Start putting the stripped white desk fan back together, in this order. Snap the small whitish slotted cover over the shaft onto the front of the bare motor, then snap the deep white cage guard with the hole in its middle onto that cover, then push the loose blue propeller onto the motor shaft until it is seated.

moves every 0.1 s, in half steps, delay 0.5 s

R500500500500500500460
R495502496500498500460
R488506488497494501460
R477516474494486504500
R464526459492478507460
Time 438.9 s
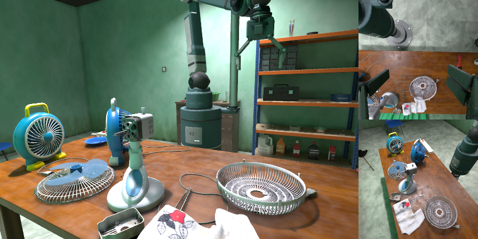C511 R590491489500600500588500453164e520358621

R447536438489470510460
R432542422487462514500
R422548411485456517500
R417552404485450522500
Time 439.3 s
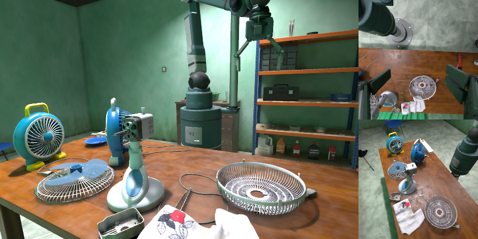C511 R588492487500600499590500456149e521358621

R415554403486448526500
R416554401488448530500
R415552403490448531500
R416554401493448534500
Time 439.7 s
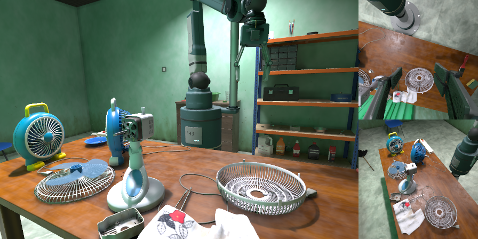C511 R575501473494599491598504481099e526357614

R414554405494448537500
R415554403498450539500
R414552405502450538500
R415554403504448539500
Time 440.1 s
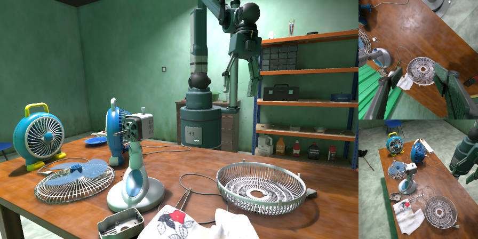C511 R558511454485597481597518515099e532356597

R413554407505450542500
R413554407508452544500
R412556409512452545500
R410554410514452546500
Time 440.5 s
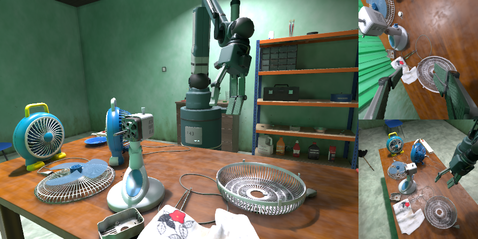C511 R537525430471590469572542555099e537358574

R409556411518454546500
R405558414520456547500
R407556420520458547500
R410552427523462546500
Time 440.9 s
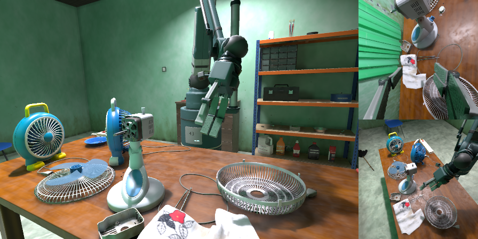C511 R517538409458582461530553579099e538365548

R418548440523466541500
R424544454521472536500
R433536469518476533500
R442532482516482527500
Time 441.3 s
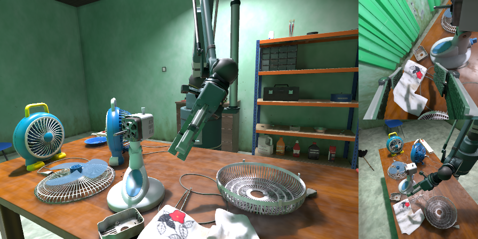C511 R496551390447572455482542589099e535378522

R453524492512488521500
R467518496508490515500
R478510499507494510500
R489506499
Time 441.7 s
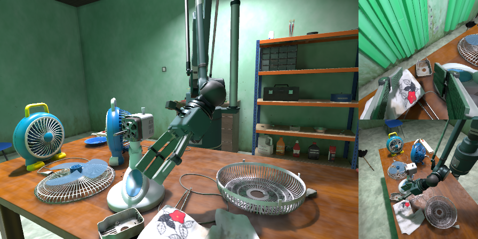C511 R478561378438563452451517586099e529391503

R498502499502500501500
hold
R500500500
hold
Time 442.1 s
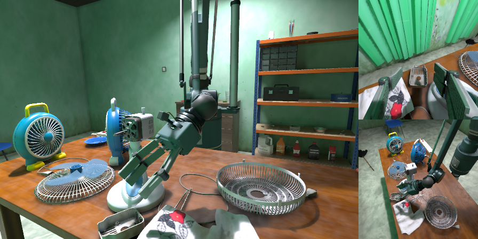C511 R468566376434558451441502581099e524398496

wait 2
R496508498
R494518495500502500500
R490534489500504500500
R487544485500506500500
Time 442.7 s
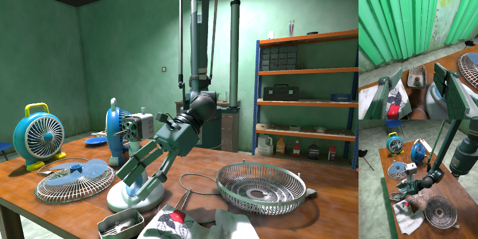C511 R467567376434558452441500581099e524399495

R487544485
R491538491500504500500
R494536495
R497536497
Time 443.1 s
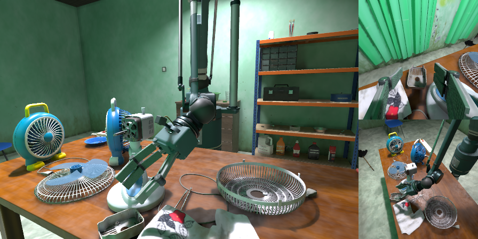C511 R466570375434558452442500581099e523401493

R498532499
R499528497
R500522500
R502522501497502497474
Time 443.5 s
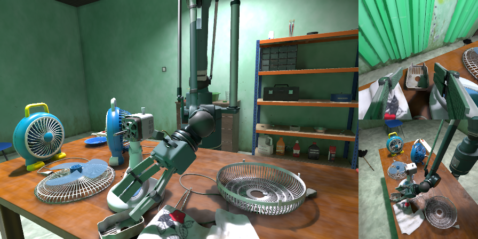C511 R464579372432557454444500583099e522409486

R499512502
hold
hold
hold
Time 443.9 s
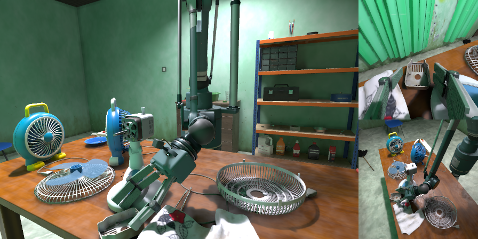C511 R463585372432557455444498583097e522414482

hold
hold
hold
R500492500
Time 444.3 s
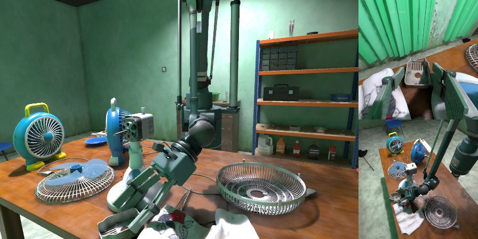C511 R463587372432558456445499583079e522415481

R500478500
R500454500495506496500
R500442500487514490500
R500452500474528479500
R498470499463542470500
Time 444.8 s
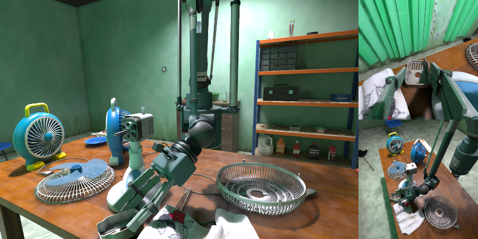C511 R463587372432557455445500583075e522416481

R500480500460550468500
R500480500459552470500
R501482498458552472500
R501482498458552472500
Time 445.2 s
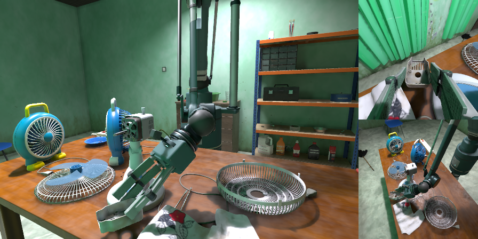C511 R463578372432559456450506586075e522409486

R502482496458554472500
R499482497459554474500
R499482497460554477500
R501482498460556477500
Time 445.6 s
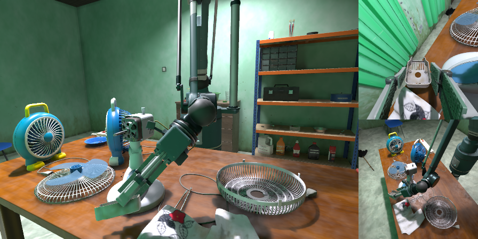C511 R463572372432564464495544589075e523404490

R502482496460556477500
R500482496459556479500
R500484496460558481500
R502486492462558482500
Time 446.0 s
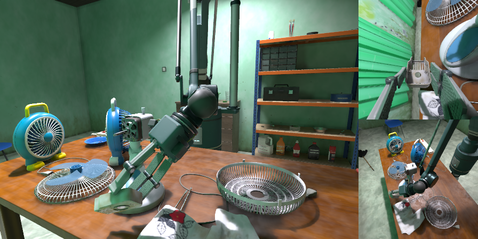C511 R463568371432568472540566563075e523402492

R502492490461558484500
R501500489460560486500
R500510491462560487500
R501516494464562488500
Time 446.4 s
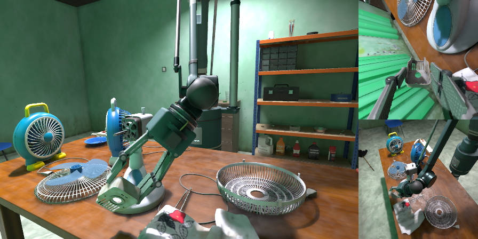C511 R464564370434572480571569516075e523401494

R502518496463562489500
R502520496463562489500
R499520497464562492500
R500518500466562493500
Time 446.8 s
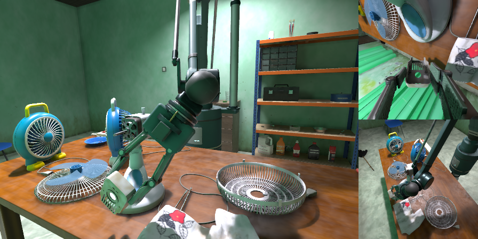C511 R464562369435575487574559468075e523402492

R500518500469558495500
R498516499473554496500
R501514498477546498500
R500510500481536498500
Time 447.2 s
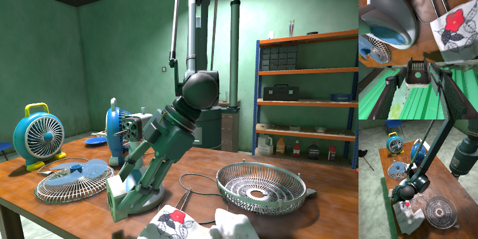C511 R464567367438579497546533418075e522407488

R500508500486528498500
R500506500489520499500
R500502500494510499500
R499500502498504499500
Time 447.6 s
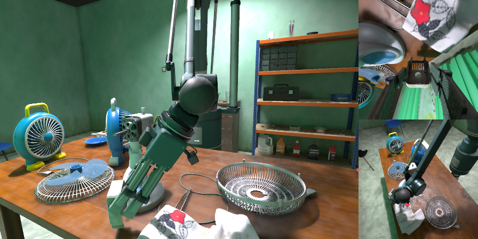C511 R464571367441581505506511401075e521411484

hold
hold
hold
R503506499499500502500
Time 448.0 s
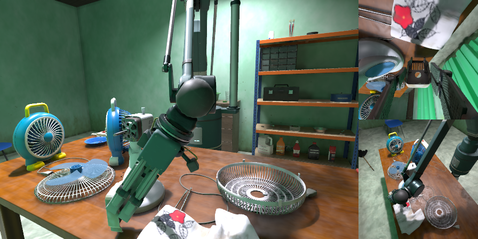C511 R464572367443582508486501401075e520414482

R505512498
R505514498
R503516499499500502500
R503516499
R501512498
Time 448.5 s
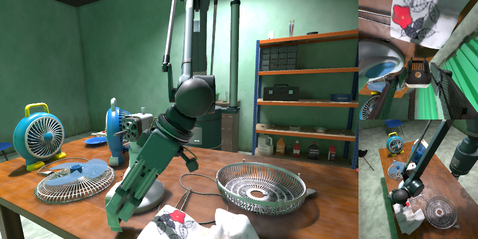C511 R464572367444582509485500401075e520414482

R500508500
R500506500499500497530
hold
R500500500500500500500
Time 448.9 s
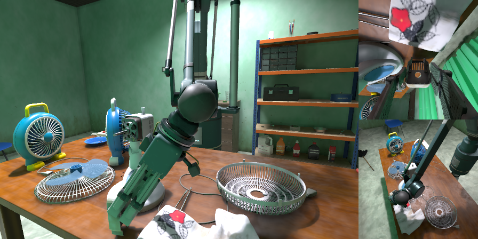C511 R465575367443581508485499401075e520416481

hold
hold
hold
hold
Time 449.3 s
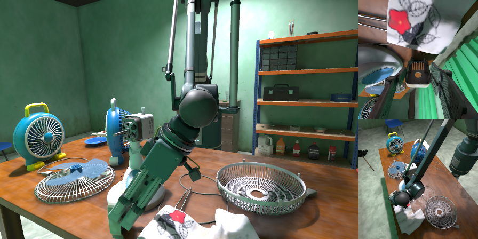C511 R465578367443582508485499401075e520417480

hold
R497498501498500495500
R493498501498500486500
R486496502497500474500
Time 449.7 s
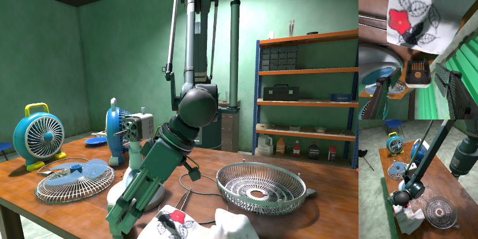C511 R465578367443582508485499401105e520417480

R481496502494500464500
R478494505494500455500
R476496504493498448500
R474500503491500447500
R474500503492500450500
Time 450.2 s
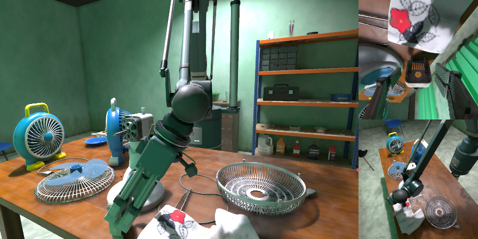C511 R464577367447584507485499401105e518415481

R479502503492500455500
R480502504494500460500
R486502502495500469500
R488502501496500476500
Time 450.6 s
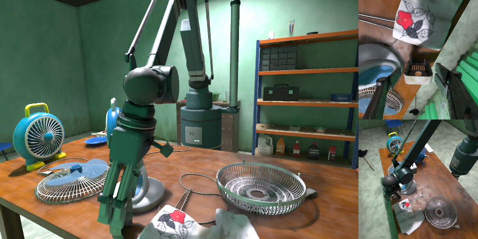C511 R459576368480598503485500401106e506410487

R495502502498500486500
R496502500499500493468
R500500500
hold
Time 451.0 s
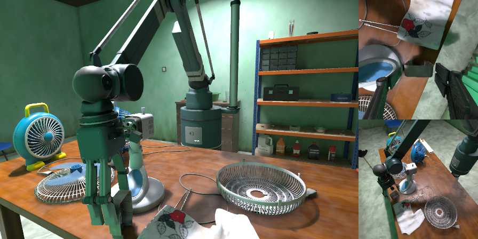C511 R455577369511599499485500401105e493412490

hold
hold
R500500500
hold
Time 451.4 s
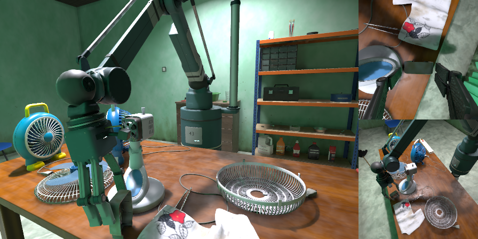C511 R453577369520598497485500401106e487414490

hold
hold
hold
R500490500
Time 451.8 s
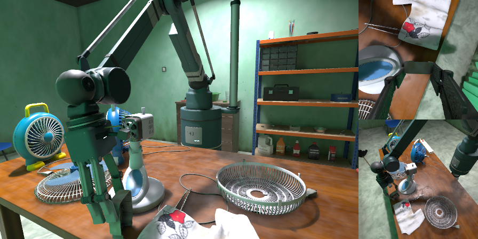C511 R453577369520598497485500401079e487414490

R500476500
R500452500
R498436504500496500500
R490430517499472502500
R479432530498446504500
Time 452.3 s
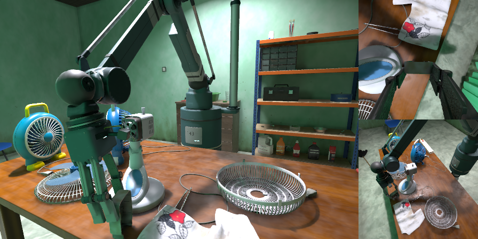C511 R453577369520598497485500401075e487414490

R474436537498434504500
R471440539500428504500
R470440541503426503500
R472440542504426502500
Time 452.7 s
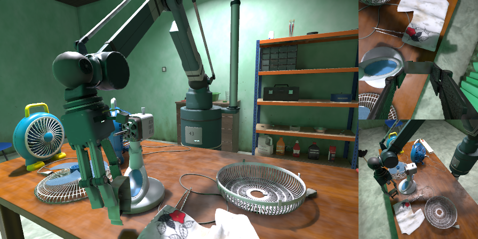C511 R453565370520598498490500401077e489409494

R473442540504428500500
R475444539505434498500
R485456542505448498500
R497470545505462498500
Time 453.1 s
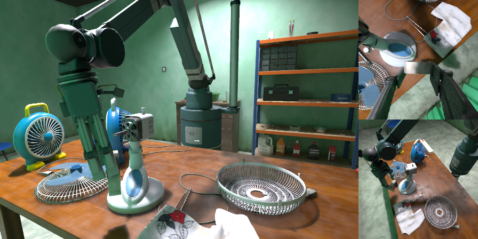C511 R447551378516598506541499409078e490402501

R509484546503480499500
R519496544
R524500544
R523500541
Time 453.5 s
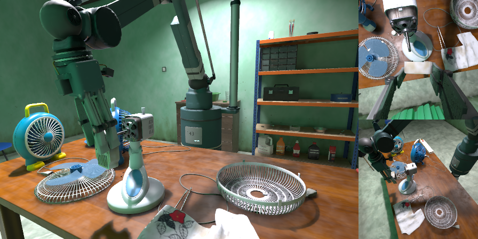C511 R441538387512598515581500441076e491396506

R517498534
R514500526
R508502515
R504500506
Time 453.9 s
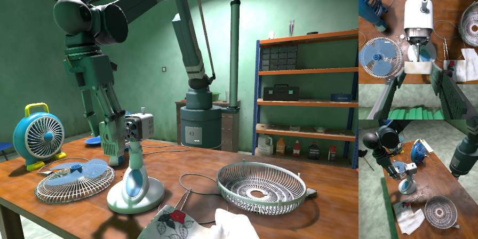C511 R444535397510598517588499452075e494390513

hold
hold
hold
R503500508502498501500
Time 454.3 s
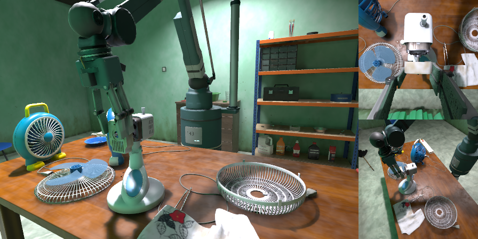C511 R448535404510598517588500452075e496385518

R506500516502496501500
R510500520500496500500
R511500523
R511498523
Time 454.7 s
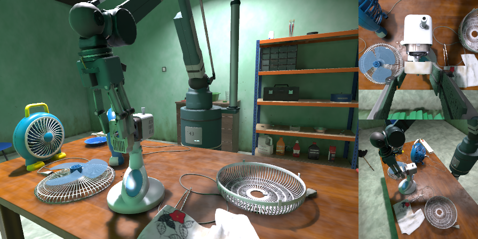C511 R448535405510598518588500452075e496385518

R509500519
R508500512
R506500511
R511500523
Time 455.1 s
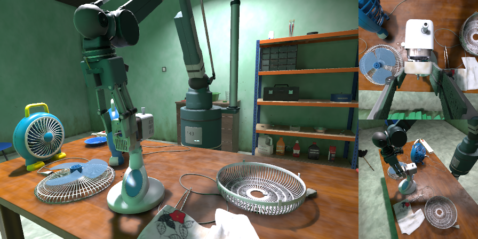C511 R450535408509598518589500454076e497384520

R518498533
R510498516
R497504492
R494504489
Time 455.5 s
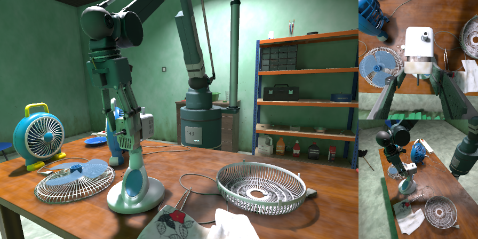C511 R452535412509598518589500454077e499382523

hold
R498500499
R497502497
R497500497
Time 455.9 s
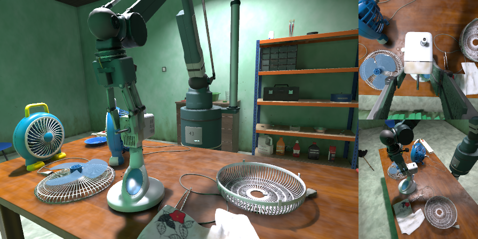C511 R454534416509598518589500454077e501379526

R496500494
hold
hold
hold
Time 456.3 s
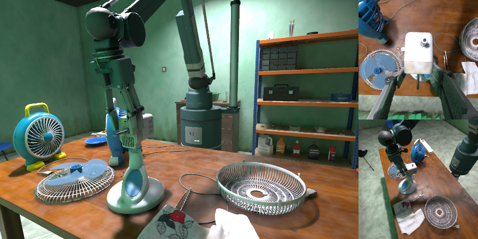C511 R453535414509598519589501454077e500380525

R500502500
R501502503
R502500501500494500500
R503500497500486500500
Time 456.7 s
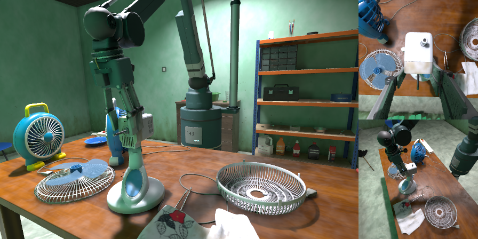C511 R453535414510598519589500454077e500381524

R508500497500474500500
R511500496501464498500
R514500498500460500500
R514500498501460498500
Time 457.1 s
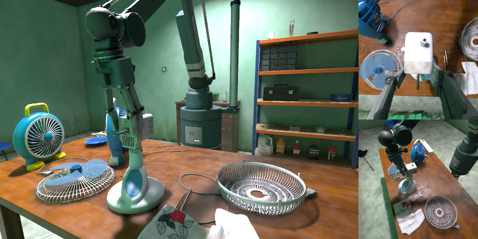C511 R453535415509598519589501454077e500380525

R513500500501460498500
R513500500501460498500
R513500501501462498500
R513500501501464498500
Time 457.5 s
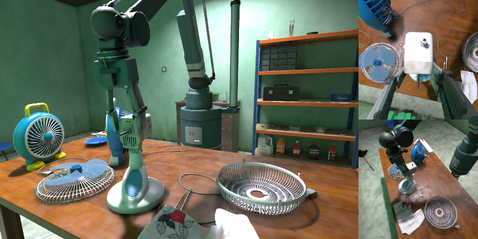C511 R455535414505598520596501471077e502380524

R508500502501468498500
R504500502501472498500
R499500502501476498500
R497500501501474498500
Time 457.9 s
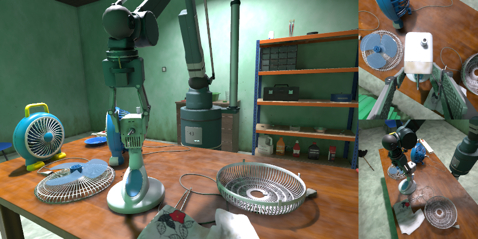C511 R459535413498598521600501507077e505379524

R497500501501474498500
R496500498499474497500
R498500499499472497500
R497500501501472498500
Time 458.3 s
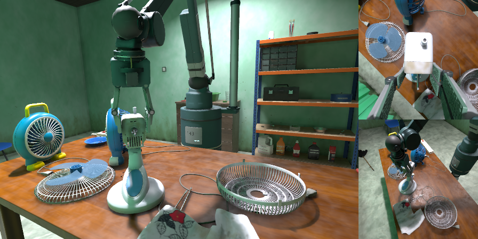C511 R460535414493598520595501530077e507378526

R498500499501474498500
R498500499501478498500
R500500500501484498500
R500500500500490500528
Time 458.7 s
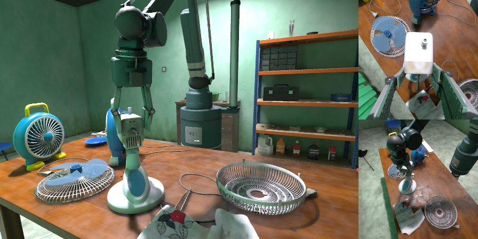C511 R459535414490598518588500548077e508377527

hold
hold
hold
hold
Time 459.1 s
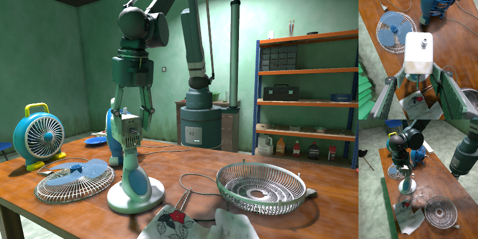C511 R459535414487598516579500561077e509376528

hold
hold
hold
R500490500
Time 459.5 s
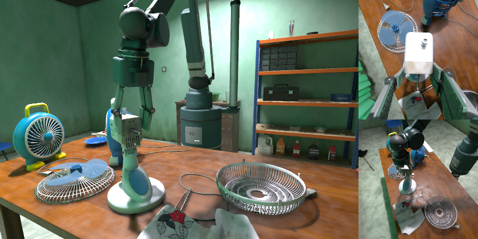C511 R459535414487598516578500563086e509376528

R500474500
R500450500
R503430499
R520424505502498501500
R544436509503496503500
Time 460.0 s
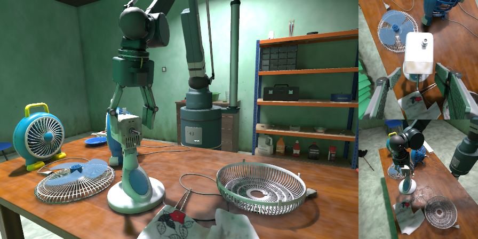C511 R459535414487598516577500563105e509376528

R583486516506492507500
R613536524509490509460
R628558524508490510460
R629558527509488509460
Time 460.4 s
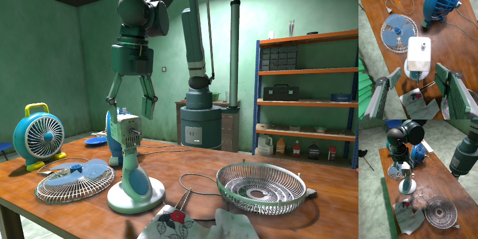C511 R459524414487598516577500563105e511373533

R631558527509488509500
R630558525508488506500
R630558525508488506500
R628560524508488506500
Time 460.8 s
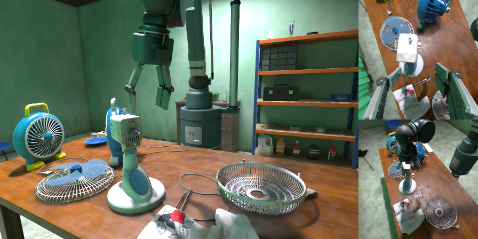C511 R476520417481596519574501568105e519370538

R630560525506488505460
R629558527506486507463
R630558525505486509500
R630558525503488508500
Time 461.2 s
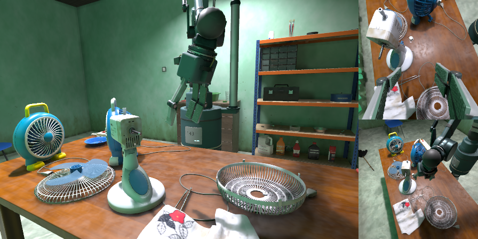C511 R504533423470593521566505575105e530371534

R623556524504488506500
R615554523504488506500
R603550519502490505500
R591542518500492504500
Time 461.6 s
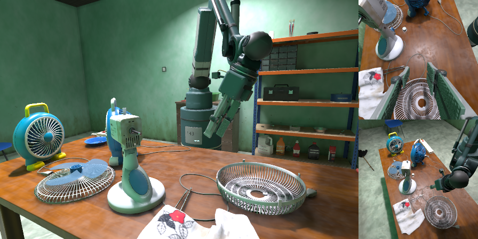C511 R533546428459589520557507582050e544376526

R575534515501494503500
R560528513502496501500
R544522509502498501500
R532516506500498500500
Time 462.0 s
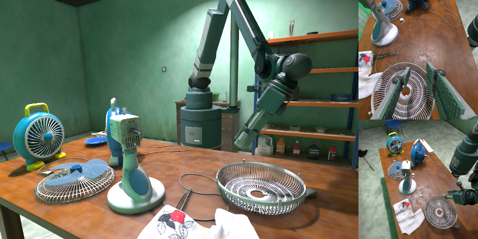C511 R560558433448584516546511588050e562383519

R519508502
R508504502
hold
hold
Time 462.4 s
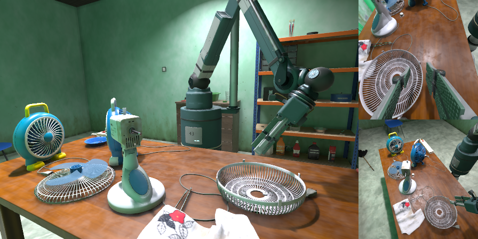C511 R577566437443581513540514590050e575390516

hold
hold
R498510499
R496522500
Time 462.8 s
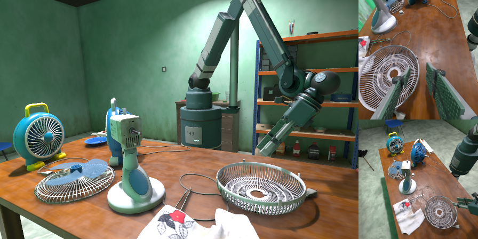C511 R582568437442581512539515591050e578391515

R494536499
R491544500
R487544500
R484538501
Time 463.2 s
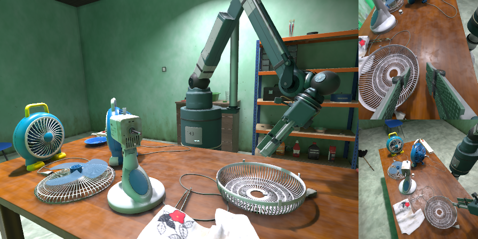C511 R582568437443581512540514591050e578391515

R483532503
R485526504
R489516504
R495508502
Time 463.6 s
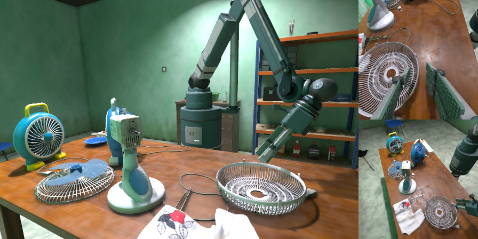C511 R580576437443581512539514591050e579396510

hold
hold
R500500500500500500460
R498500499500500500460
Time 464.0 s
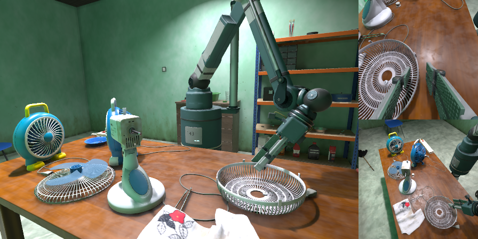C511 R577583438443581512539514591050e580400506

R500500500500500500460
hold
R500500500500500500460
hold
hold
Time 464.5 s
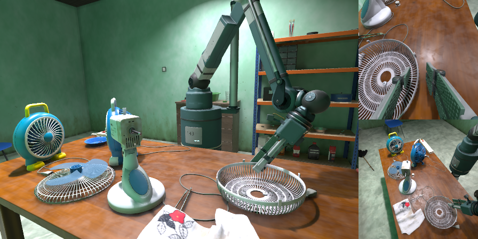C511 R576584438443581512540514591050e580400505

hold
hold
hold
hold
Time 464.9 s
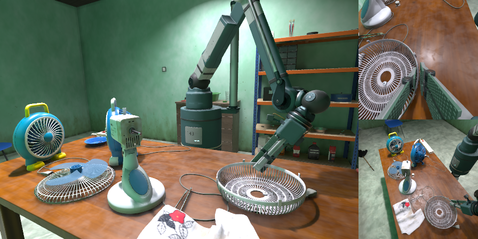C511 R575584438443581512540514591010e580400505

hold
hold
hold
R500488500
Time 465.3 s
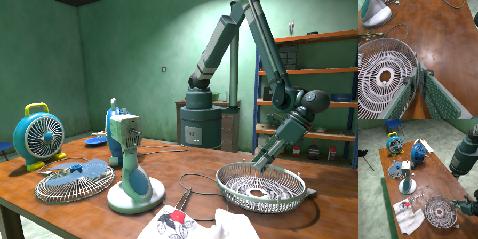C511 R575585438443581512540514591005e580400505

R500472500
R499448502
R500428500
R500414500
R493408497500496504500
R463416481508480510500
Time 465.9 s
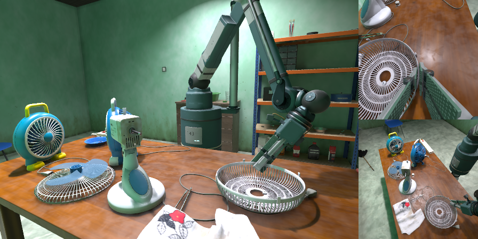C511 R575584438443581513540514591005e579400505

R431428459518464519500
R409436445524458524500
R400438440529454529500
R395440440533454533500
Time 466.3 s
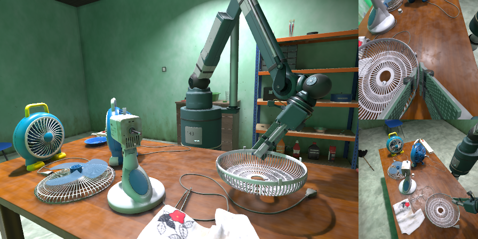C511 R576569438444582513540513591005e574390515

R400440440535458534500
R400440440539462536500
R400440440541464535500
R402442441545468536500
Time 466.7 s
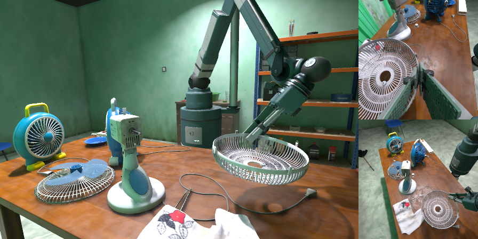C511 R562552430435575510518503598005e568384520

R401442443548474535500
R406444441550478534500
R405444443551482532500
R409444445551486532500
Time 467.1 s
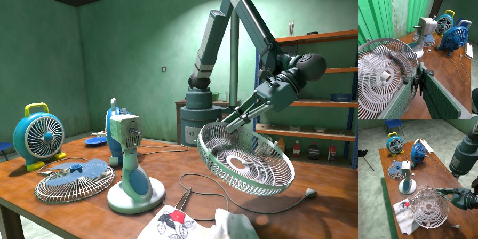C511 R539538418419558506488474596005e563386515

R410446447554490532500
R417452451551494528500
R425458457545498523500
R438466471535500519500
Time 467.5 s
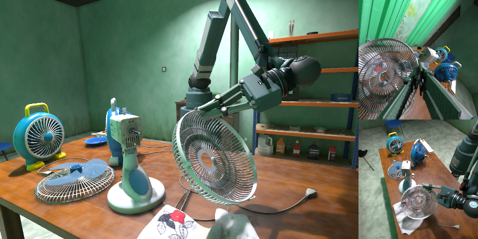C511 R518525405407537507481437575005e558391507

R450476490526502514500
R464488506515504509500
R475496515505506504500
R488500512
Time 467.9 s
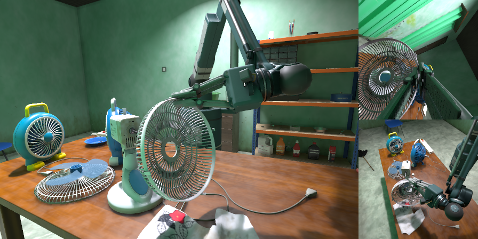C511 R498513393402514512492410542005e551399497

R495500506500502500500
hold
hold
hold
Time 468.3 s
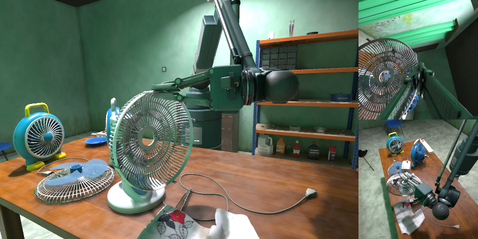C511 R486508390401502516502402522005e546403492

R492500507501502503500
R485502517503504503500
R477502527503506503500
R474500532503508503500
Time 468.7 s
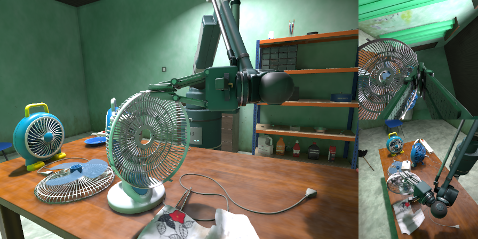C511 R484508392402501518503402522005e545403492

R471500533504508502500
R474500532502508501500
R475500530500508500500
R478500523
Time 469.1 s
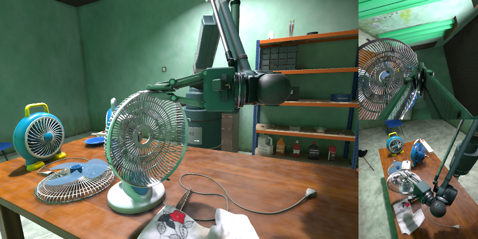C511 R483508394402500519504402521005e544403492

R486500516
R492500512
R486500520
R478500527500502500500
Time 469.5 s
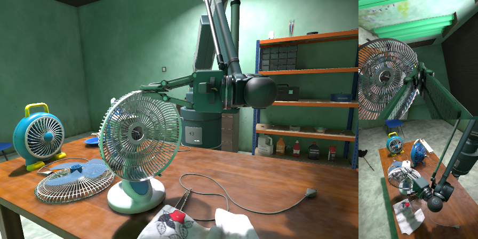C511 R477508401403498525507402519005e541402492

R490498513
R503502495
R505504489
hold
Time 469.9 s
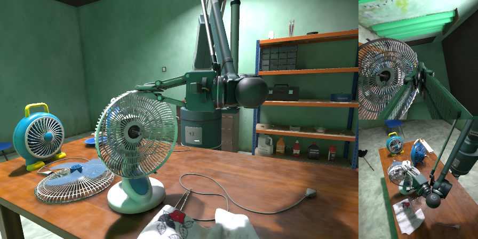C511 R473508405404498527507402519005e539401493

hold
R503502497
R504502495
R505500494
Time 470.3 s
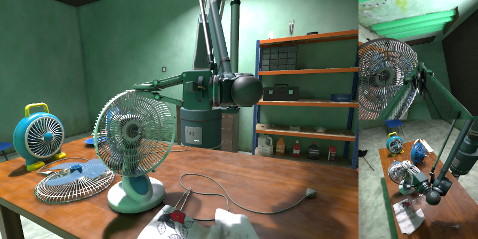C511 R471508408404499527507402519005e538400494

hold
hold
hold
R500500500
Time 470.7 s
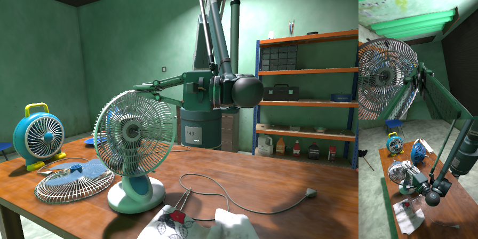C511 R472508408404498527507402518005e538400494

R499502502498498499539
R498500504
hold
hold
hold
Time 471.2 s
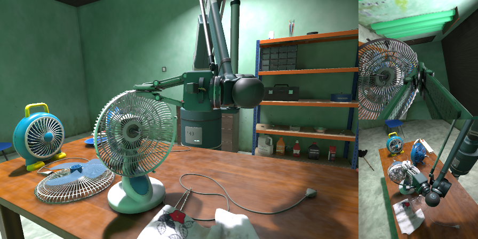C511 R472508407404498528508402518005e538401493

hold
hold
hold
hold
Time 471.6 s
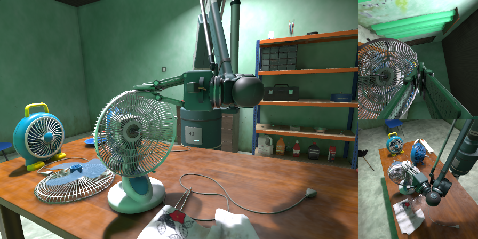C511 R472508408404498527507402519006e538400494

hold
R500500500500500500488
hold
hold
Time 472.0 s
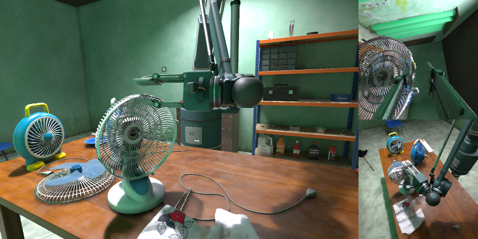C511 R472508408404498527507402519045e538400494

hold
hold
hold
R500500500500500500489
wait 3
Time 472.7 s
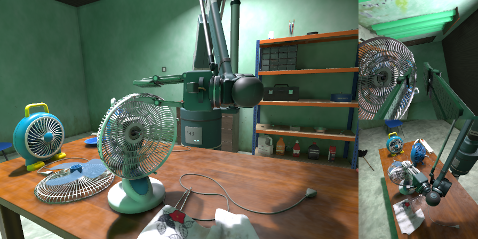C511 R472508408404498527507402519033e538400494

hold
hold
R496500498503500499500
R492498498503500497500
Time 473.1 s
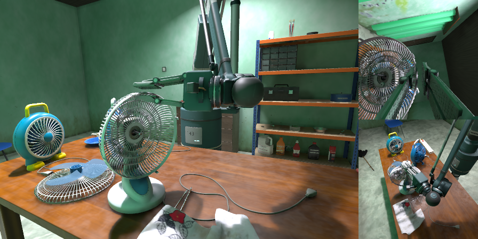C511 R472508408404498527507402519022e538400494

R490498498504500495500
R492498498505500494493
R492500498505500494500
R494500499
R496500498501500498500
hold
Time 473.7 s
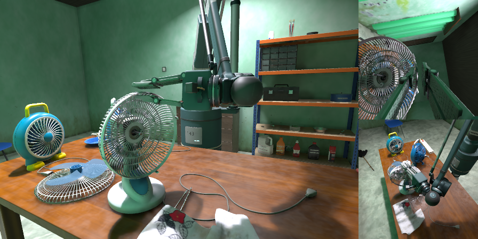C511 R471508407404499527505402517022e538400494

R500500500500500500484
R500500500
hold
hold
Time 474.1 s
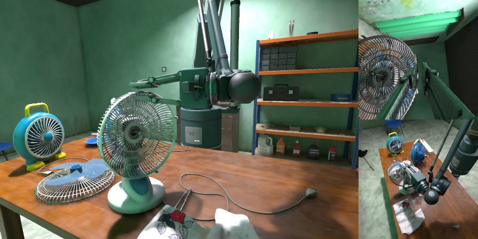C511 R469508407404502527502401514022e537398495

hold
hold
R500500496501502498500
R502502492502502496500
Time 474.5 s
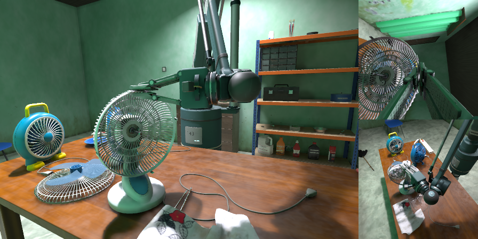C511 R469508407404503527501401514006e537398496

R502502492502502496500
R499500497
R485500513
R477500527
R488500516499500497500
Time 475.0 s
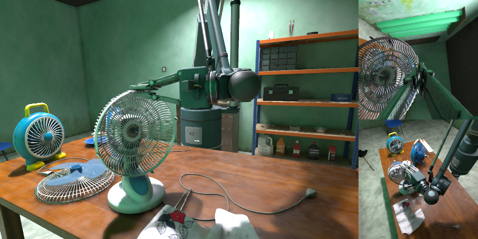C511 R469508407404504527501401515006e537398496

R499502497499500497500
R503504493
hold
hold
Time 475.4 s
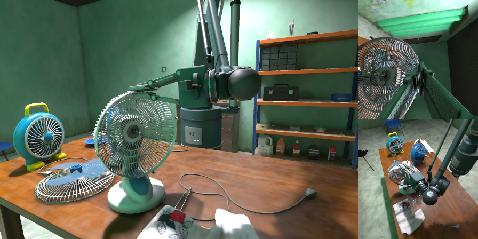C511 R468508406404505529499401514006e536398496

R502502496
R507502490
R507502490
hold
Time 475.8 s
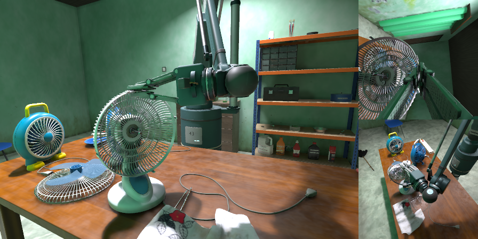C511 R467508407405507529497401516006e536397497

R485500517
R471500535
R476502528
R491506509
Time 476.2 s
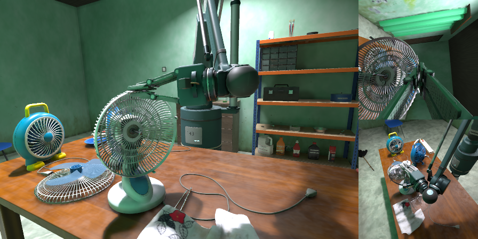C511 R468508406405507529497401515006e536397497

R503508493
R509508486
R506506487
R503504495
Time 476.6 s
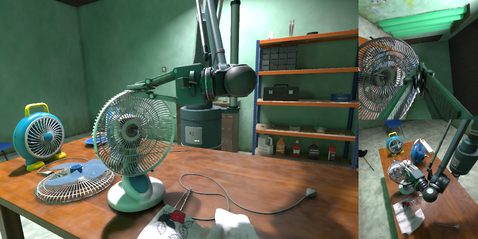C511 R466507409404507528497401516006e535395499

R498502499
hold
R497502501
hold
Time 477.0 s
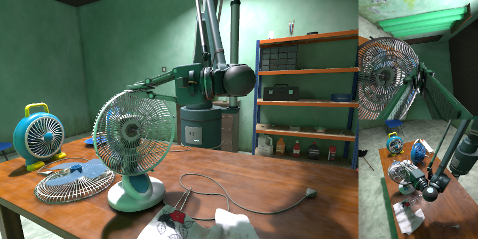C511 R467508408404507529497401515006e535396498

hold
R493502506
R490502511
R487502514
R487504514
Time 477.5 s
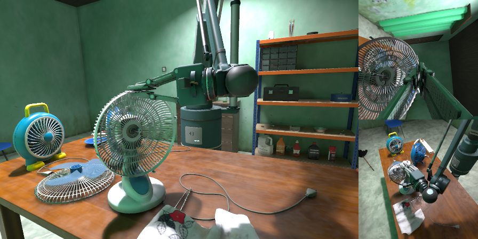C511 R467508407405508529497401515006e536397497

hold
hold
hold
hold
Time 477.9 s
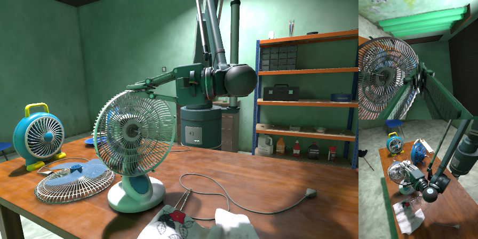C511 R467507408404507529497401516006e535396498

hold
R495508502
R496508500
R498508499
R499508497
R499506497
R499506497
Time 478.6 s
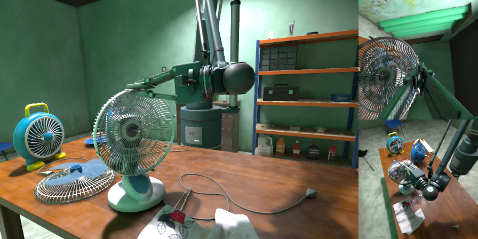C511 R466507409404509528496402517006e535395500

R499504497
hold
R498504499
hold
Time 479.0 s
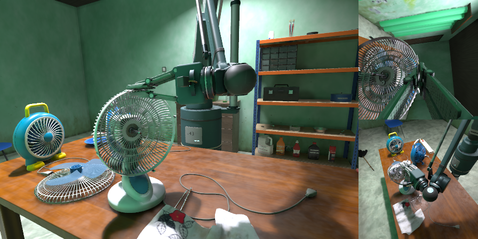C511 R467507408404508528496401516006e535396498

hold
hold
R498502499
R498500499500500500518
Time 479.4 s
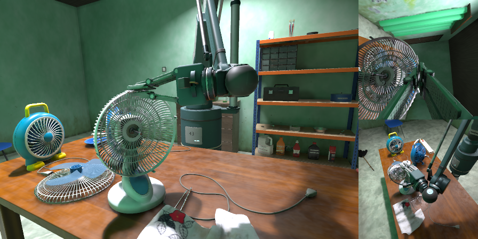C511 R467508407405508529497401516006e536396498

hold
hold
hold
hold
hold
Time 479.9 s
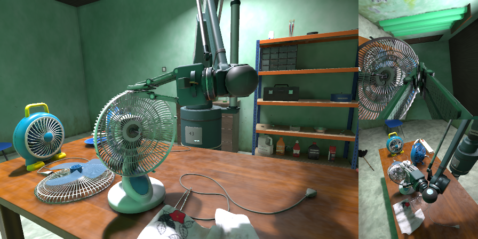C511 R467508407405508529497401515006e536397497

hold
hold
R505500494500498500521
R513500486
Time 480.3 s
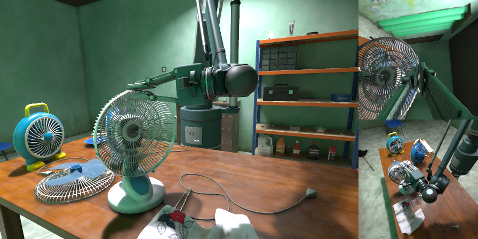C511 R467508407405508529497401516022e535397497

R520500476
R526502468
R530502463
R530500463500496500500
R528500464500492500500
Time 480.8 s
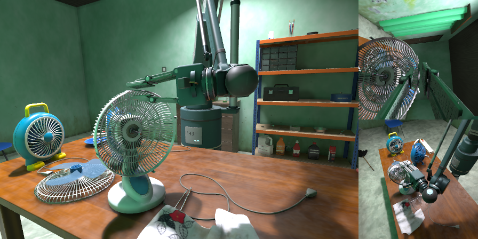C511 R468508407404508528497401516024e536397497

R529500465500488500500
R524500472500490500500
R517500482500492500500
R508502488
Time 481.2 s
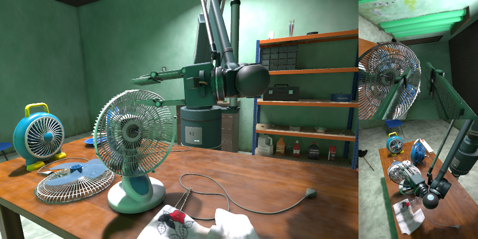C511 R472508401404508528497401516045e538400494

R504500495
hold
hold
hold
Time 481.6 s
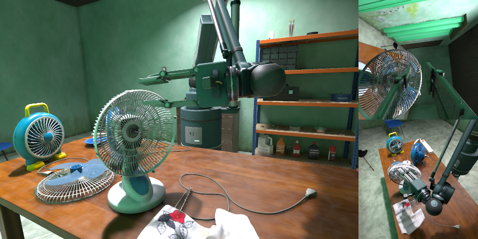C511 R479508393403508522496401515045e542401493

R501490498496500498517
R501474498492502498500
R499452497485504495500
R491436496475506493500
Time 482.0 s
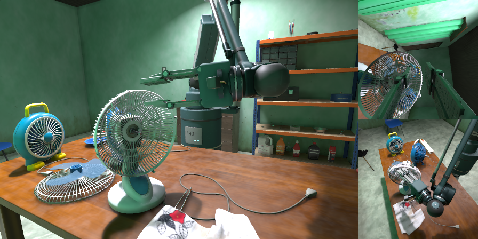C511 R481508391402508520495401515045e543402493

R465422508465512490500
R433424522459520490500
R402452540456528491500
R385490553455532492500
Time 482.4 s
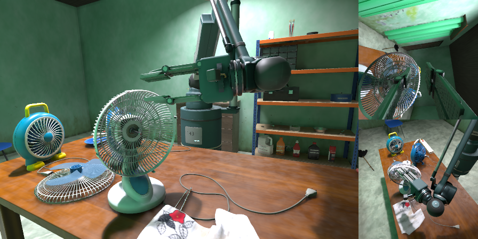C511 R481504391403510521494402520045e542400494

R378522558456536495500
R382538560457540498500
R388554556457542498500
R392562558457544498500
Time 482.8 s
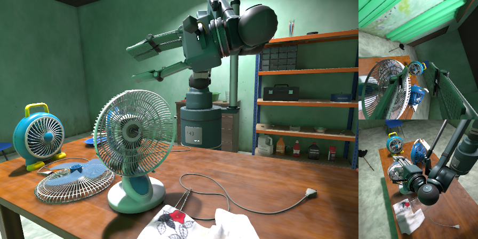C511 R470488394408525529491413548062e537389506

R396570558458546500500
R400576555460548501500
R405584553462550502500
R408588550463550503500
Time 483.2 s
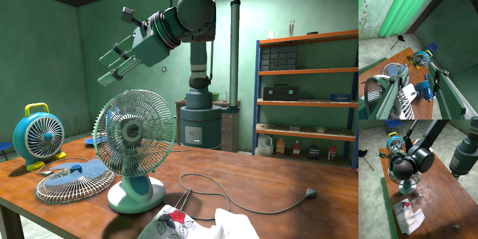C511 R444493407420541543507434575062e523385511

R415594546465552504500
R422600545465552504500
R435604540470550504500
R449600534471546504500
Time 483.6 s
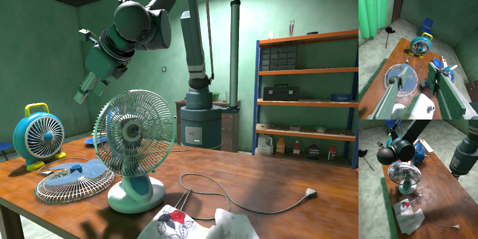C511 R421509420438556554538461584062e508388511

R466594522476540504500
R479584517480534504500
R492574507483528503500
R500560504487522500500
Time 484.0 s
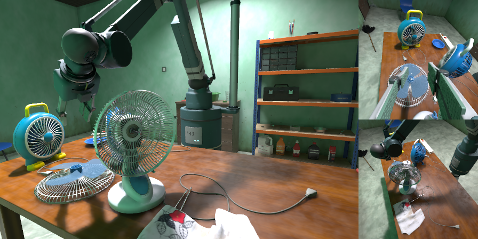C511 R402532430459569559571483569062e492395508

R504544500491514500500
R504532500493510501500
R505516498496506500500
R500508500
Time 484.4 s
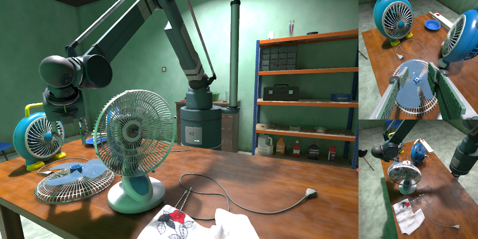C511 R395552435474577558589496546062e479403504

R500502500498500499500
hold
hold
hold
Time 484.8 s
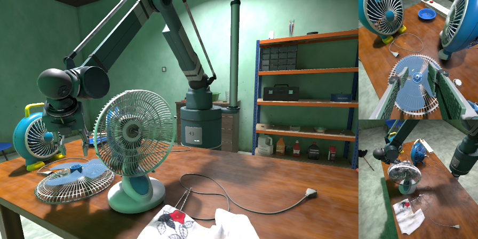C511 R396561436478580556593500536062e476408502

R499510497
R500520496
R499528493
R499534493
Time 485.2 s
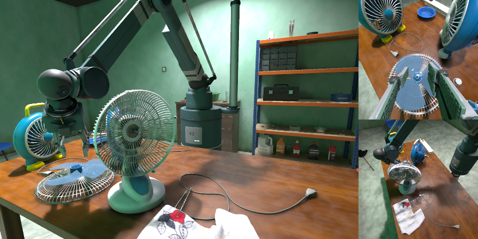C511 R396562436479581555594500535062e475408502

R498534495
R499528497
R500526500
R500524500
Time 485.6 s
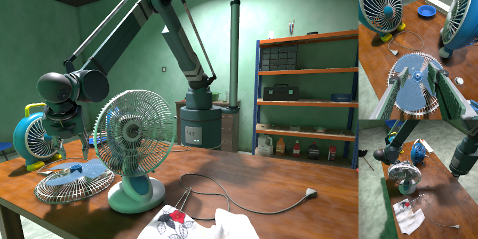C511 R396564435479581555594500535062e475409501

R500516500
R500510500
hold
hold
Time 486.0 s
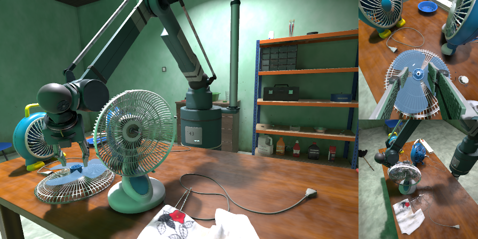C511 R396572434479581555594500535062e473414498

R500500500500500500472
hold
hold
hold
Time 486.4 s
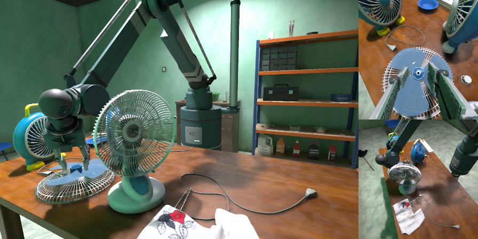C511 R396575434479581555594500535062e472416496

hold
hold
hold
hold
R501488498
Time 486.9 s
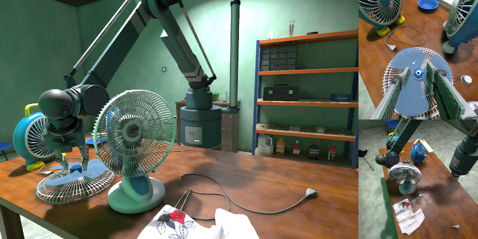C511 R396575434479581555594500535044e472416496

R501472498
R498450499
R497430497
R495406491
R493392486
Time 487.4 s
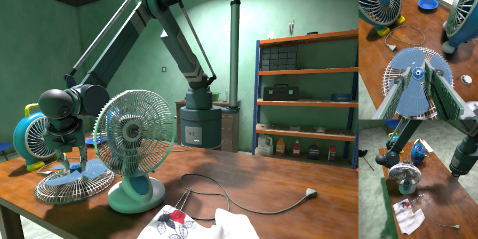C511 R396575434479581555594500535043e472416496

R492378485
R491366482
R491362481503496503500
R499362478505490503500
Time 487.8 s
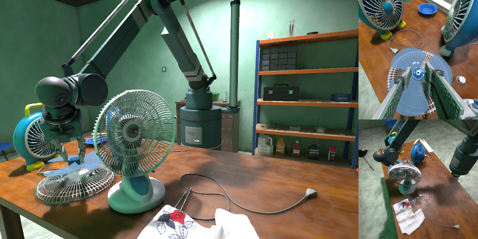C511 R396565433480581555594500535043e474410500

R525362470515474507500
R552364460524456511500
R575372449531446514500
R587384441535446514500
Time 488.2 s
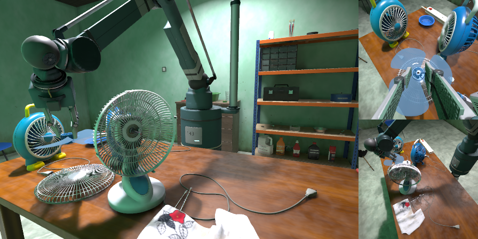C511 R394537430480581555594499535043e479400508

R598394431537448515500
R602404428537450515500
R610416425539452516500
R617428420538452518500
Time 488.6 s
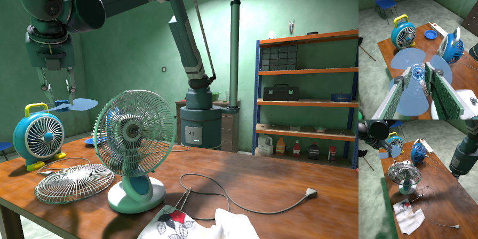C511 R399506423467576556585498552043e490391514

R624446414539456520500
R627466416539460520500
R630500415541464521500
R627532420540466523500
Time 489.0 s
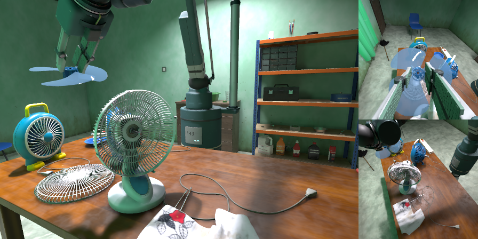C511 R419482408438557554559488580043e507386513

R613574431541472526500
R596604450539480525500
R569622466536488523500
R549626481533494520500
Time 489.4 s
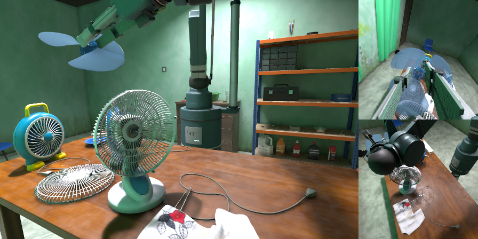C511 R446470390416533542532468589043e524388507

R531626490529500518500
R523622498527504517500
R514618502527506517500
R508614506526508516500
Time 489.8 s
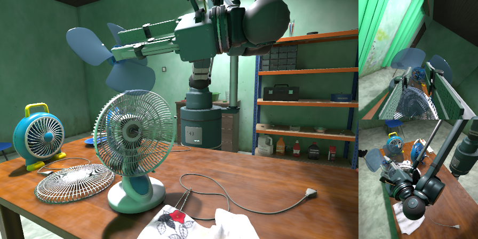C511 R469481376405508529521449583043e537403491

R503604508522510515500
R497588512519510511500
R491570515514512509500
R481544527509514504500
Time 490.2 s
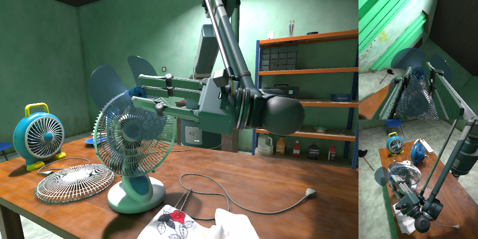C511 R480511372405482524530432567043e542426473

R473524534504514502500
R468508536500514500500
R471502533501512498500
R479498526500510500500
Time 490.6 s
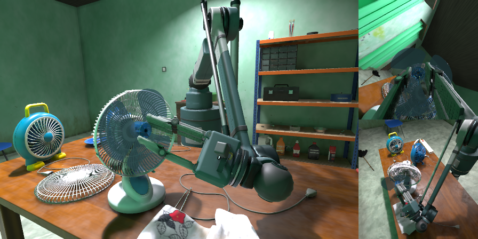C511 R481534374410465525543426551043e542451461

R486500516498506499500
R492500507
R498498504500502500500
R500500500
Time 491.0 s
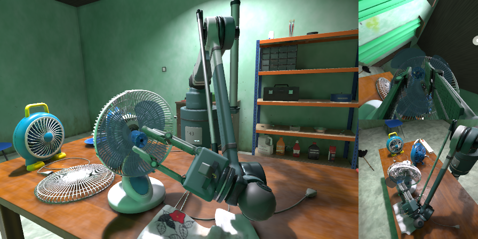C511 R476541380413461530549425544043e537457459

hold
hold
R505500504
R513502510
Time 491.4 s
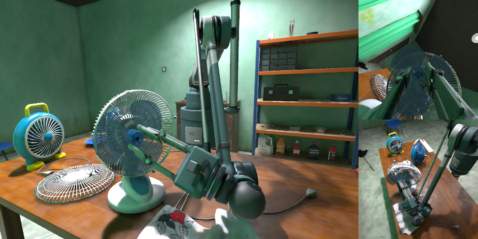C511 R472541385415461536552425541043e534457459

R519502516
R521502516
R521504516500500500500
R518504517
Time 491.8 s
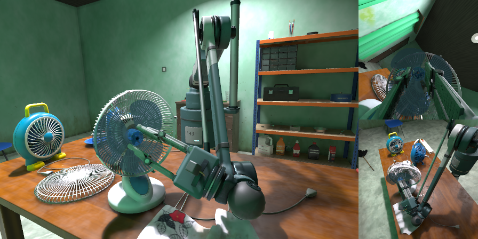C511 R472541385415461536552425540043e534457459

R512502517
R505500513
R497500512
R493500510
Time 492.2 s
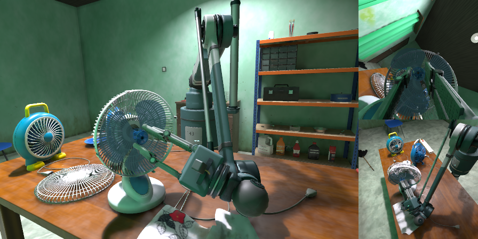C511 R476541388415461536552425541043e537455459

R494500508
hold
hold
R500500500
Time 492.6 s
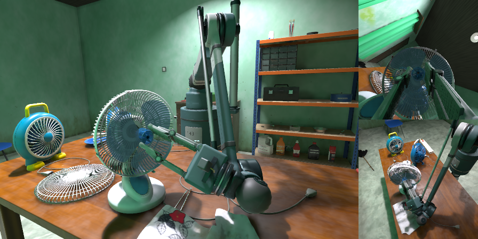C511 R478542391415461535552425541043e538454460

hold
hold
R499500502
R497500503
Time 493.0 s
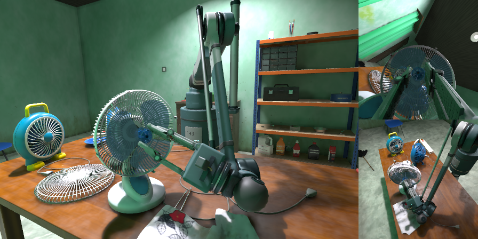C511 R477542393415461536552425541043e538453460

R495500506
R494500508
R495500506
R496500505
R493500506
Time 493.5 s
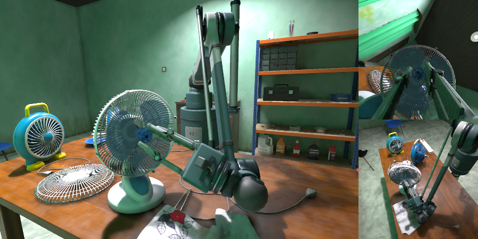C511 R477542394415461536552425541043e538453460

hold
hold
hold
hold
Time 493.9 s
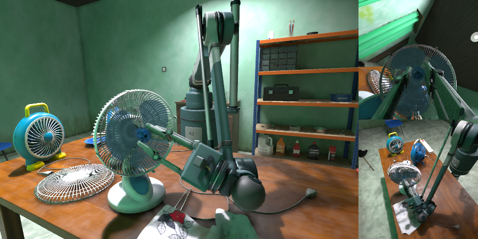C511 R476542395415460535552425540043e537453460

R497500501
R500500500
R502500496
R502500496
R502500496
R502500496
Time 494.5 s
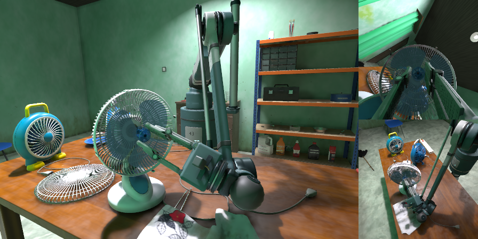C511 R476542395415460535552425540043e537453460

R504500495
R504498495
R501498498
R499500502
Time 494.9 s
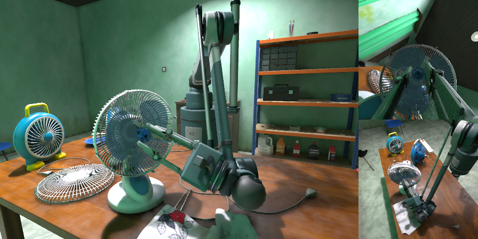C511 R476542395415461536552425541043e537453460

R498500504
R498500504
hold
hold
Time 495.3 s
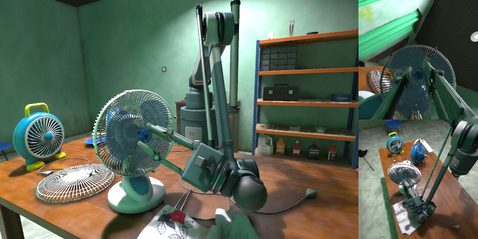C511 R477542394415461536552425541043e537453460

hold
R497500501
hold
R497500501
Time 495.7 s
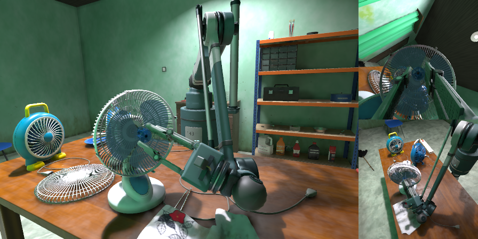C511 R477542394415461536552425541043e537453460

R498500504
hold
R499500502
R497500501
hold
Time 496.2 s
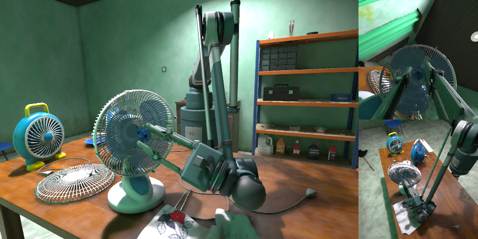C511 R476542394415461536552425541043e537453460

hold
hold
hold
R497500505
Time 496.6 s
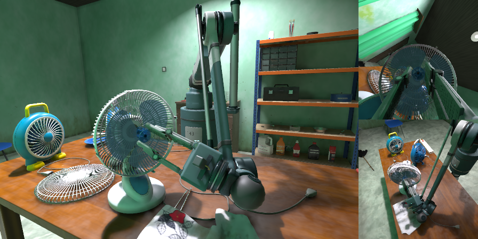C511 R476542395415461536552425541043e537452460

R492500512
R489498515
R487500514
R489500515
R490500513
R494498508
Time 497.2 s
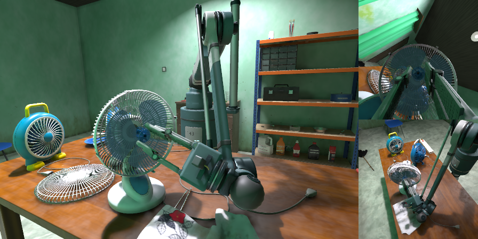C511 R476542395415461536552425541043e537452460

hold
R500500500
hold
hold
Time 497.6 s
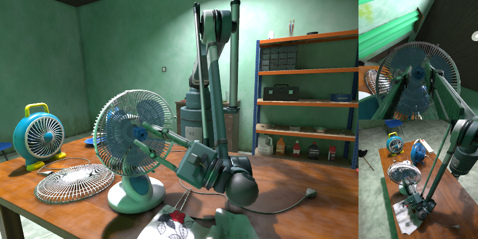C511 R473542398415461536552425541043e535451461

R490498511
R484498519
R490500513
R498502504
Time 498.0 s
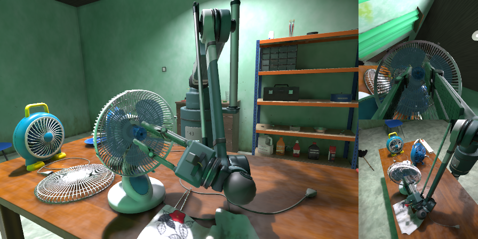C511 R472542400415461536552425541043e535450461

hold
hold
R498502504500500500500
hold
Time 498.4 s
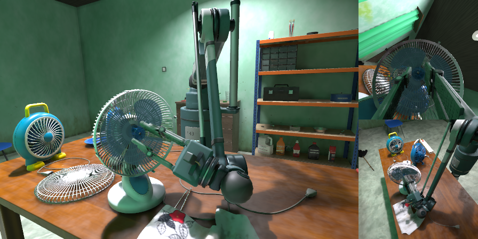C511 R470542402415461535552425541043e534449461

hold
hold
R497502501
R498502499
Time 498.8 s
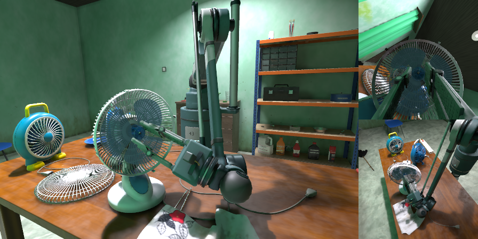C511 R470542402415460536552425540043e534449461

R498500499
R498500499
hold
hold
R500500504
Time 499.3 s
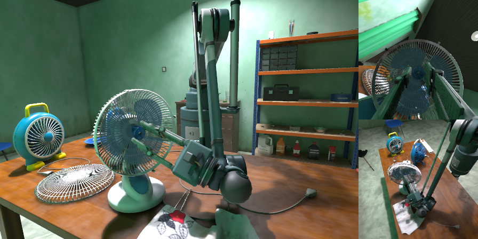C511 R471542402415460535552425540043e534450461

R502500505
hold
hold
R497500501
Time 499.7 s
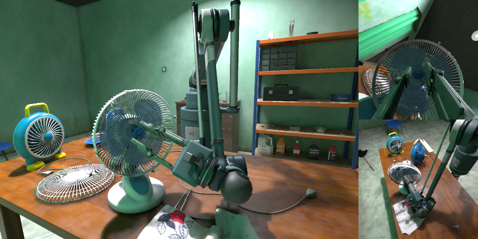C511 R471542401415460536552425540043e534450461

R496500500
R496500500
hold
R499500502
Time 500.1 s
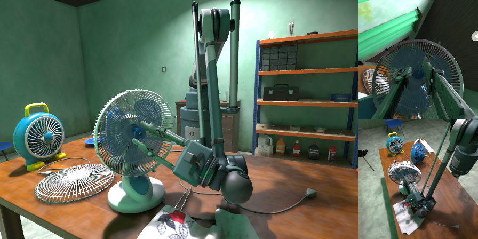C511 R471542402415460535552425540043e534450461

R502500505
hold
hold
R497500501
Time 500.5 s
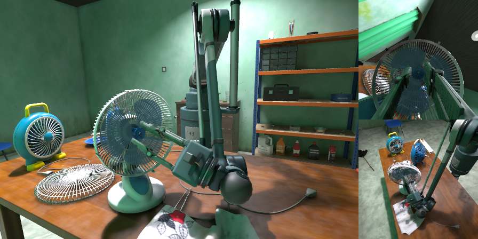C511 R471542401416460536552425540043e534450461

hold
R497500501
hold
hold
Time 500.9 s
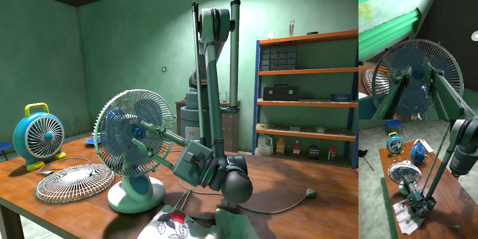C511 R471542402415460535552425540043e534450461

hold
R502500496499500502500
R506500492497500503500
R510500489497500503500
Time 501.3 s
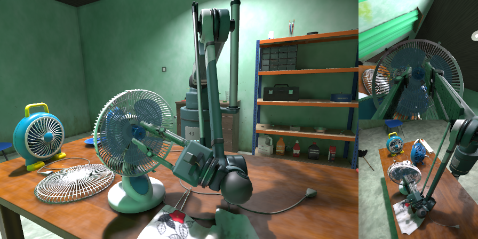C511 R471542401415460536552425540043e534450461

R510500489498500504500
R503500495
R497500501
R498500504
R499500502
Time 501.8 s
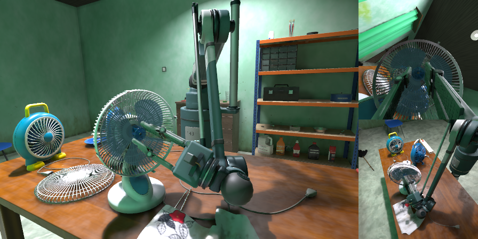C511 R471542401416460536553426541043e534451461

hold
hold
hold
R500500500497500503500
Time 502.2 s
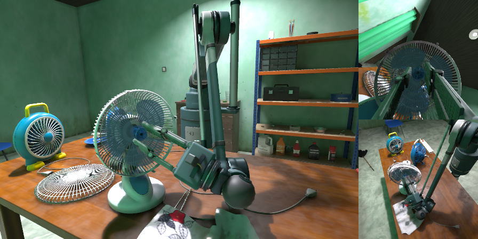C511 R472542399417459537554427542043e534452460

R501500498495500506500
R500500500497500505500
R498500504
R490498513
R485500517
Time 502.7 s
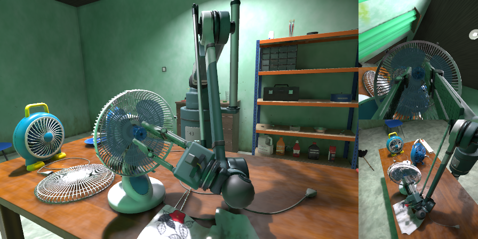C511 R472542400417459537554427542043e534452460

hold
R499500502
hold
hold
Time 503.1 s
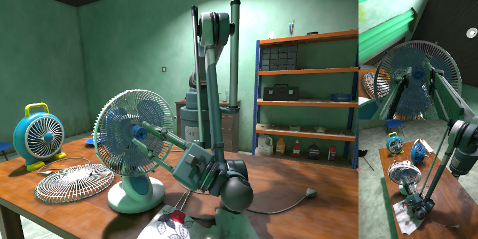C511 R472542400418457538557430543043e533453460

hold
R504502495
R510502489
R511500485
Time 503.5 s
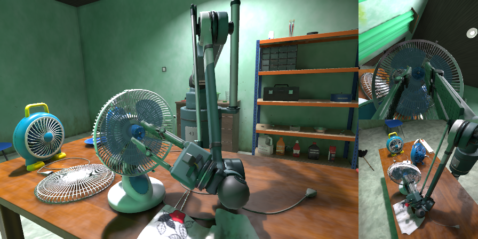C511 R470542402418457537557430543043e532452460

R511500485
R509500491
R501498498
R495498506
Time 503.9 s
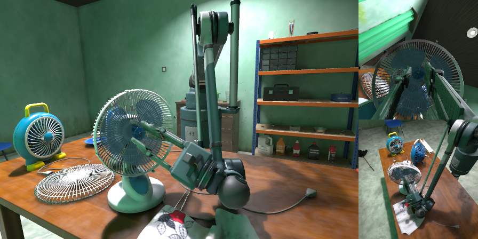C511 R471542401418457537556430544043e533453460

R493500510
R495500506
hold
hold
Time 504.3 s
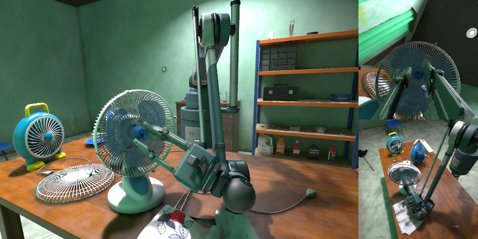C511 R473542398418457538556430543043e534454460

R501500498502500496500
R503500499506500492500
hold
R497500503
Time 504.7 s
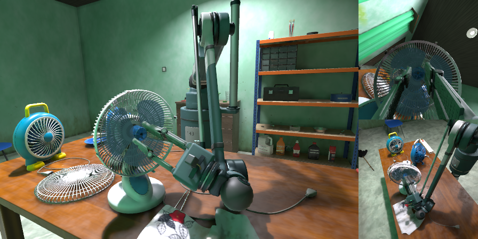C511 R472542400418457537556430543043e533453460

R489500510
R485498517
hold
R501500503
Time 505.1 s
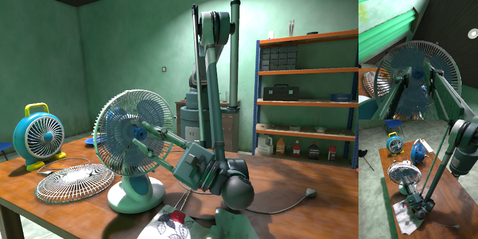C511 R472542400417459537555427542043e534452460

hold
R499500502
hold
hold
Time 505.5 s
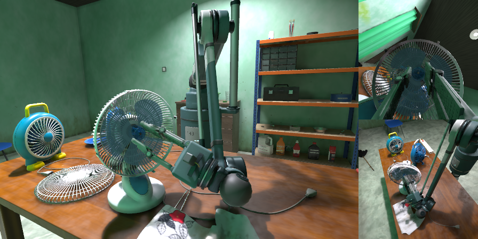C511 R470542402416459536554427542043e533451461

R503500497
R507500490
R510500489
R510500489
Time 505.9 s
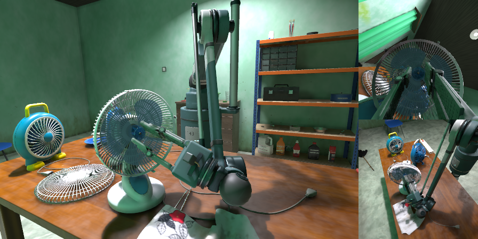C511 R471542402416459536554427542043e533451461

R506500492
hold
R499500502
R498500504
R496500505
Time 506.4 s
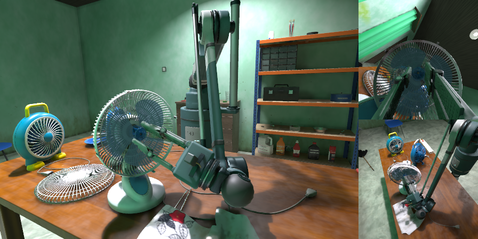C511 R472542400416459537554427542043e534451461

hold
R499498502
hold
hold
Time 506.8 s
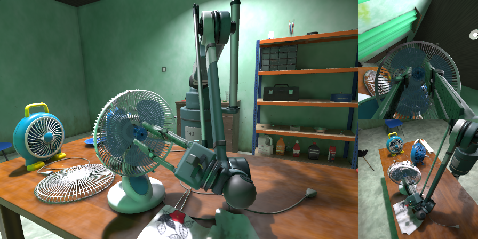C511 R473542399416459537554427542043e534452460

R500500500
hold
R499500502
R496500505
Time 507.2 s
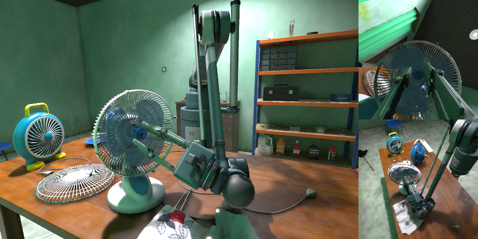C511 R472542400416459537554427542043e534452461

R490498511
R489498515
hold
R499500502
hold
R500500500
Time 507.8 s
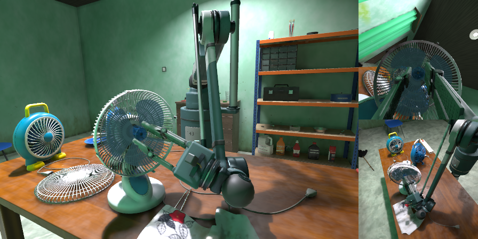C511 R472542400416459537554427542043e534451461

hold
hold
hold
R503500497499500502500
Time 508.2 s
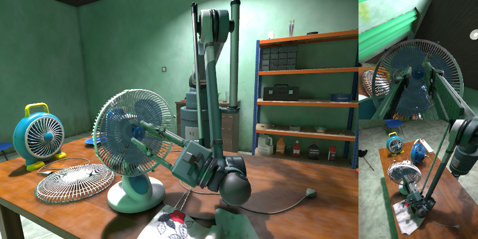C511 R471542402416459536554427542043e533451461

R506500492498500504500
R507500490498500504500
R506500492497500503500
R503500497
R498500504
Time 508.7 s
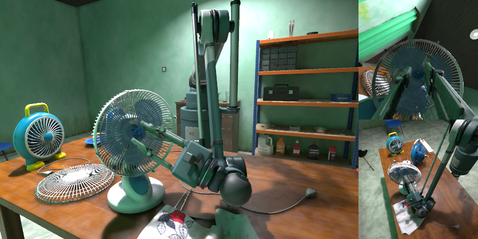C511 R471542401416459536554427542043e533451461

R490498513
R486498516
hold
R499502502
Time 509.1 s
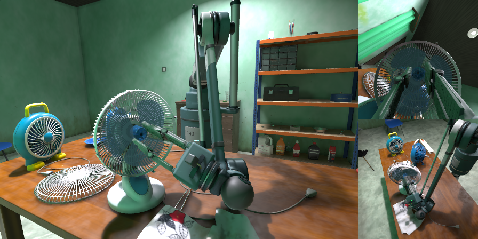C511 R472542399417458538556429543043e534453460

hold
R500500500
hold
R499500502
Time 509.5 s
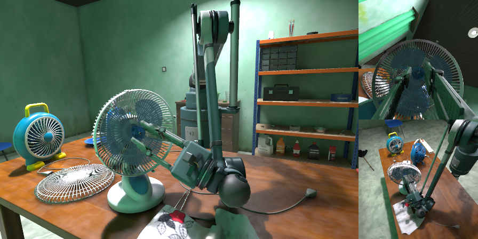C511 R470542402417458537555429543043e533451461

hold
hold
R500500500
hold
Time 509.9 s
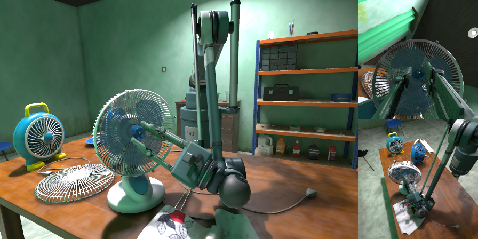C511 R471542401417458537555429543043e533452461

R502500501
hold
hold
hold
R500500500
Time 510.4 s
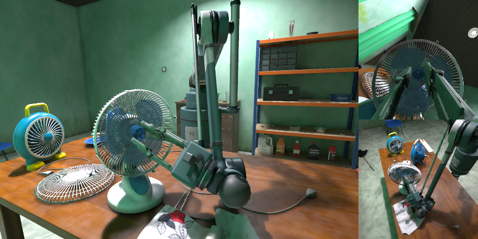C511 R471542401417458537555429543043e533452461

R498500499
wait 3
R501500503
R503500503
hold
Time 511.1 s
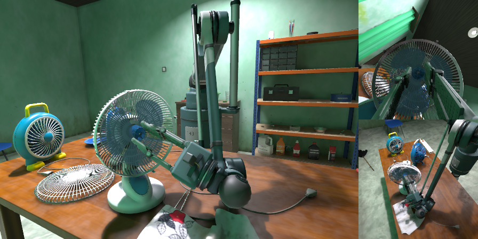C511 R471542401417458537556429543043e533452460

R500500500
R496500498
hold
hold
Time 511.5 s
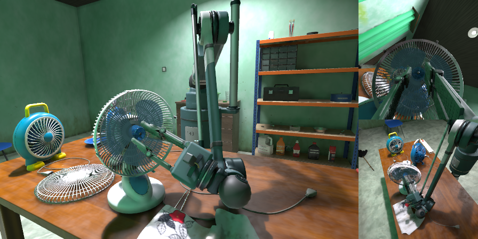C511 R471542401417458537555429543043e533452460

hold
R501498503
hold
R498500504
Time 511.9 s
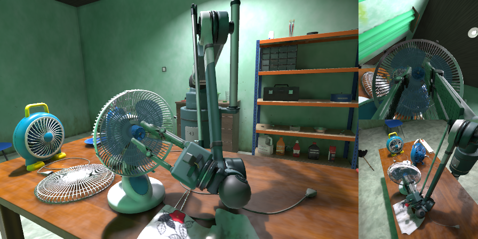C511 R471542401417458537556429543043e533452460

hold
hold
hold
R499500502500498500500
R500500500500496500500
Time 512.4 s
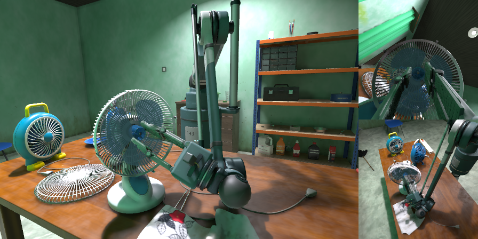C511 R471542401417458537555429543043e533452461

hold
R499500502
hold
R499502502
hold
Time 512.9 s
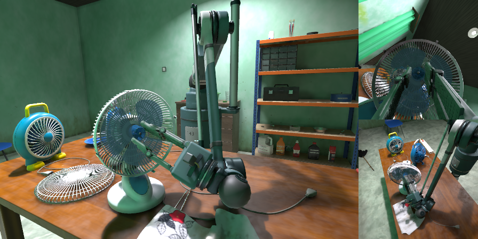C511 R471542401417458537555429544043e533452461

hold
hold
R499500502
R499498502
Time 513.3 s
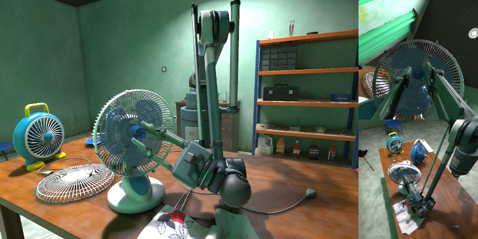C511 R471542401417458536555429544043e533451461

hold
R499496502
hold
R498498504
R499500502501500503500
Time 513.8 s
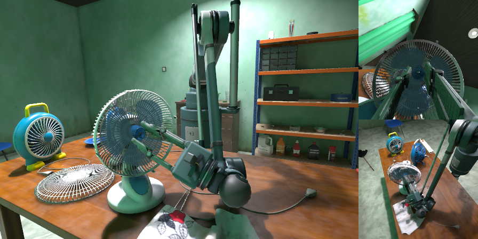C511 R471542401417458536555429544043e533452461

hold
hold
hold
hold
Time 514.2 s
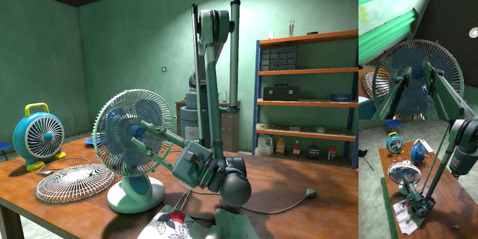C511 R471542402416459536554429545043e533451461

R502500496
R507502490500502500500
R512500484
R513500482500502500500
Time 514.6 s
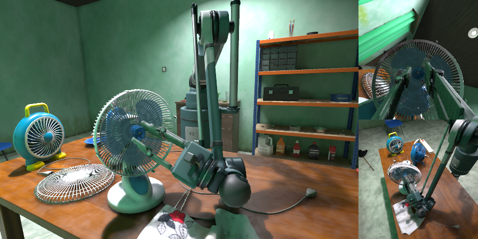C511 R471542402417458536555429544043e533451461

hold
hold
R498498504
R498498504
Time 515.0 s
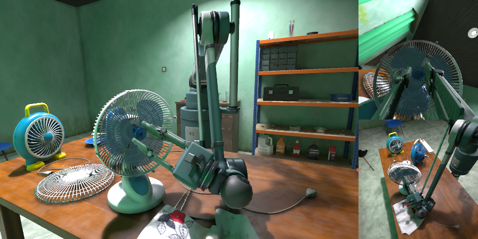C511 R472542400417458537555429544043e533452460

R497500503
hold
R500500500
hold
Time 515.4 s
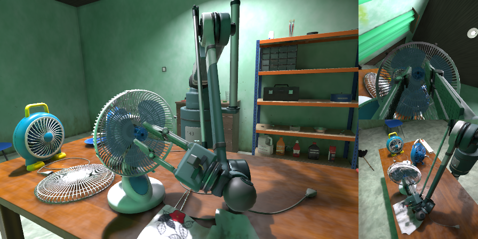C511 R473542398417458537556429544043e534453460

hold
R497500501
R496500505
R496500505
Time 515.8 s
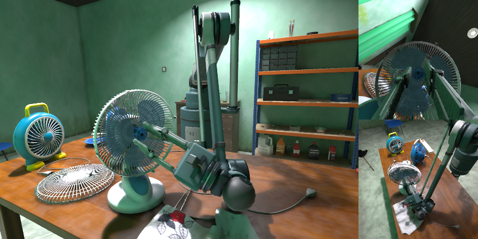C511 R473542399417458537556429544043e534453460

R498500504
R499500502
hold
hold
R501500498504502495500
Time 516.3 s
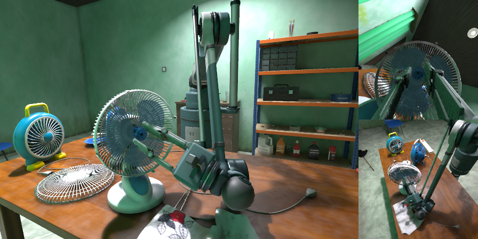C511 R472542399417458537556429544043e534453460

R501500498508500493500
R500498500505500494500
R498498504
hold
hold
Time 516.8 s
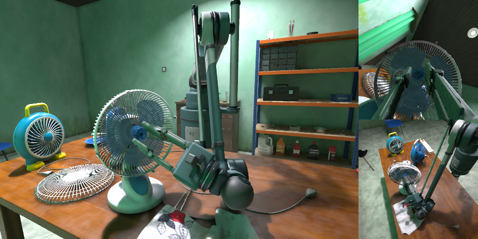C511 R472542400417458537556429544043e534453460

hold
R505500494
R510500487
R512500484
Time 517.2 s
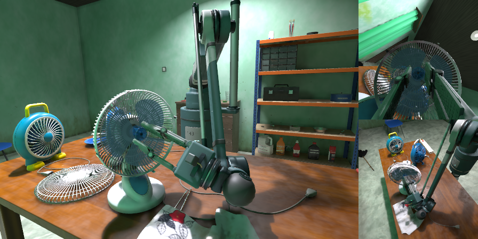C511 R472542400416460536553425541043e534451461

R512500484
R515500483
R516500481
R515500476
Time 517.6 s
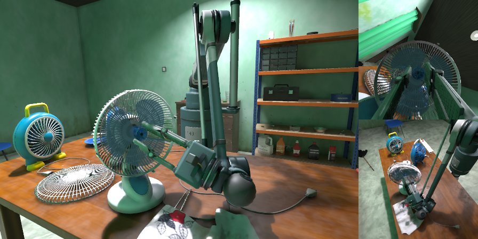C511 R472542399416460536553425541043e534451461

R510498474
R494496471
R479496470502498501500
R474496475
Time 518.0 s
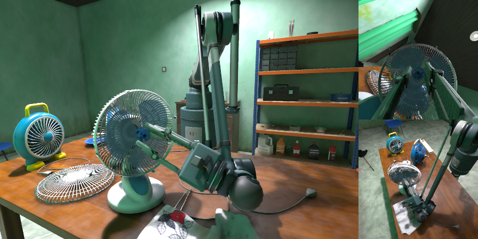C511 R476542395416460536553425541043e536453460

R479496484
R487498490501498498500
R494500495
hold
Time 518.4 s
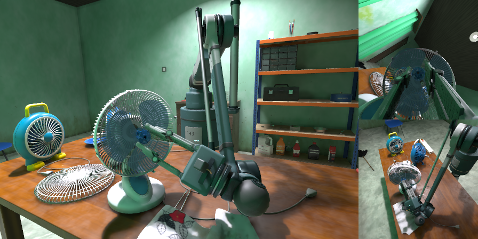C511 R476541389416460537553425541043e537456459

hold
hold
R495494496503500499500
R489484490504500495500
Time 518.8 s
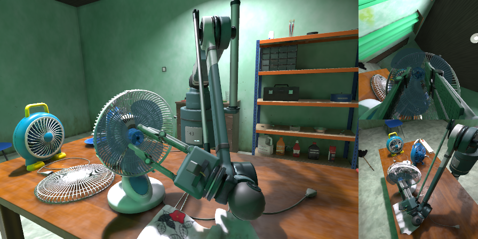C511 R472541385416460536552425540043e534457459

R479472484507500490500
R470460475511500485500
R461452469514500484500
R460448468515498483500
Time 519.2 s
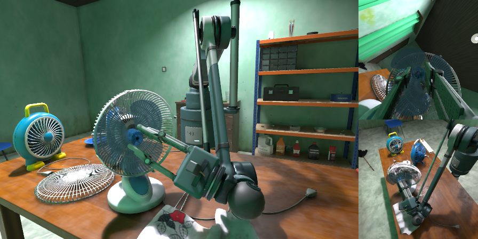C511 R472541385415460536552425541043e534457459

R460448468515496483500
R462452472514496484500
R468460474512498488500
R476468480510498489500
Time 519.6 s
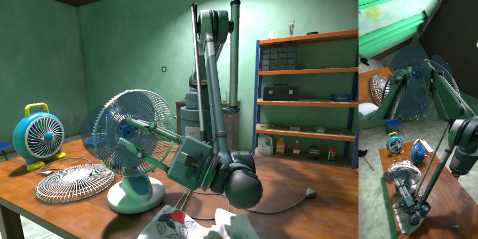C511 R466534381413466534546418535043e533451461

R484478486508496493500
R491486491
R495492496503498499500
hold
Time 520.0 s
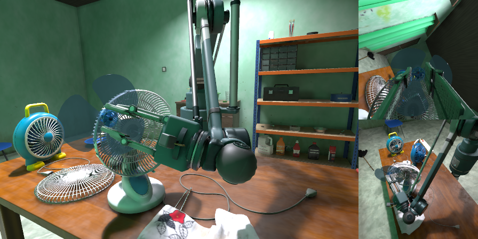C511 R458523374409475531534410526043e530441465

R498500499
hold
hold
hold
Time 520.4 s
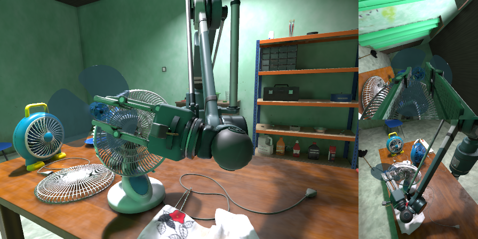C511 R454518371407478529529407522043e528436468

R508506506
R518514513
R530528525501500498500
R541538535502502496500
R551546541502502496500
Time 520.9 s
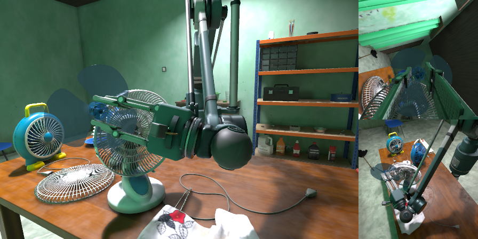C511 R454518371407478529529407522043e528436468

R552550544
R555550543502504496500
R551548541
R545540536500504496500
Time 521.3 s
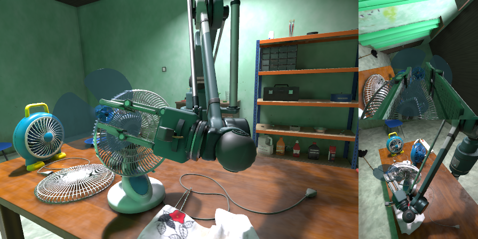C511 R457521373407478528529407522043e530436468

R535532529
R525524523500504496500
R514518517
R504510515
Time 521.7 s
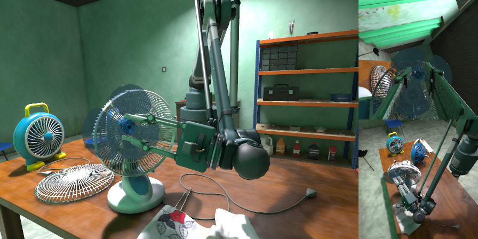C511 R468531382406478527528406520043e537437467

R493504515
R492500512
R494498508
R496498505
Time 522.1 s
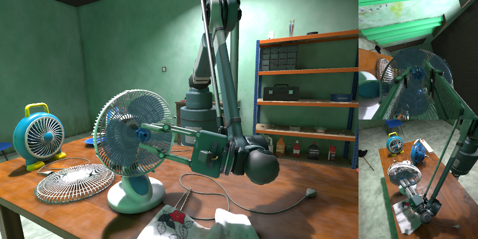C511 R478540390406480528526405519043e542439466

R496500505
hold
hold
hold
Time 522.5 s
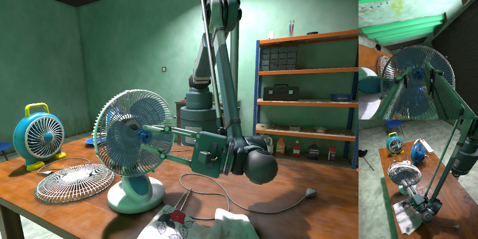C511 R477541393406481529525405519043e542438467

hold
hold
hold
R497500501
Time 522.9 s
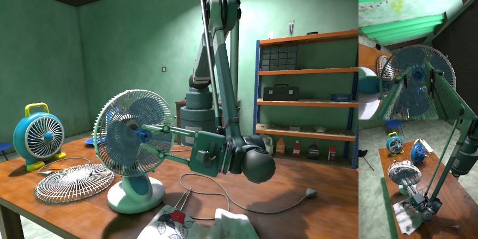C511 R477541394406481529525405519043e541438467

R497500503
R496500505
hold
R498498504
hold
R499500502
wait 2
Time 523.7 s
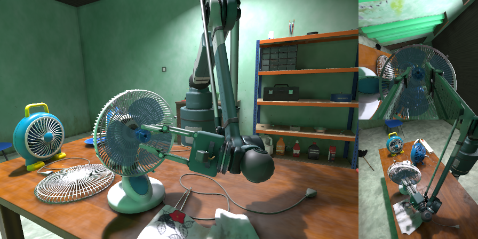C511 R476541395406481529525405519043e541438467

R496500505
R490500511
R487498514
R489498515
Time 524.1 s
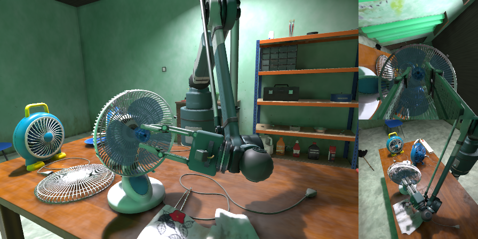C511 R476541395406481529525405519043e541437467

R489500515
R490500513
hold
R498500504
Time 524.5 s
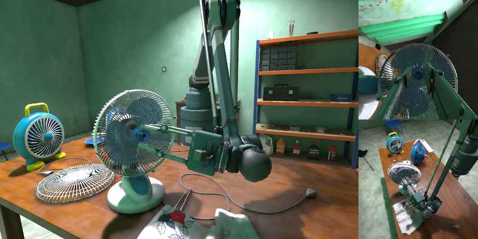C511 R475541397406481529525405519043e540437467

hold
hold
hold
R498500504500498500500
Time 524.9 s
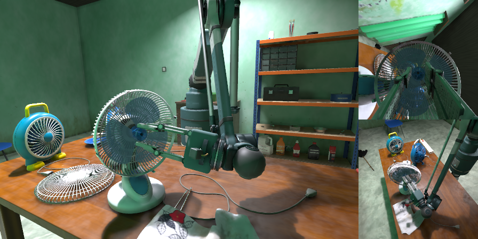C511 R472541400406481529525405519043e539435468

R495500506497496501500
R495500506
R497500503
R497498503
R496498505
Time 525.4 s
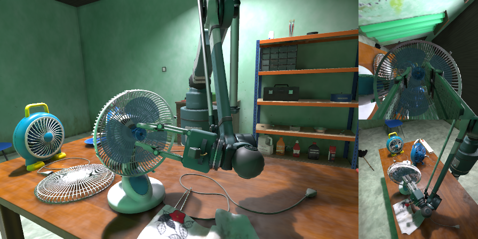C511 R472541400406481529525405519043e539435468

R498500504
hold
hold
R501500498
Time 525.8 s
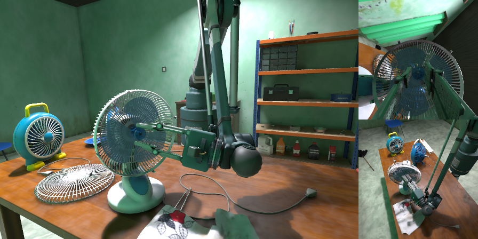C511 R471541401406481527525405521043e538434469

R504500495
R505500494497500505500
R505500494494500508500
R501500498
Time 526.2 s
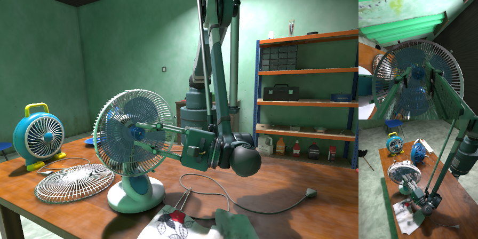C511 R471541402406481527525405521043e538434469

R497500503499500502500
R496500505
R497500505
R496500505
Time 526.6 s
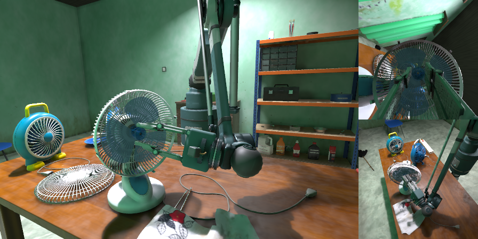C511 R472541401406480528526406522043e538435468

R497500503
hold
hold
hold
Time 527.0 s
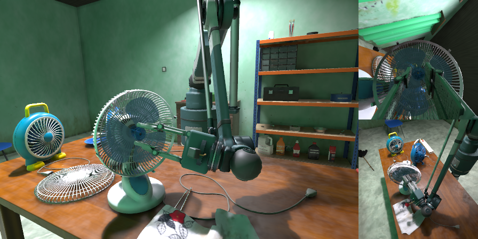C511 R471541401406478528529407523043e538436468

hold
hold
hold
hold
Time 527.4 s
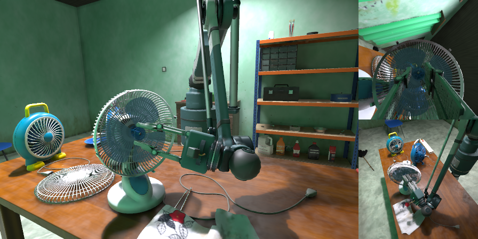C511 R471541402406478528529407523043e538436468

hold
R498498504
hold
hold
R497500501
R497498501
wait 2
R499500502
hold
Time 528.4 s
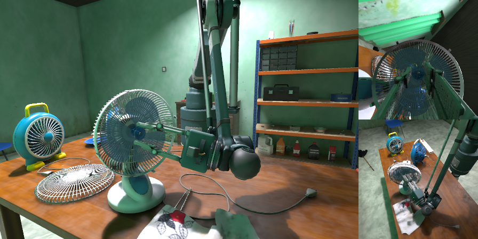C511 R471541402406478528529407523043e538436468

hold
hold
hold
hold
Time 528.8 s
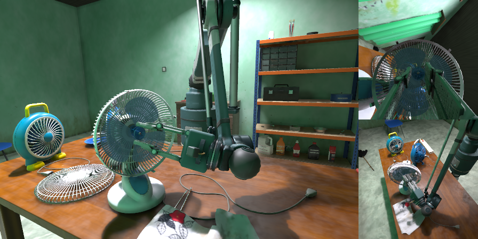C511 R471541402406478528528407523043e538436468

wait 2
R497502501496500505500
R497502501492500512500
R497502501488500516500
R497502501484500521500
R497502501481500522500
R497502503480500524500
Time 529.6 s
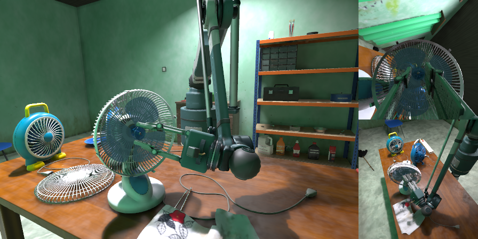C511 R471541402407478528529407524043e538436468

R497502503483500523500
R497502501484500519500
R498500499490500513500
R500500500
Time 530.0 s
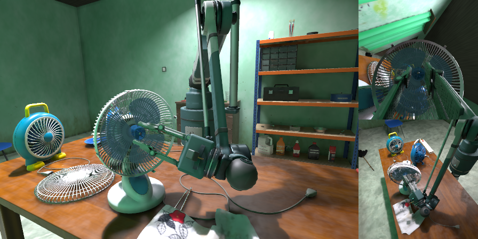C511 R471542402410468531541415533043e536442465

R501500498
R504500495500502500500
R505500494502504496500
R505500494508502493500
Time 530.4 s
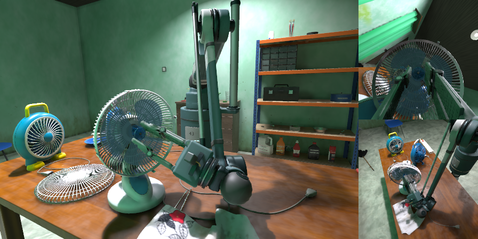C511 R471542402416459535553426542043e534450461

R505498494510500487500
R505498494511498485500
R501498498509500486500
R498500504507500490500
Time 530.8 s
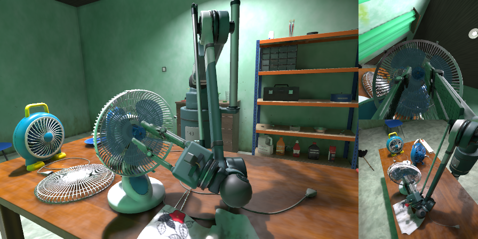C511 R471542401417458537555428543043e533452461

hold
hold
hold
hold
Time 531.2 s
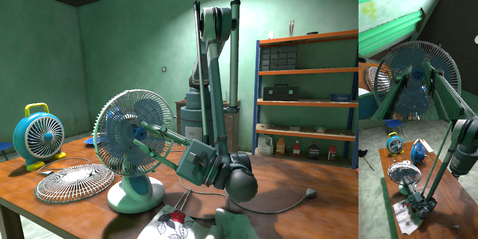C511 R472542400413464534548420537043e535449462

hold
R502498496
R503498495499500502500
R506500492494500508500
R507502490488500516500
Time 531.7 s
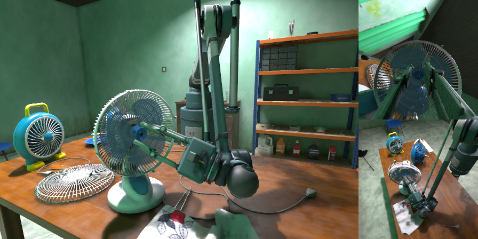C511 R472542400412466533545418535043e536446463

R506502492485500522500
R502502496485500524500
R497502501487500518500
R493500506493500510500
R494500508
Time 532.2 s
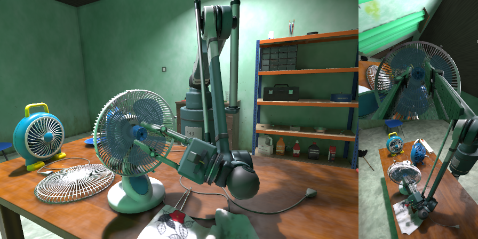C511 R473541399412465534546419536043e536448462

R495500506499500502500
R495500506
R496500505
R498500504
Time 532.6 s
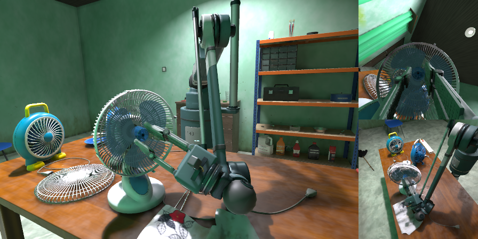C511 R473542398419455538559433545043e534456459

hold
hold
hold
hold
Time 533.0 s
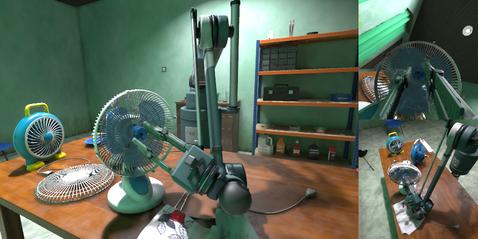C511 R472542399420454539560435546043e532456459

R499498502502500496500
R496498505503500495500
R496500505
R496500505
R497500505
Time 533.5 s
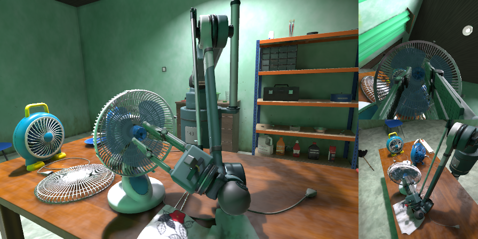C511 R472542400420454539560435546043e532456459

R496500505
R497500503
hold
hold
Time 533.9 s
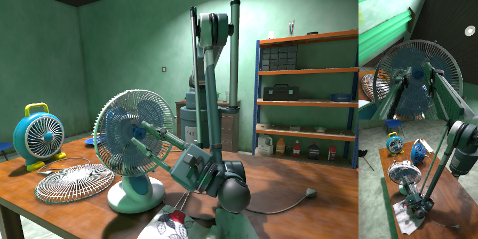C511 R471542401419456539558433546043e532454460

hold
hold
hold
hold
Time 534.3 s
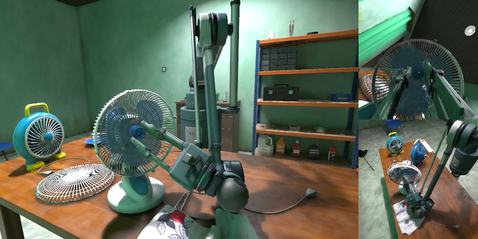C511 R470542402419456539558433545043e532454460

R498500504
R497500505
R494498508
R490498511
R490500513
R490502511
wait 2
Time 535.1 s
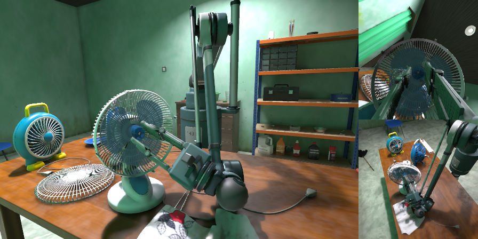C511 R470542402419456538558433546043e532453460

R497506501
R501506498
R503506497
R503504497
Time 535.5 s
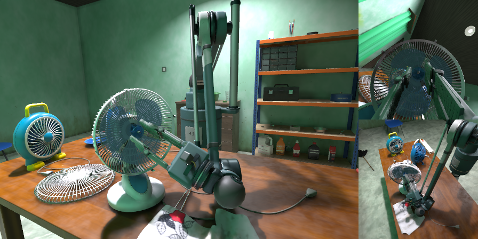C511 R469541404419455537558433546043e531452460

R501502498
R501502498
hold
hold
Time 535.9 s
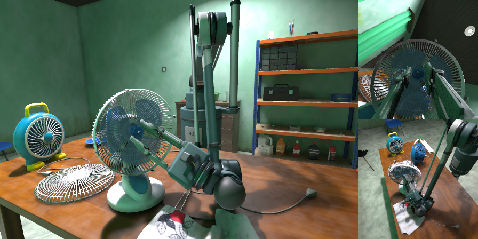C511 R469542403419455538558433546043e531453460

hold
hold
hold
hold
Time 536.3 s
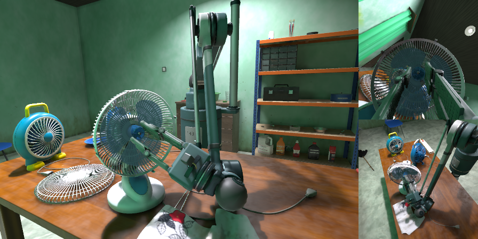C511 R470542402419456538558433545043e531453460

hold
R502500501
hold
R503500499
hold
hold
hold
hold
hold
hold
hold
R500500500500500500519
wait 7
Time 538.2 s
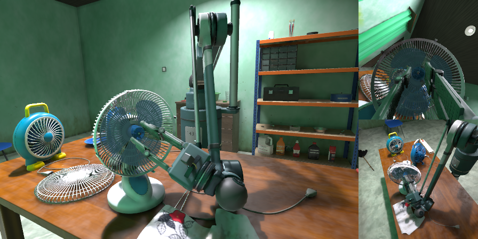C511 R470542402419456539558433545043e531453460

R505500494
R511500485
R521500474
R527498466
R532496464500498500500
R532494464500496500500
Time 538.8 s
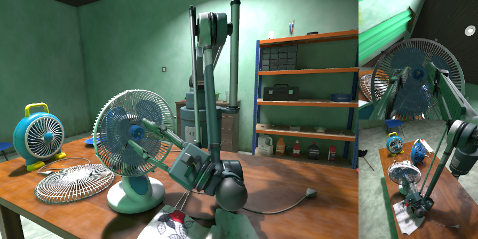C511 R470542402419456539558433545062e531453460

R540488457502492501500
R547482451502488501500
R550478450500486500500
R543480454500488500500
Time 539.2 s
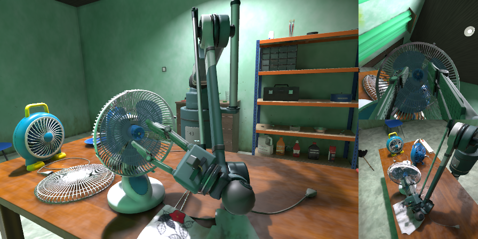C511 R474542397419456539558433545062e534456459

R537484462502490501500
R529488471502492501500
R518490480501494503500
R513494486501496503500
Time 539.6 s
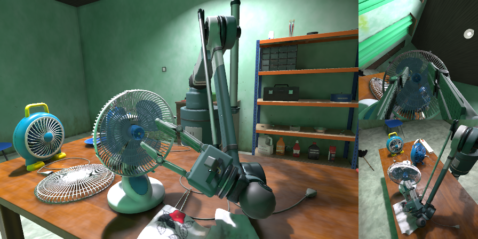C511 R483539387417456535556433548062e540457459

R508498493
R503500499500498500500
hold
R500500500
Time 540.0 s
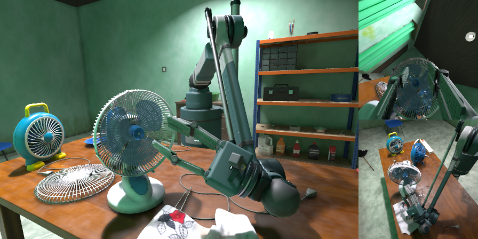C511 R491535378415457529552432552062e546456460

hold
hold
hold
hold
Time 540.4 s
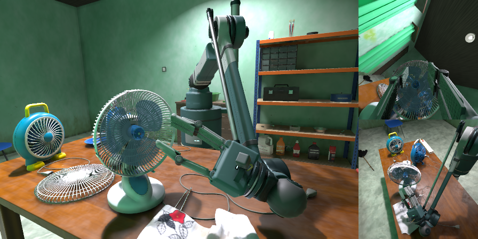C511 R493535376414456527552433553062e547457460

hold
hold
hold
hold
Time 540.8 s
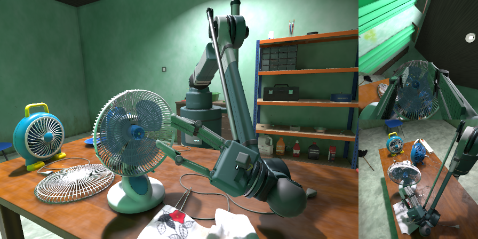C511 R493535376414456527551433553062e547457460

hold
hold
hold
hold
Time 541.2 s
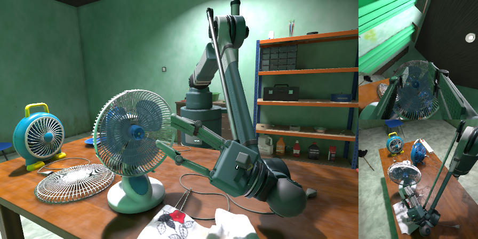C511 R493535376414456527551433553062e547457460

hold
hold
hold
hold
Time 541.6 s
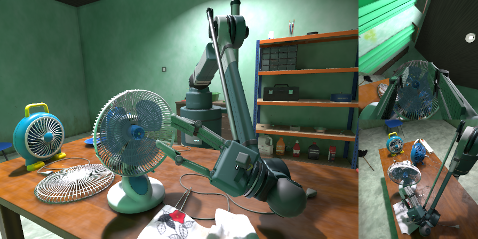C511 R493535376414456527551433553062e547457460

done
